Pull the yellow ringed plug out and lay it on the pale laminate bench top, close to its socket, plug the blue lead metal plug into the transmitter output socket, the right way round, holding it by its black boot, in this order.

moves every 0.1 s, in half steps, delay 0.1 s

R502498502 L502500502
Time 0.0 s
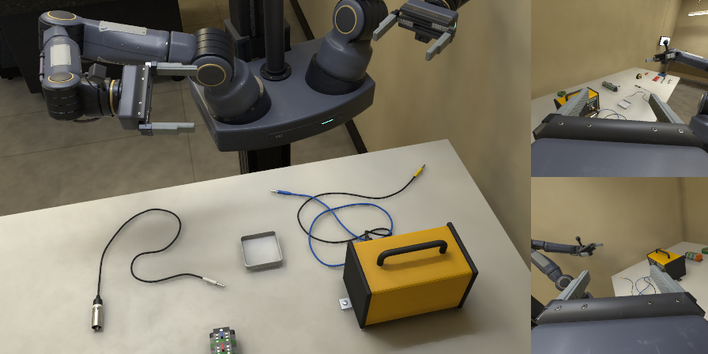C548 R465656438600507501499531405110e382667510 L564660478435507424424503565110e571611579

B499496500
B496485501
B493471502
B490457503
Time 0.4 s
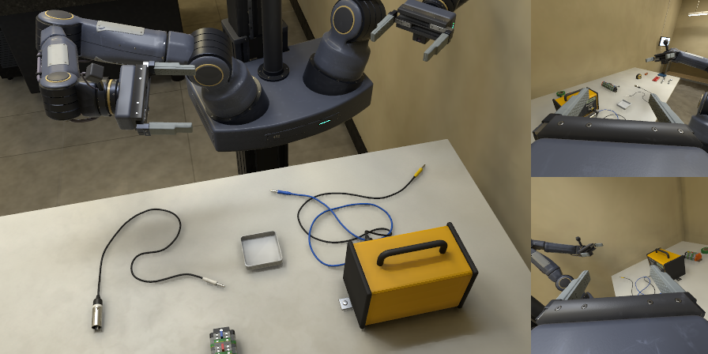C548 R460656437600507502499531405110e376667509 L559660478435507424424503565110e565611578

B488447503
L494498500 B486442503
B486442503
B487444504
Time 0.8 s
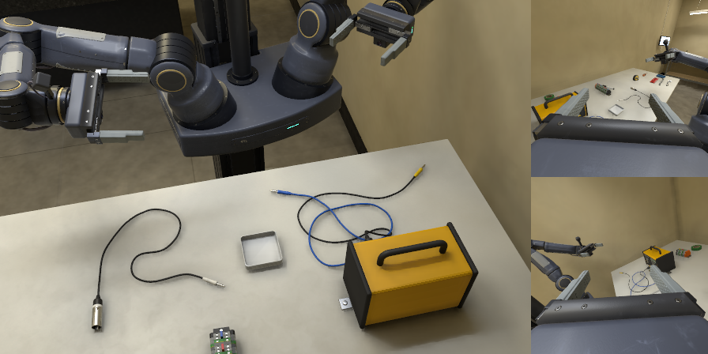C548 R434656433600507503500531405110e353667504 L532660474436507423423503564110e542611575

B489451503
B491463502
B494477501
hold
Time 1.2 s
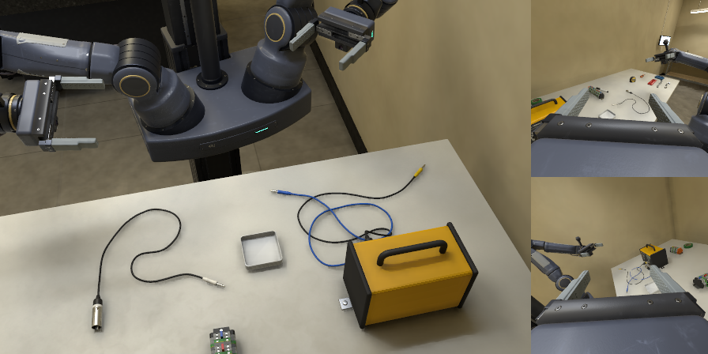C548 R420656430600507503501531405110e337666501 L518660472437507423423503564110e525611573

hold
R504500500
hold
hold
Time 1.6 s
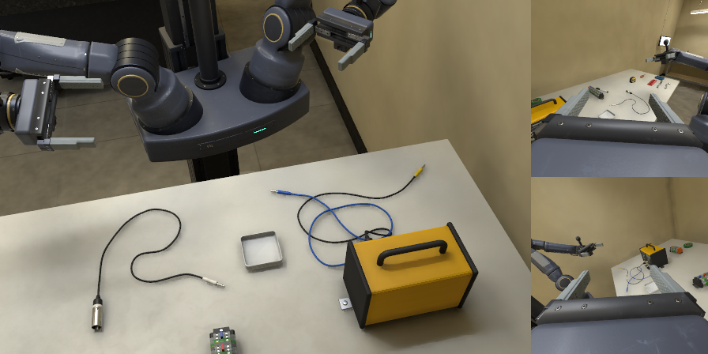C548 R421656430600507503501531405110e337667501 L519660472437507423423503564110e525611573

hold
hold
R516508497498502502460 L509512488506500506460
R532520491496504504460 L515528471513498513460
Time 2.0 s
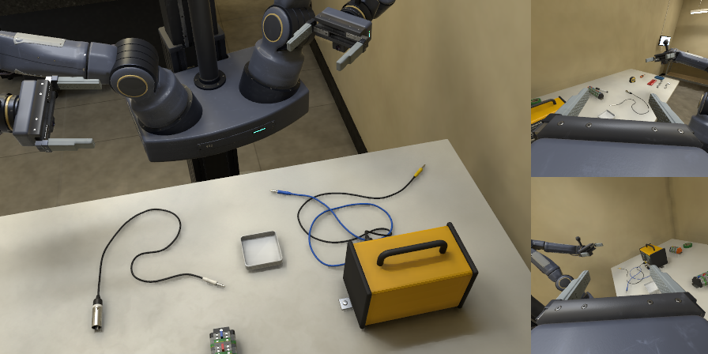C548 R422657430600507503500531405110e337667500 L519660471437507423423502564110e526611572

R559538483494506506460 L526550445525496521460
R577554477494508508500 L535566427533496529500
R591564472492508510460 L540578414539494534500
R597566470490510510460e513504440 L542582410541492534460
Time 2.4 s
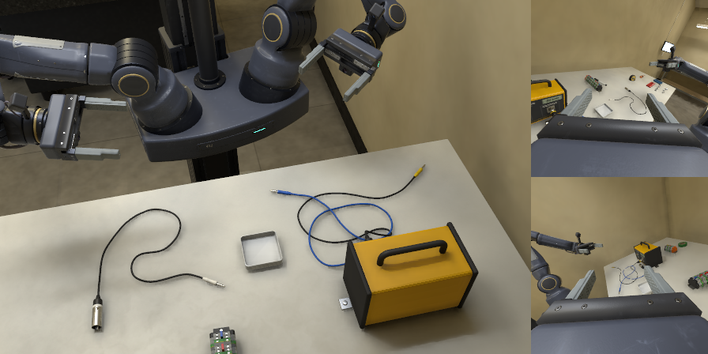C548 R439669424599513497494525403067e338666493 L527675454437513424424469557077e541612553

R597568472489510512460e517504433 L542584410543490530460
R599570472489512512460 L544588410547488524500
R599570470487512515473 L546588412552484508500
R599574470483512521500 L548592412556480492500
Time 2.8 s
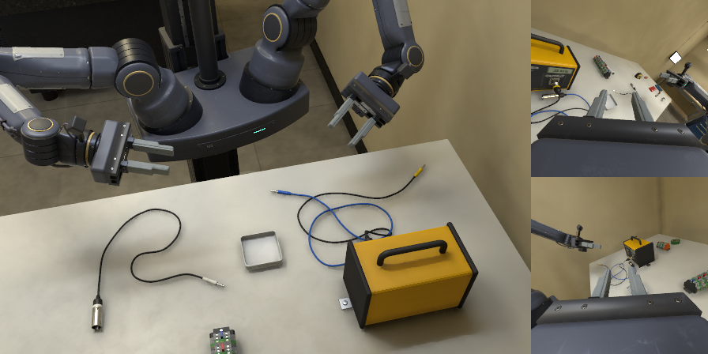C548 R460684417597522488485516403018e343666478 L535694435441533426425443535044e553619533

R595574470479510533500 L548590416559478481500
R593574472476510543500 L548588420559478477500
R579564475478508545500 L543572432551478478500
R567558479478506543500e614396457 L537560444543480480500
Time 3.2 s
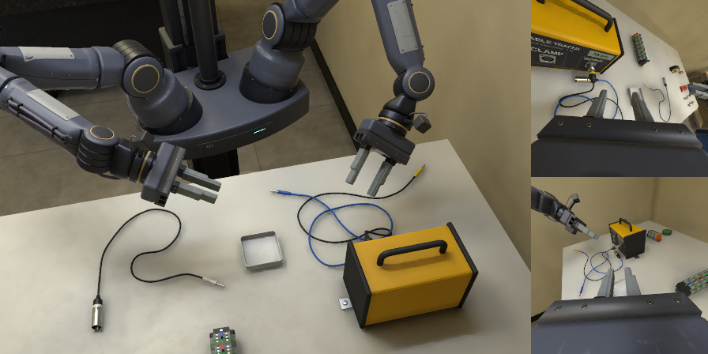C548 R478698411586545478478496403018e360649463 L544712419458567438415448501044e549623515

R557550478480504541500e621406469 L532548455535482482500
R553544482482504537500 L523534467525488485500
R547536484485502533500 L515522481517492489500
R541532486489502532500 L511514488510494492500
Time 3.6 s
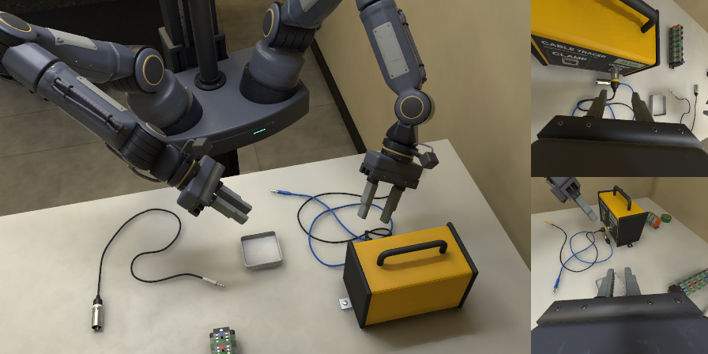C548 R487707408574561472479481404018e384633457 L548718413468579447411456487044e541626503

R541534486489502532500 L508512490508494494500
R543536486489500532500 L506508494506496496500
R543536486489498534500 L502502498
R545536484489498534500
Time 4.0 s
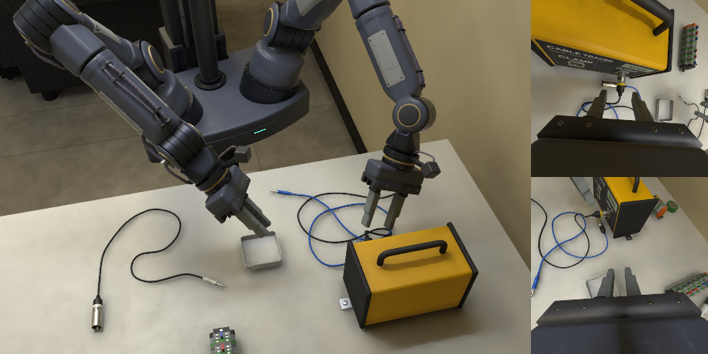C548 R496715404559574467485470406018e409624457 L549720411472582450410459483044e539628499

R541532486491500532500
R532528489493500526500
R522518495493498518500
R508508498
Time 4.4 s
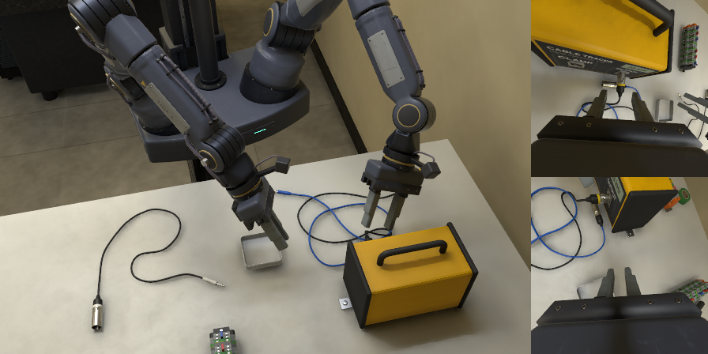C548 R503721401545581464492463407018e429623459 L549720411472582450410459483044e539627499

R500500500498500504500
hold
R500498504500500500500
hold
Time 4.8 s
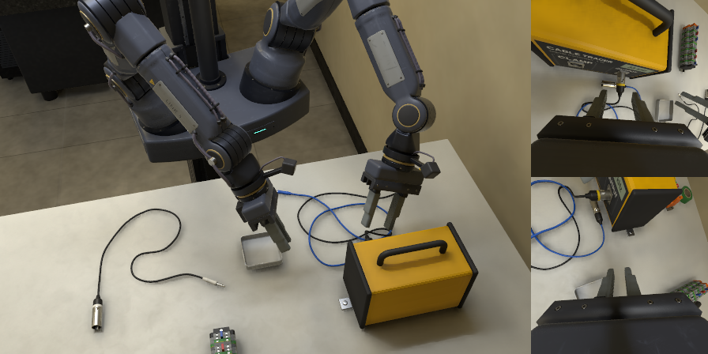C548 R504721401544582463493462408018e430623460 L549720411472582450410459483044e539627499

R500498502
hold
L498498504
hold
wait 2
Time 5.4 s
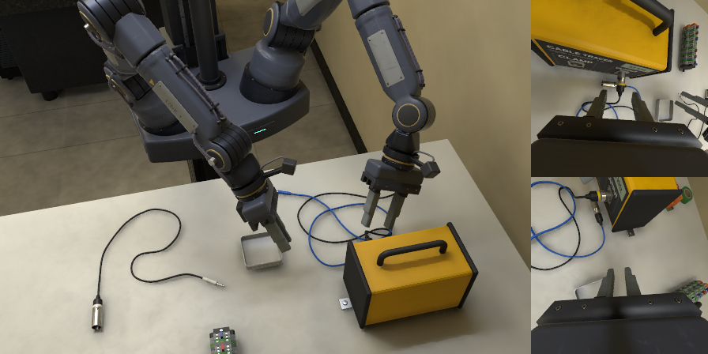C548 R504721401544582463493462408018e430623460 L549720411472582450410459483044e539627500

L496506498
L492516492
L487528483
L485534479
L487530481
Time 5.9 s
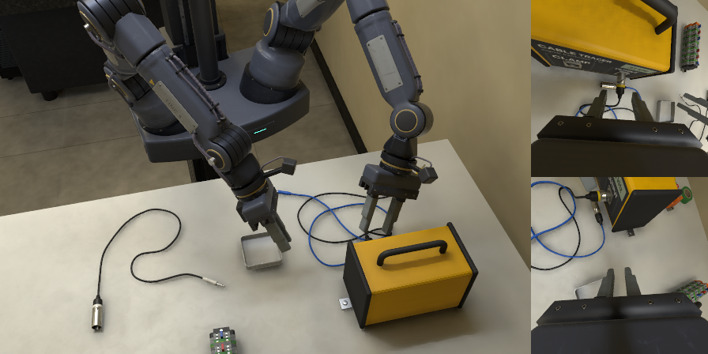C548 R504721401544582463493462408018e430623460 L547724408472582450410459483044e539631496

L491522488
L494510496
L496502500
hold
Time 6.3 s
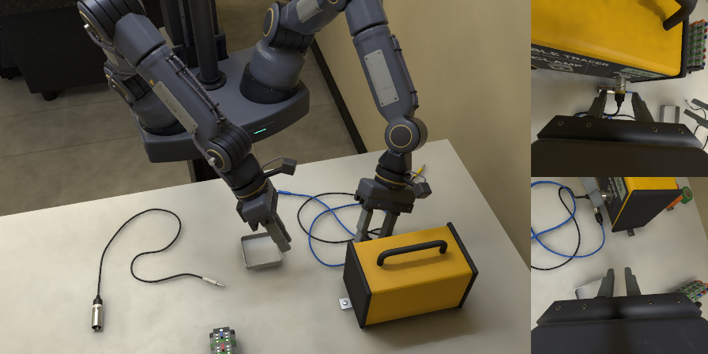C548 R504721401544582463493462408018e430623460 L546729406472582450410459483044e539633493

L498496500500500500460
L500498502500498500460
L500498502500500500460
hold
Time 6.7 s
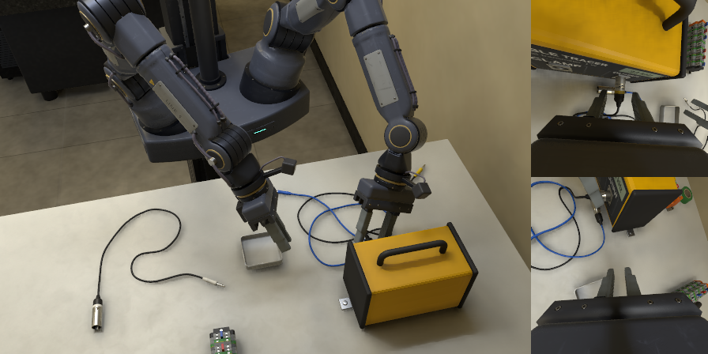C548 R504721401544582463493462408018e430623460 L546728406472582450410459483030e539632493

L498498502500500500470
hold
hold
hold
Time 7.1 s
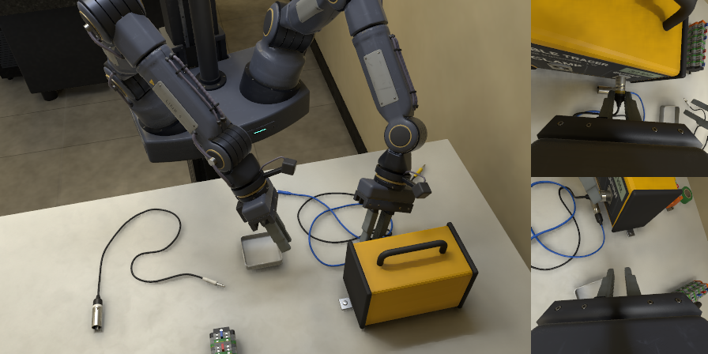C548 R504721401544582463493462408018e430623460 L546728406472582450410459483017e539632493

L498500506
L497500512
L495500520
L493500532
L490498544
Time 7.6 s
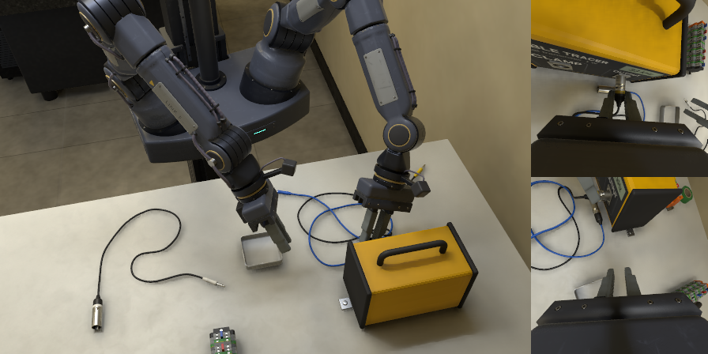C548 R504721401544582463493462408018e430623460 L545728408473582449410459482017e539631495

L490498548
L495500534
L497500522
L497500512
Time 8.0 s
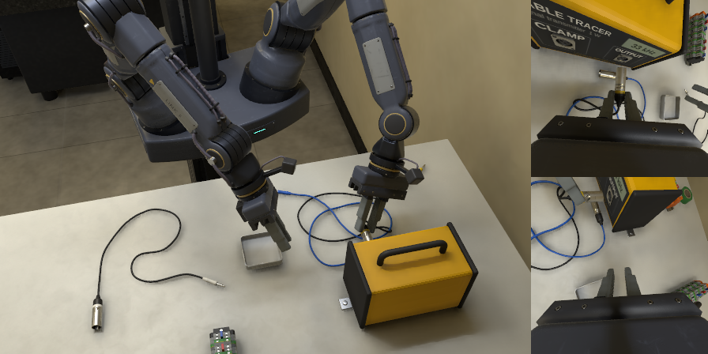C548 R504721401544582463493462408018e430623460 L544729415472582450410459483017e540628499

hold
hold
hold
L508500502498508494500
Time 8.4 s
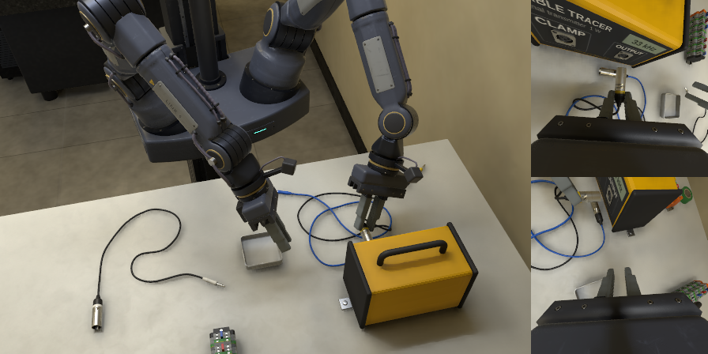C548 R504721401544582463493462408018e430623460 L544729416472582450410460483017e540628500

L520504503499518488500
L538512504497534478500
L554516502495546470500
L562520503493556466500
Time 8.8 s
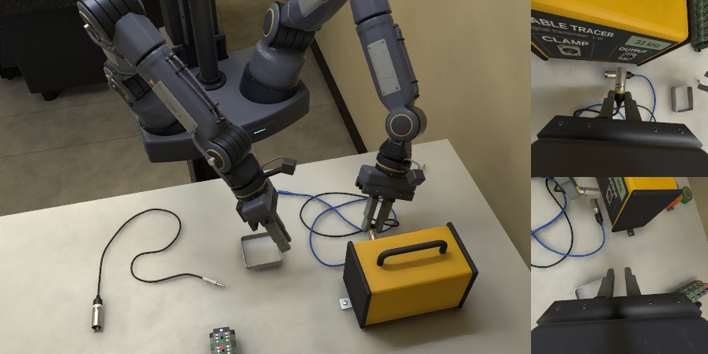C548 R504721401544582463493462408018e430623460 L551731416474585454404473504017e543630498

L564520505493558466500
L560522505495554470500
L554522504495550472500
L538522504497536480500
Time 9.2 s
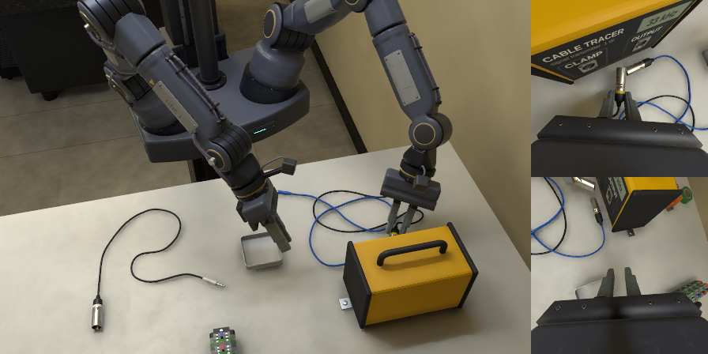C548 R504721401544582463493462408018e430623460 L564736416477589461410495543017e549637495

L522520503499520488500
L510518500500510494500
L502512500500504498513
hold
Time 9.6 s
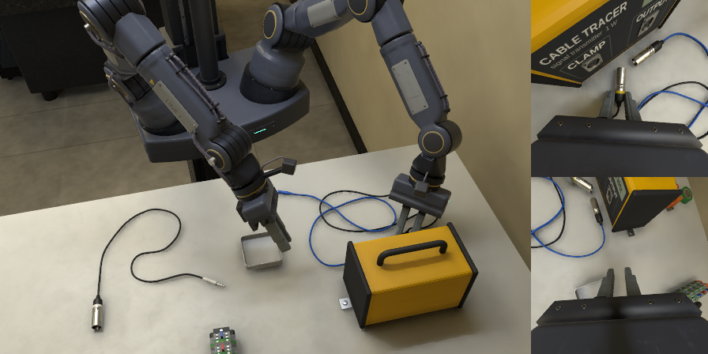C548 R504721401544582463493462408018e430623460 L567740416477590463414500552017e551640494

L498500502
hold
hold
hold
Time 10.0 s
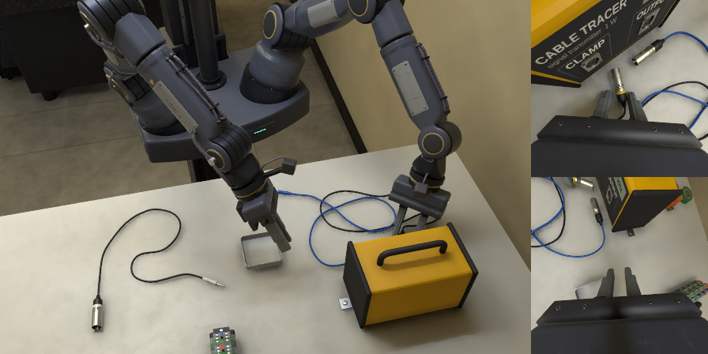C548 R504721401544582463493462408018e430623460 L567740416477590463414500552030e551640494

hold
hold
R516504505500500508497 L500482504500498500505
R538512508497498518500 L502464508498498502500
R571522513497498534500e609524515 L499448514498492508500
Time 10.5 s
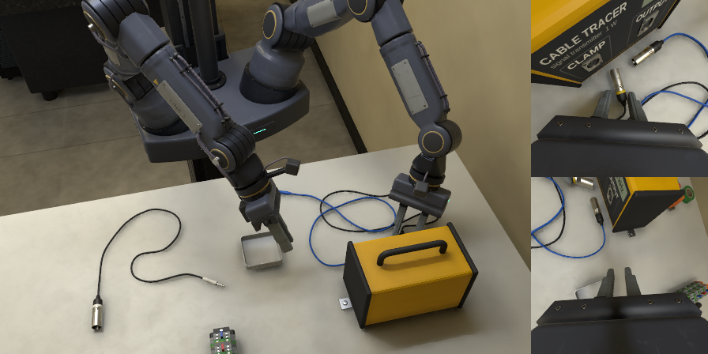C548 R507722402540584463496462408015e436623461 L567737417477590462414500551030e550638495

R595528516494496544500 L495442522497486518500
R607530519496496550500 L489446530497474530500
R601528516496496550500 L484458537496468540500
R583522516498496540500 L478466539496462548500
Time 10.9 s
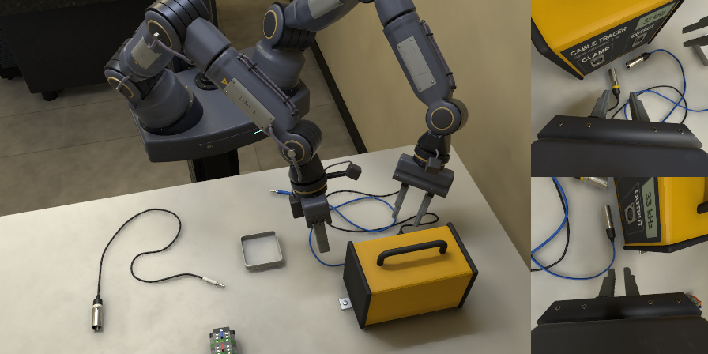C548 R528728404511592462511461409015e464636464 L565726422467584456408484536035e553632504

R556516512499496526500 L478470539498462552500
R522506505499498512500 L476472539500464554500
R506500502 L476470539502466554500
L476472541504470556500
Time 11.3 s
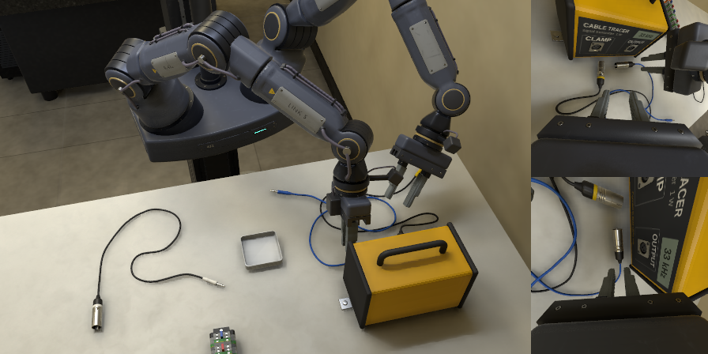C548 R536731406500593462518463409015e474645465 L561721430452568445415449512035e558630514

L478472541506474556500
L480472539508476556500
L482474535508478550500
L485480527506486538500
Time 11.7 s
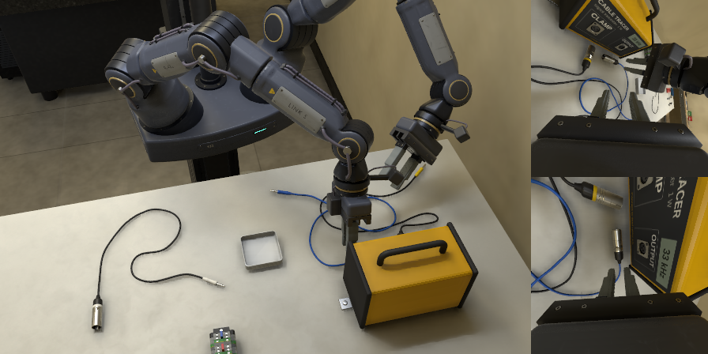C548 R536730406500593462518463409015e474645465 L558715438439549438440420495035e562630520

L489486518505492526500
L494492510501496514500
hold
hold
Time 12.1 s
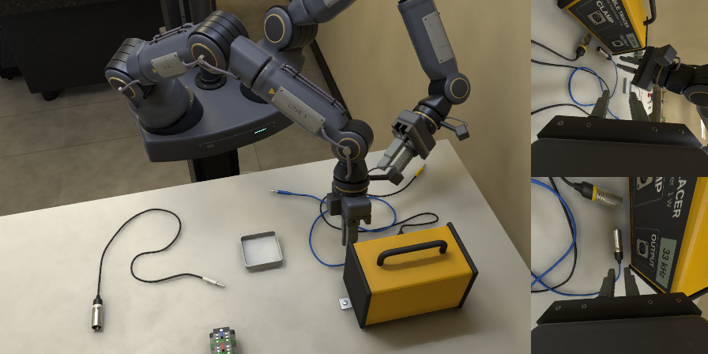C548 R536730406500593462518463409015e474645465 L557714441436543436451413491035e563630521

hold
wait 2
R494498502 L496498500
hold
R496496502
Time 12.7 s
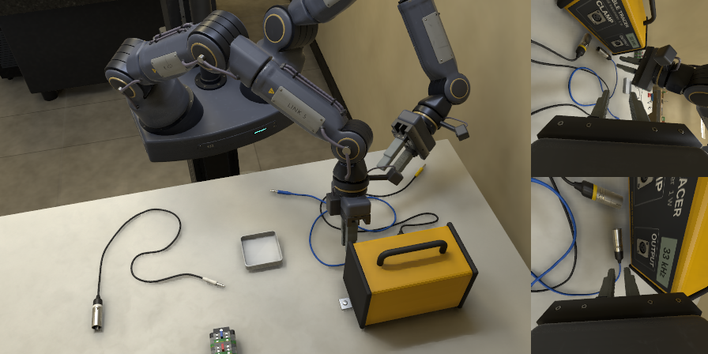C548 R535730406500593462518463409015e473644465 L556714441436543436451413491035e563630521

hold
hold
R498506498
R498514494
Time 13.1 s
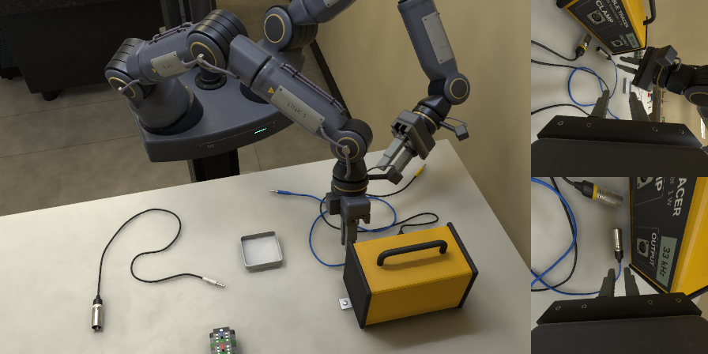C548 R535731406500593462518463409015e473644465 L556714441436543436451413491035e563630521

R499528488
R499534486
R499536486
R499528488
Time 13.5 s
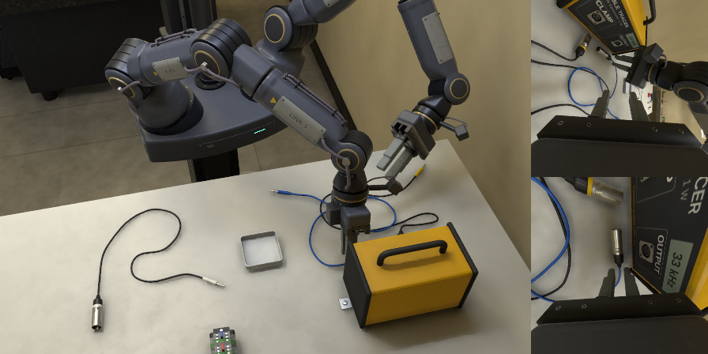C548 R536738403500593462518463409015e475649463 L556714441436543436451413491035e563630521

R498520494
R498510498
R498502500
R498502500498500500484
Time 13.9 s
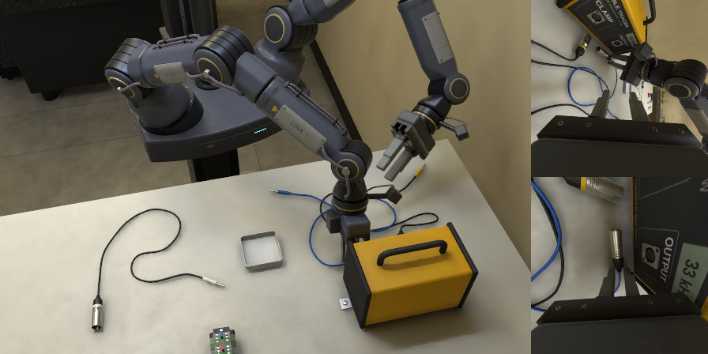C548 R536740402500593462518463409016e476651462 L556714441436543436451413491035e563630521

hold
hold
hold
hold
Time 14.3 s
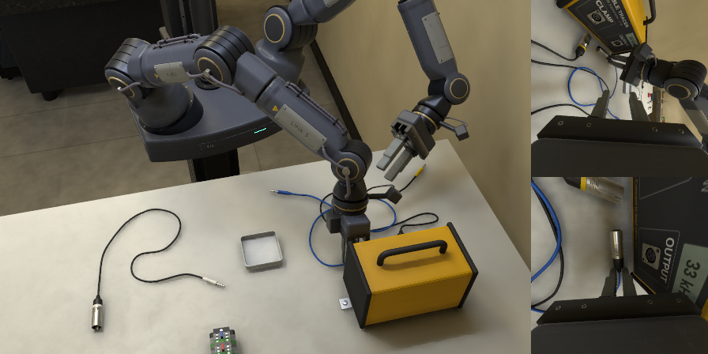C548 R536740402500592461518462409007e476651463 L556714440436543436451413491035e563630521

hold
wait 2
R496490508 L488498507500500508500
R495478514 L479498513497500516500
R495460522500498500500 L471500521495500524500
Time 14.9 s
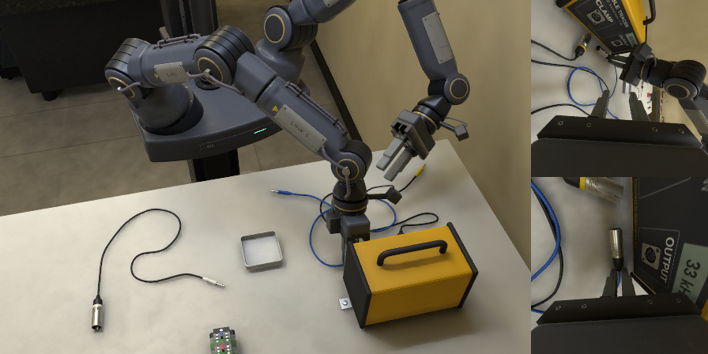C548 R535739403500592461518462409007e476649463 L555714442434539436456411491035e564631521

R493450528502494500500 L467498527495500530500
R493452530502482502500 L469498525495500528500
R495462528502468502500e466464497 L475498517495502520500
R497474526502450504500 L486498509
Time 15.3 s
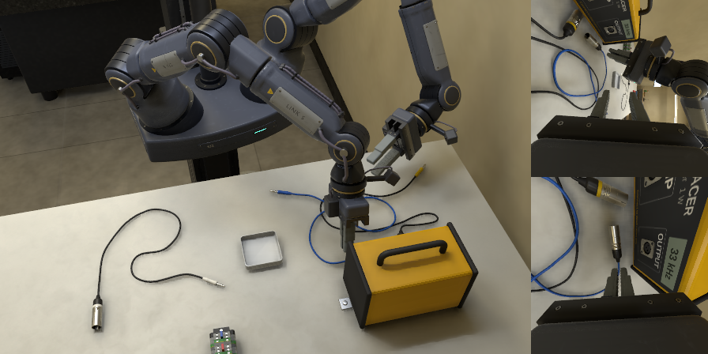C548 R535730408503593462526463411000e471641466 L550714446429525435472404494035e568634521

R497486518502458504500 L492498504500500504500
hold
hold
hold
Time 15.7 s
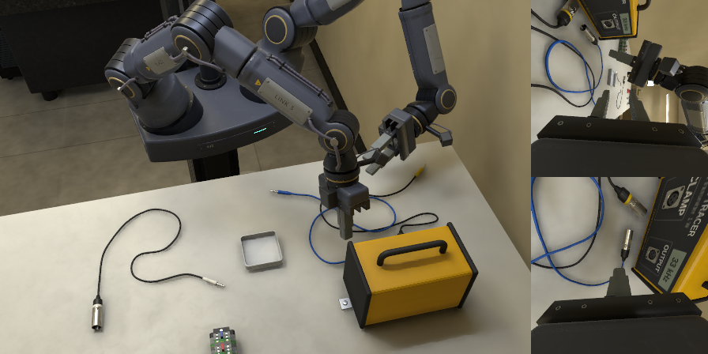C548 R535728411509593464546464419000e467638464 L549714447428523435475403495035e568635521

R498498502500500500516
hold
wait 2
R496498500
hold
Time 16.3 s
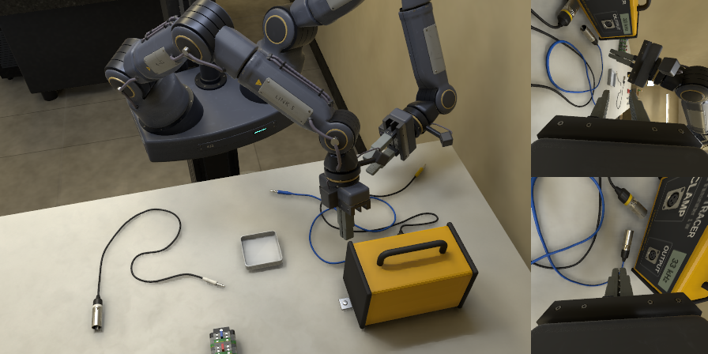C548 R535728411509593464546464419016e467638464 L549714447428523435475403495035e568635521

hold
hold
R500502498500504500500
R502508494504510502500
R504516490506520504500
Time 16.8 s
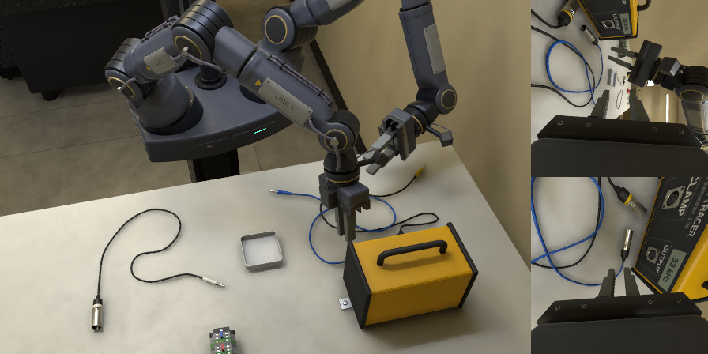C548 R535729410507593465544465417016e468640464 L549714447428523435475403495035e568635521

R505526482510530508500
R507534480510532508500
R505538480508528508500
R501536484504520506500 L496498502
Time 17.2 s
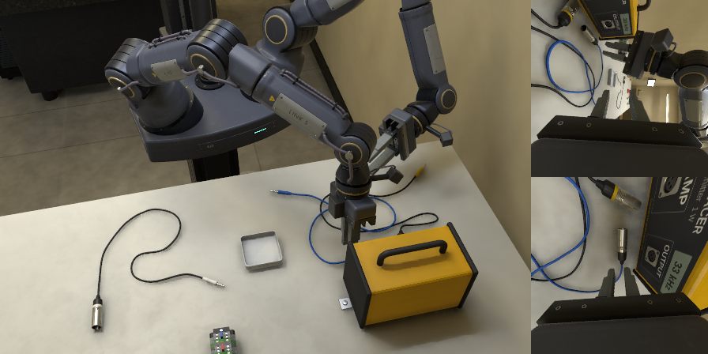C548 R537735406495596471527473408016e476652461 L549714446428523435475403494035e568635521

R499530488
R496520494
R496512496
hold
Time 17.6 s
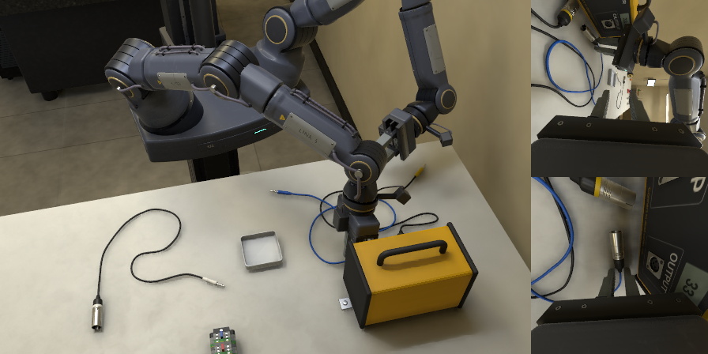C548 R537740404493596472524474406016e478658460 L548714447428523435475403495035e568635521

R498502500
R498502500500500500484
hold
hold
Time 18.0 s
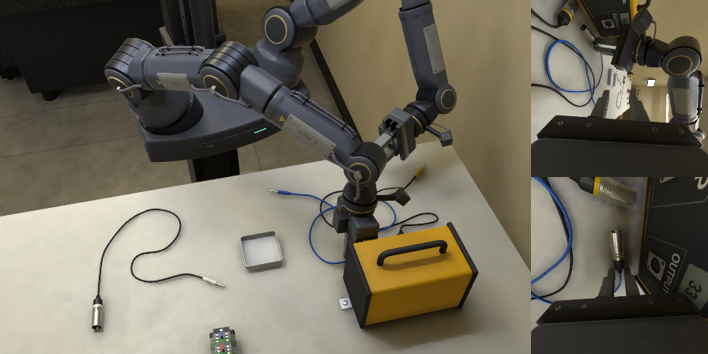C548 R537740404493596472524474406009e478658460 L548714447428523435475403495035e568635521

hold
hold
hold
R496494506 L504498508502494500500
R496484510 L509498514504486500500
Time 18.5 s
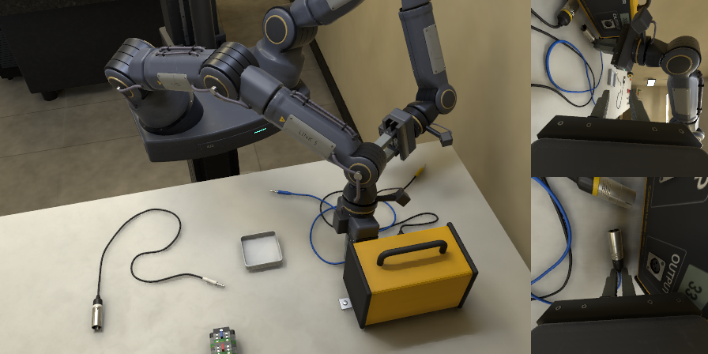C548 R537740404493596472524474406007e478658460 L548714447428523435475403494035e568634522

R495470518 L513498519504482502500
R493460524500500498500 L511500517504484502500
R493456526502504494500 L508500510502490500500
R495458528506508490500
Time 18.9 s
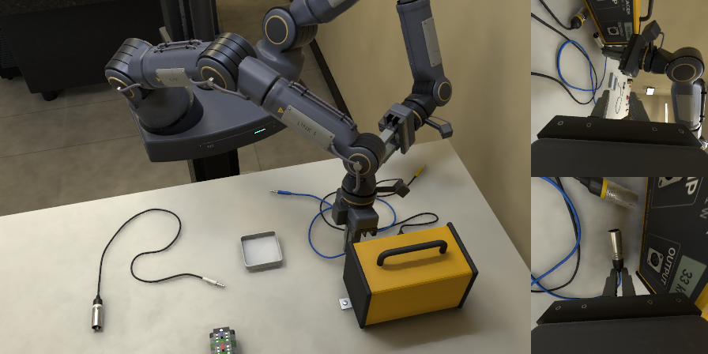C548 R536733408494596472523474406007e476650462 L552714450436524427477403489035e567632526

R498464536515516481500
R500470544521524469500
R502474546530530459500
R504476550536534456500
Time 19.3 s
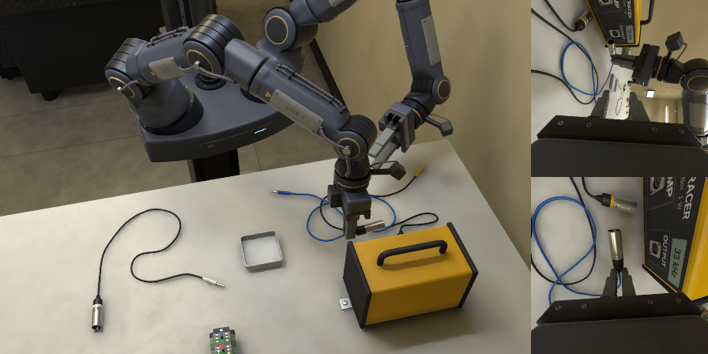C548 R537727417511598485503485401007e467641461 L552714450436524427477403489035e567632526

R504476550540536456500
R506476552544536458500e426480461
R504474552550536460500
R504476550552534464500
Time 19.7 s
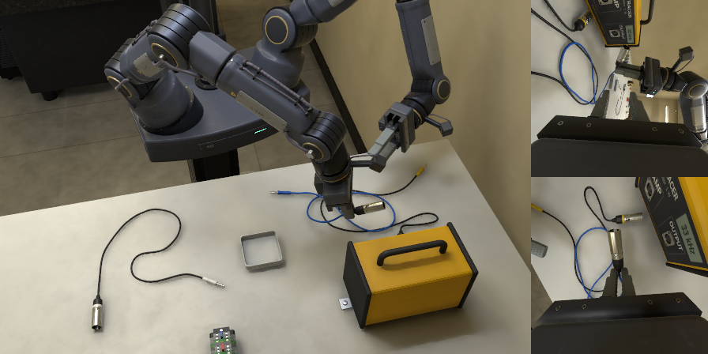C548 R538723427539592508478518404007e452636454 L552714450436524427477403489035e567632526

R504480550556532466500
R504486552557530468500
R502490550559526471500
R500492550561524475500
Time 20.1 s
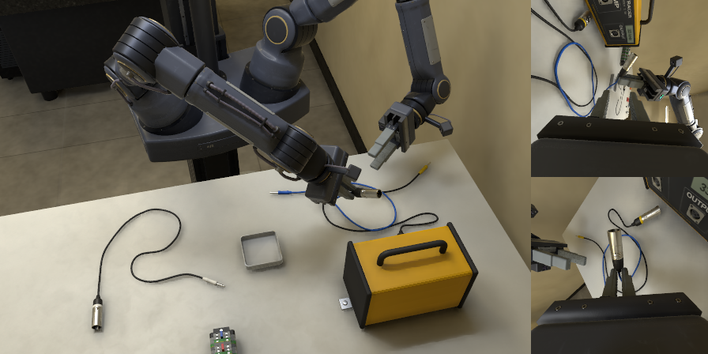C548 R539720436559576528468554422007e439639445 L552714450436524427477403489035e567632526

R500492550563520477500
R500492548565516479500
R498490546565512481500e456584444
R498490542561510483500
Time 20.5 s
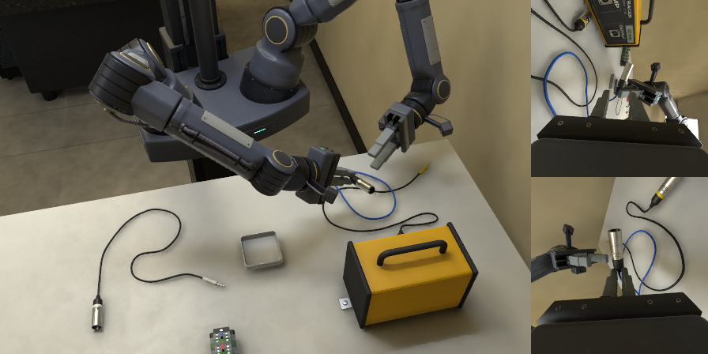C548 R540718446575547546470587459007e429653434 L552714450436524427477403489035e567632526

R499490532545506488500
R497494524532504491500
hold
R498500506506500498500
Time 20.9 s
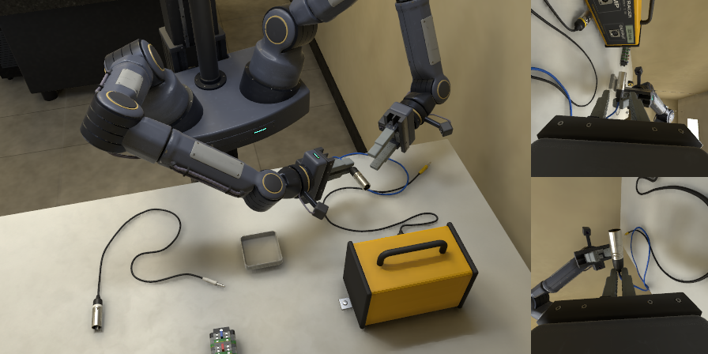C548 R540717452580526554477597489007e425663429 L552714450436524427477403489035e567632526

hold
R498498502
hold
hold
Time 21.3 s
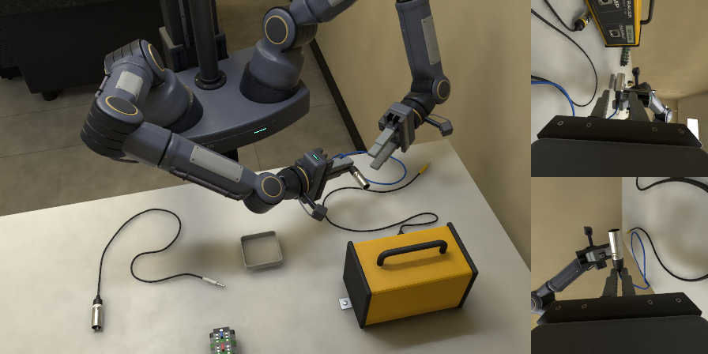C548 R540717452580525554477597489007e425663429 L552714450436524427477403489035e567632526

hold
hold
hold
hold
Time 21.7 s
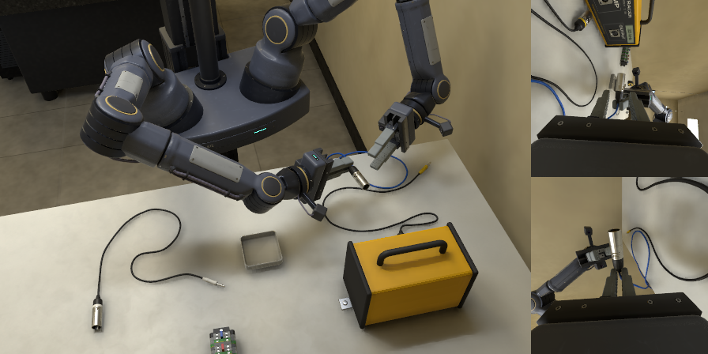C548 R540717452580525554477597489007e425663429 L552714450436524427477403489035e567632526

hold
hold
hold
hold
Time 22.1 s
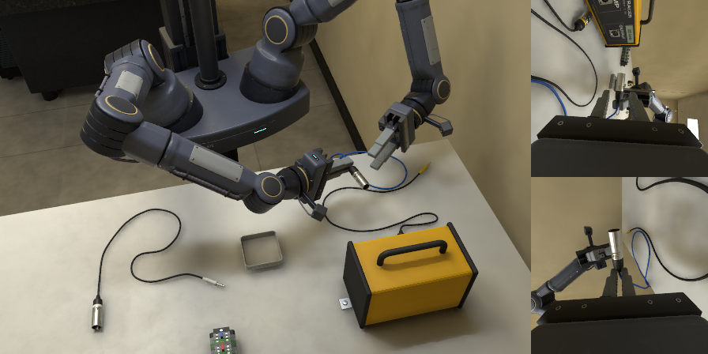C548 R540717452580525554477597489007e426663429 L552714450436524427477403489035e567632526

hold
hold
hold
hold
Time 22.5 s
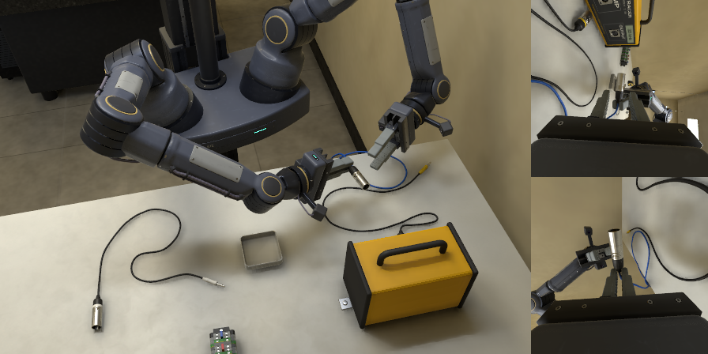C548 R540717452580525554477597489007e426663429 L552714450436524427477403489035e567632526

hold
hold
hold
hold
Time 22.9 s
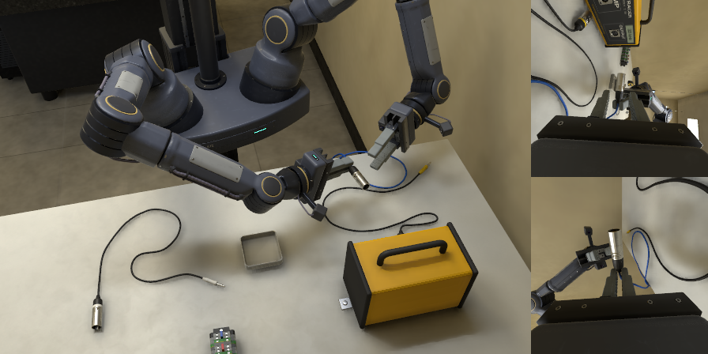C548 R540717452580525554477597489007e426663429 L552714450436524427477403489035e567632526

hold
hold
hold
hold
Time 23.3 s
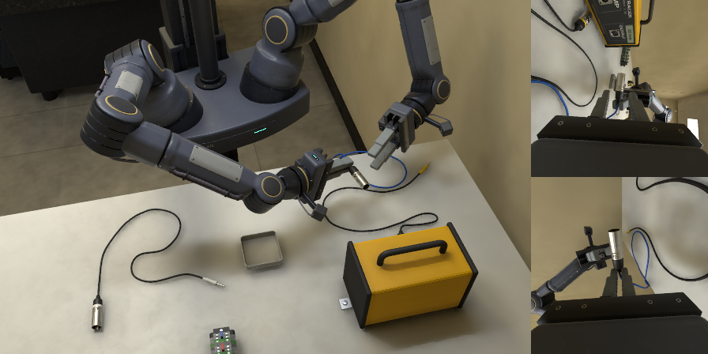C548 R540717452580525554477597489007e426663429 L552714450436524427477403489035e567632526

hold
L492500498
L484502491500502500500
L473504485498504500500
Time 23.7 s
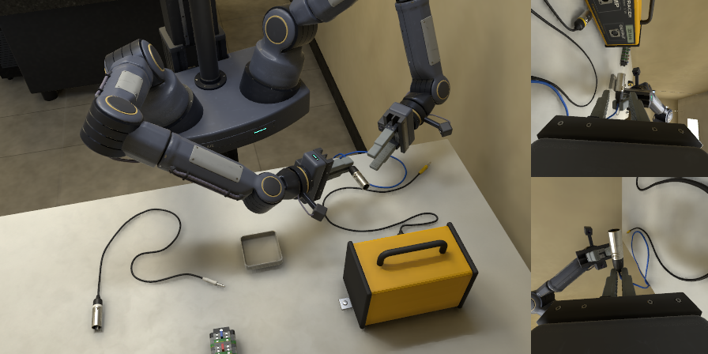C548 R540717452580525554477597489007e426663429 L550714449436524427477403489035e567632525

L465506480498506500500
L463508482
L467508485500504498500
L472506491
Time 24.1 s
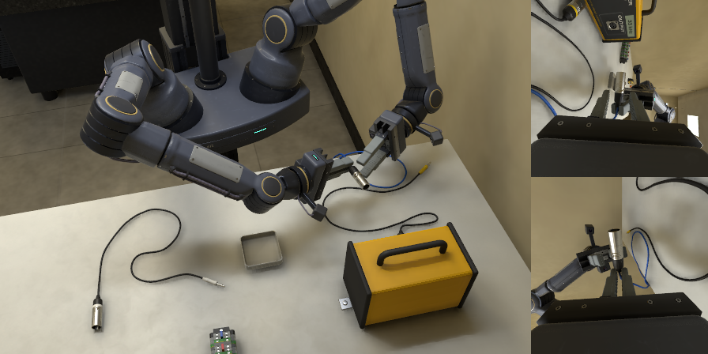C548 R540717452580525554477597489007e426663429 L543716445433524430476403490035e567634522

L482504495
L492500500
hold
hold
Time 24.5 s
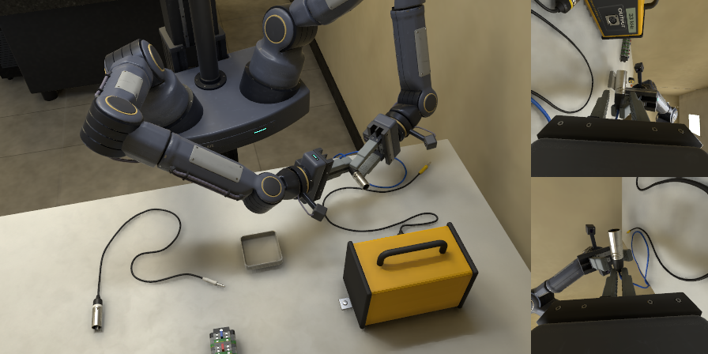C548 R540717452580525554477597489007e426663429 L542717444433524430476403490035e567634521

L498498502498500500465
hold
hold
hold
hold
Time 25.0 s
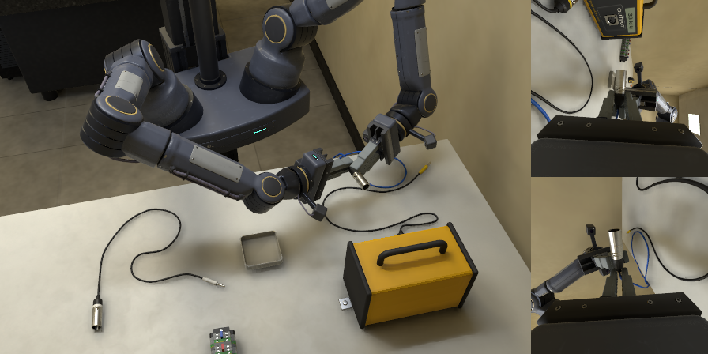C548 R540717452580525554477597489007e425663429 L542717445433523430476403491017e567634521

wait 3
R498500502498500500515
hold
R498498502500500500500
hold
hold
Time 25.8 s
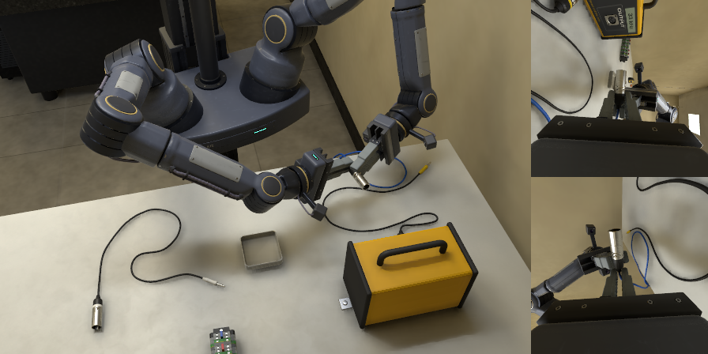C548 R540717452580525554477597489018e425663429 L542717445433523430476403491017e567634521

hold
R492498496
R479494487498500500500
R465492472490502500540 L498500498502500498500
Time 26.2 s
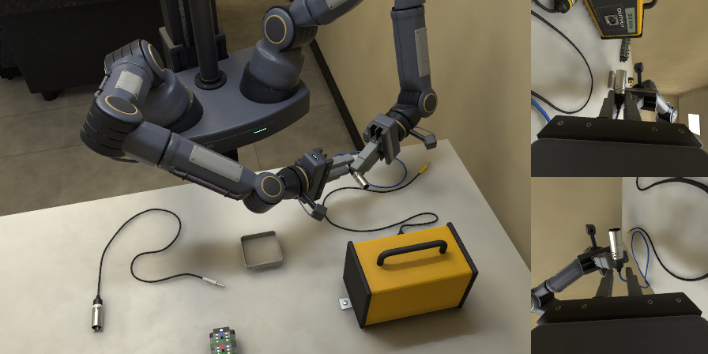C548 R539717451580525554477597489022e424662430 L542717445433523430476403491017e567634521

R460496460478502501540 L498500494502500494500
R462506450462502502540 L499504484505502486500
R474516447446504504540 L499510470507504474500
R486522449436502505540 L498516454512508460500
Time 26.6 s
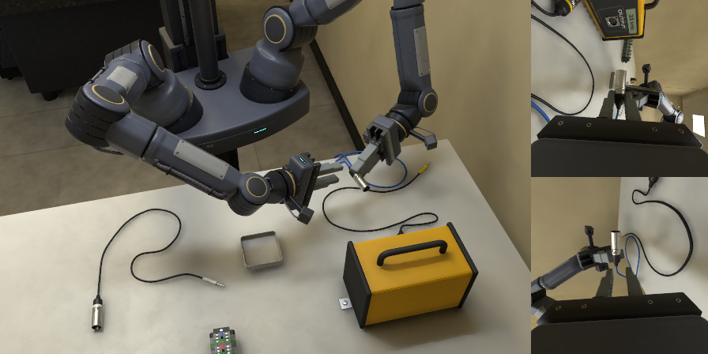C548 R532717443581537547476592470032e419654433 L542718442434530431469406489017e565632519

R492524452434500509532 L501520442516510449500
R492526450431496513500e521452529 L503522436519514443500
R490526448431494515500 L503522434521516443500
R488526447433492519500 L505520434520516449500
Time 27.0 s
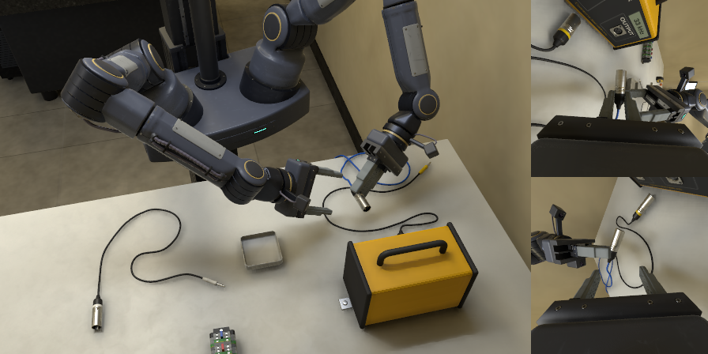C548 R530723432576560524470566431071e423644438 L542722430444559441437424484017e554628511

R488524449437490521500 L507518438516514459500
R488522451439488523500 L506518446511510470500
R488520451443486526500 L506516454507506482500
R490514460451488526500 L506512464
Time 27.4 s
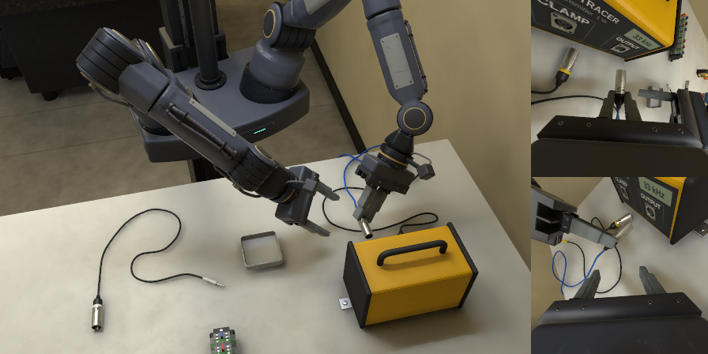C548 R527728421565576499470524408071e434635447 L543726417458578453418446484017e545631499

R491510472465492520500 L505510476
R495504484479496511500 L503506488
R496502494
hold
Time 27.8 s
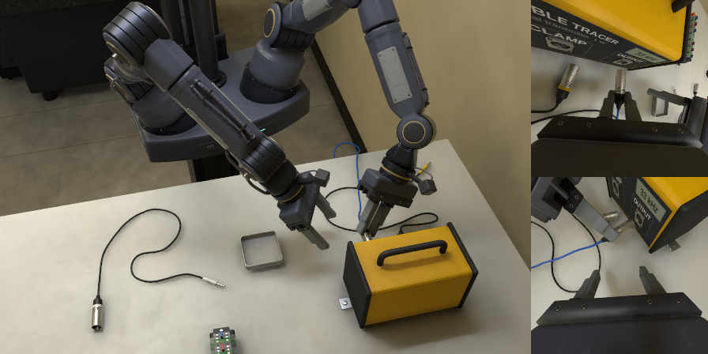C548 R526730415556582485474500403071e441631453 L544729412459579454417447484017e545633496

R498500502500500500500
hold
hold
hold
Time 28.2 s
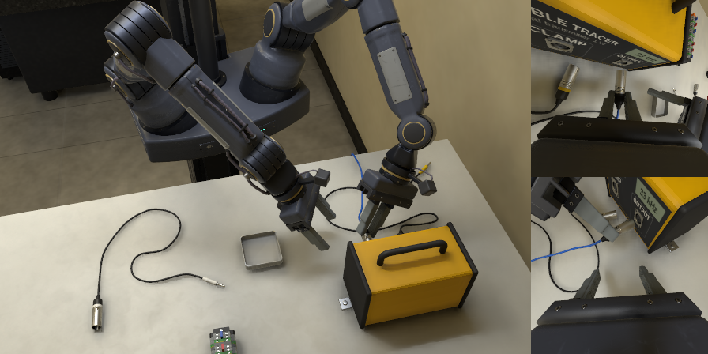C548 R526730415556582485474500403071e441631453 L544729412459579454417447484017e545633496

R500500502 L500496502500500498500
hold
hold
hold
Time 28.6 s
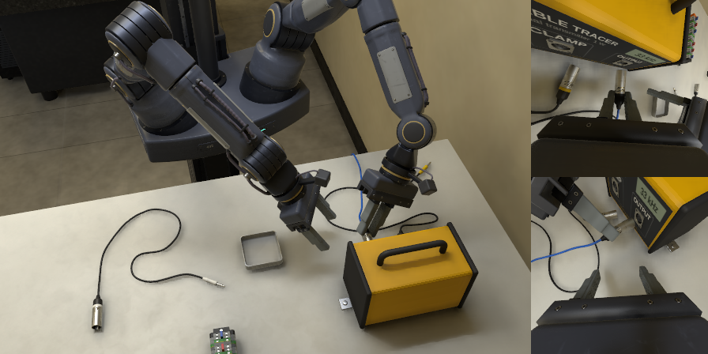C548 R526730415556582485474500403071e441631453 L544728412460579454416448484017e545633496

hold
hold
hold
hold
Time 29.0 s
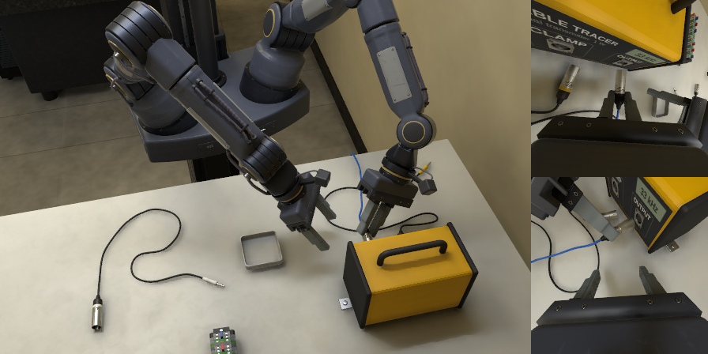C548 R526730415556582485474500403071e441631453 L544728412460579454416448484017e545633496

hold
hold
hold
hold
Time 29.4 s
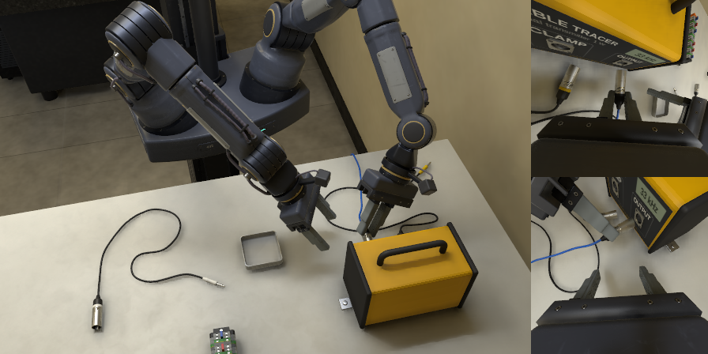C548 R526730415556582485474500403071e441631453 L544728412460579454416448484017e545633496

hold
hold
hold
L500498496502500494500
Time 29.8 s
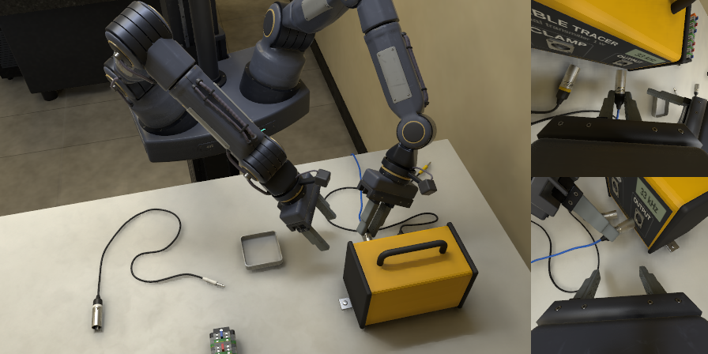C548 R526730415556582485474500403071e441631453 L544728412460579454416448484017e545633496

L502498492502500490500
L500498490503502486500
L502498490503500486500
hold
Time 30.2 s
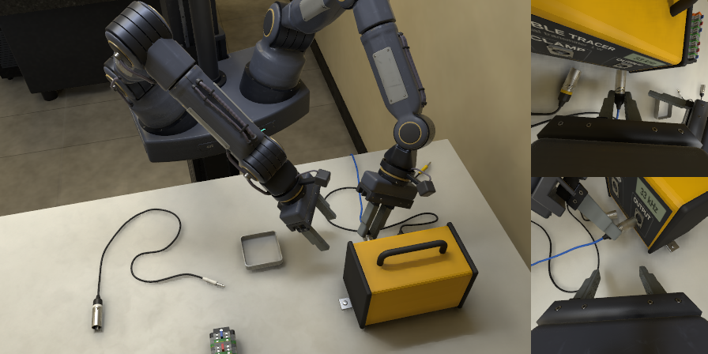C548 R526730415556582485474500403071e441631453 L545728410466583456412455483017e541632494

L500498498500500496500
hold
hold
hold
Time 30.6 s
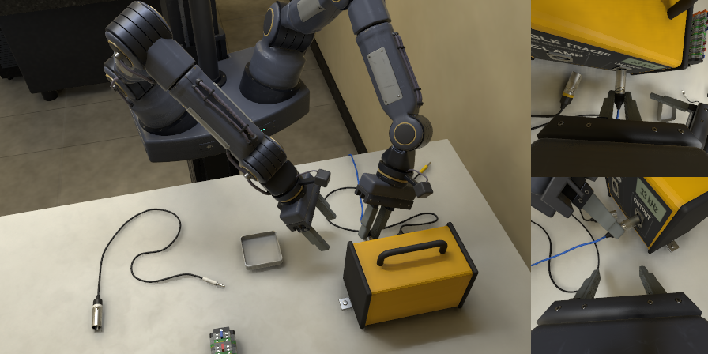C548 R526730415556582485474500403071e441631453 L545728410468584456411457483017e540632494

hold
hold
L498498500
L498498498
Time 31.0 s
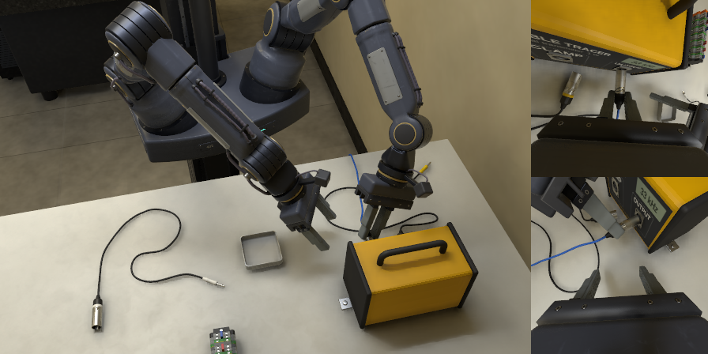C548 R526730415556582485474500403071e441631453 L545728410467584456411457483017e540632494

L498498496
L500498496
L500498496
L500498496
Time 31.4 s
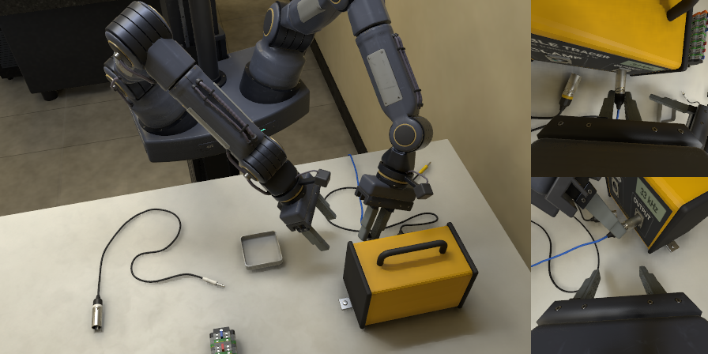C548 R526730415556582485474500403071e441631453 L545728409467584456411457483017e540633493

L500498494
L500498494
hold
hold
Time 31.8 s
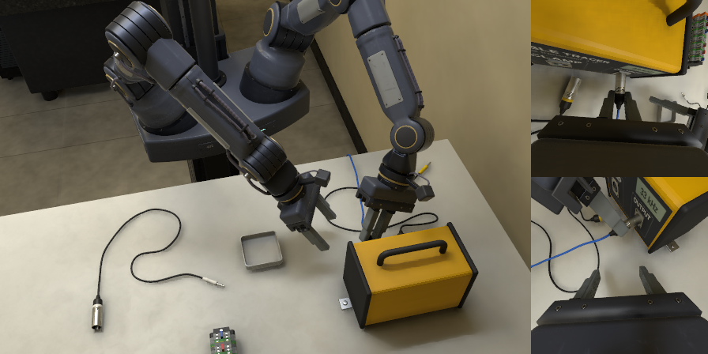C548 R526730415556582485474500403071e441631453 L545728407467584456411457483017e540634493

hold
L500498496
L500498492
L500498490
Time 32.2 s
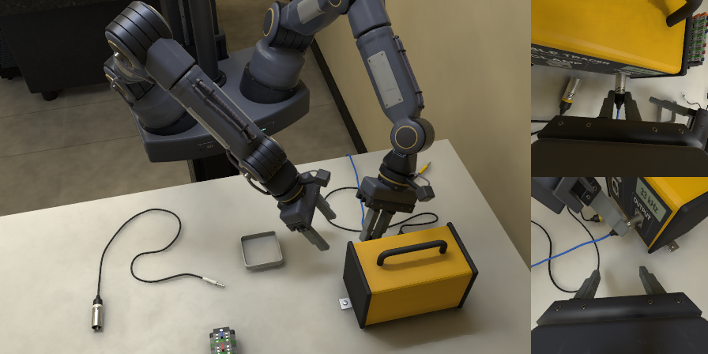C548 R526730415556582485474500403071e441631453 L545728407467584456411457483017e539634492

L501498488
L501498488
L503498486
L503498482
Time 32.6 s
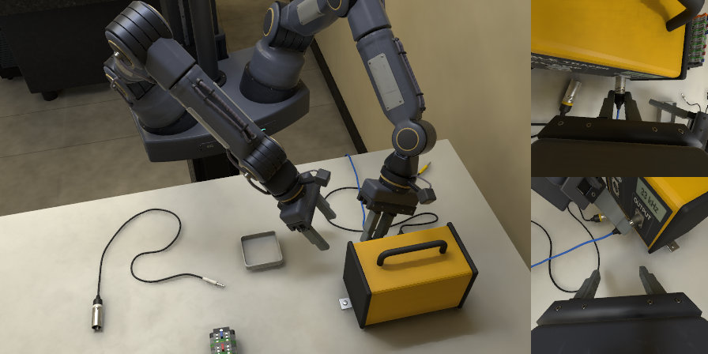C548 R526730415556582485474500403071e441632453 L546728406467584457411457483017e539635491

L503498482
L503498484
hold
hold
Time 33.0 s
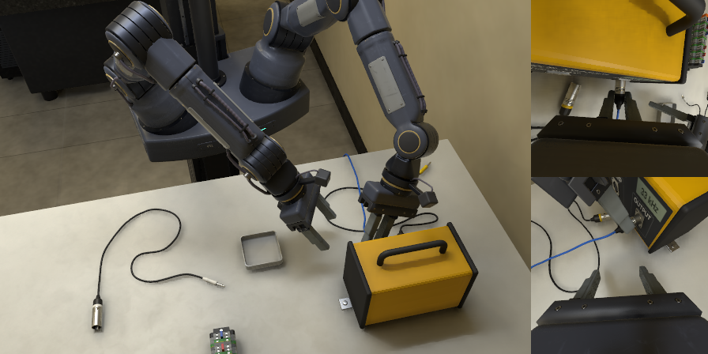C548 R526730415556582485474500403071e441632453 L546728405467584457411457483017e539636490

hold
L500498494
L500498498
L498498502
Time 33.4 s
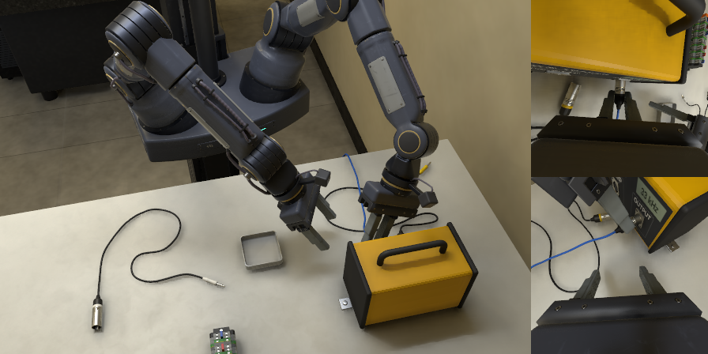C548 R526730415556582485474500403071e441632453 L546728405467584457411457483017e539636490

L498498504
hold
L498498504
hold
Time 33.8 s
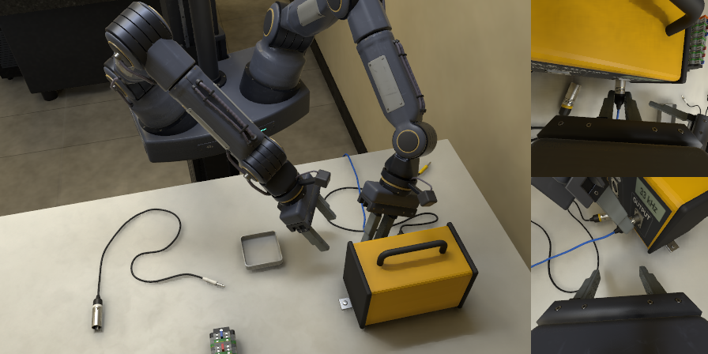C548 R526730415556582485474500403071e441631453 L546728405468584456411457483017e539635491

hold
L498498504500500500516
hold
hold
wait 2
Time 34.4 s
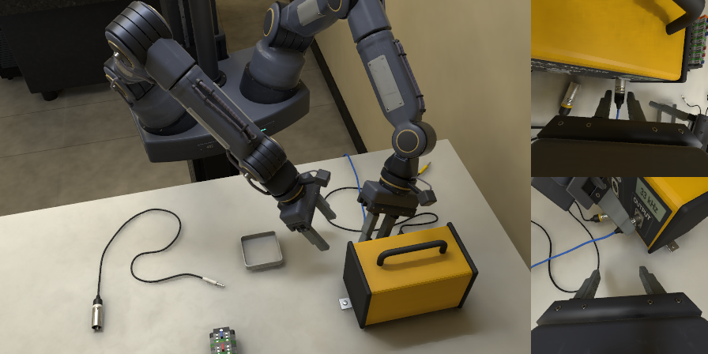C548 R526730415556582485474500403071e441631453 L546728405467584456411457483033e539635491

hold
R494494502 L500494504
R486482501 L504484508
R472462503 L507466516
R458444502 L513450525
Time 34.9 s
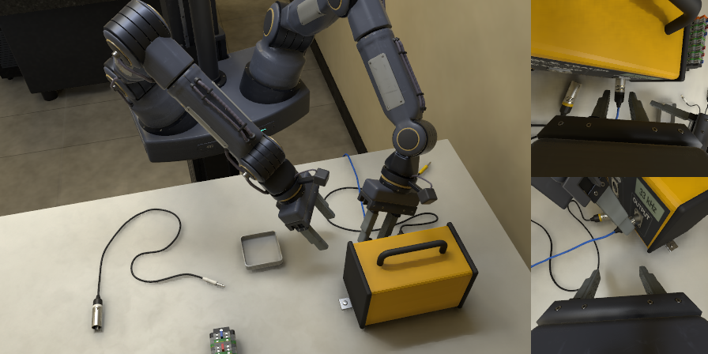C548 R524727415556582485474500403071e438629455 L547725406468584456411457483033e539633493

R448432502 L515432533500500500516
R444426502 L514414539
R452436502 L510404540
R466456503 L510406538
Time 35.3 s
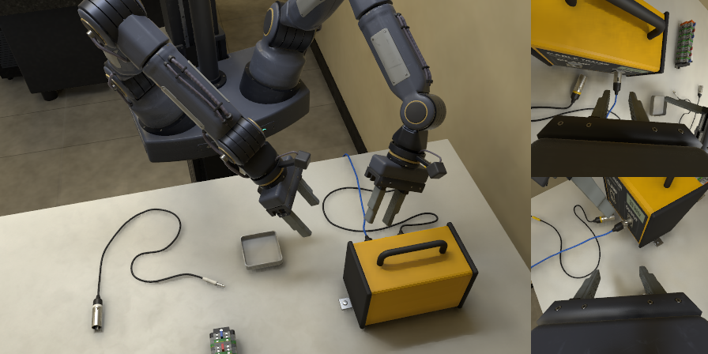C548 R513713416556582485474499403071e426621461 L550709414468584455411457483049e538624503

R482474501e478494507 L507418532
R492488502e488500499 L505440524
L501464516
hold
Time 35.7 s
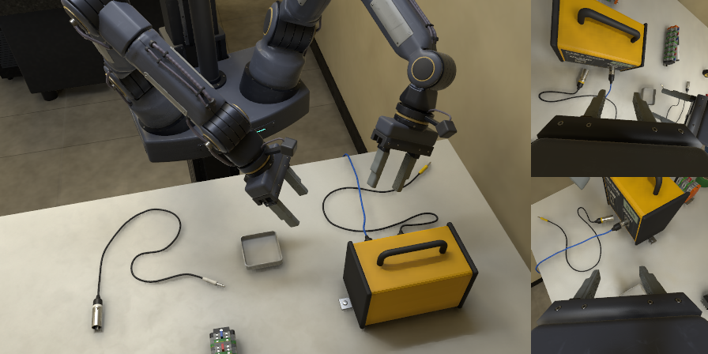C548 R511710416556582485474500403071e423620462 L551696419468584456411457483049e537619510

hold
hold
hold
hold
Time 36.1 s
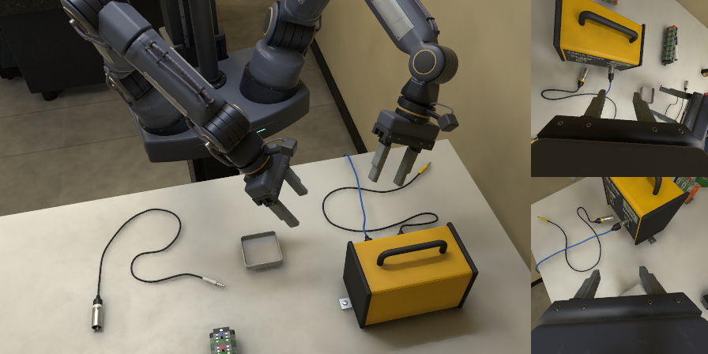C548 R511710415556582485474500403071e423620462 L551695419467584456411457483049e537619511

hold
hold
hold
hold
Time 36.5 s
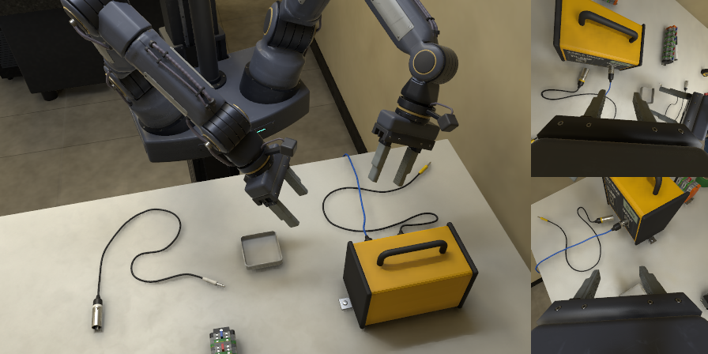C548 R511710416556582485474500403071e423620462 L551695419467584456411457483049e537619511

hold
hold
hold
hold
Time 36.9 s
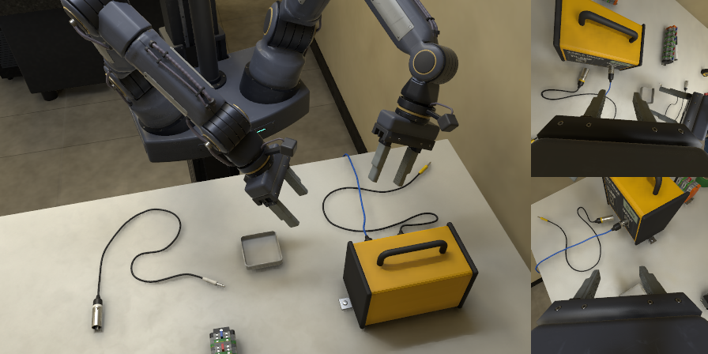C548 R511710416556582485474500403071e423620462 L551695419467584456411457483049e537619511

done
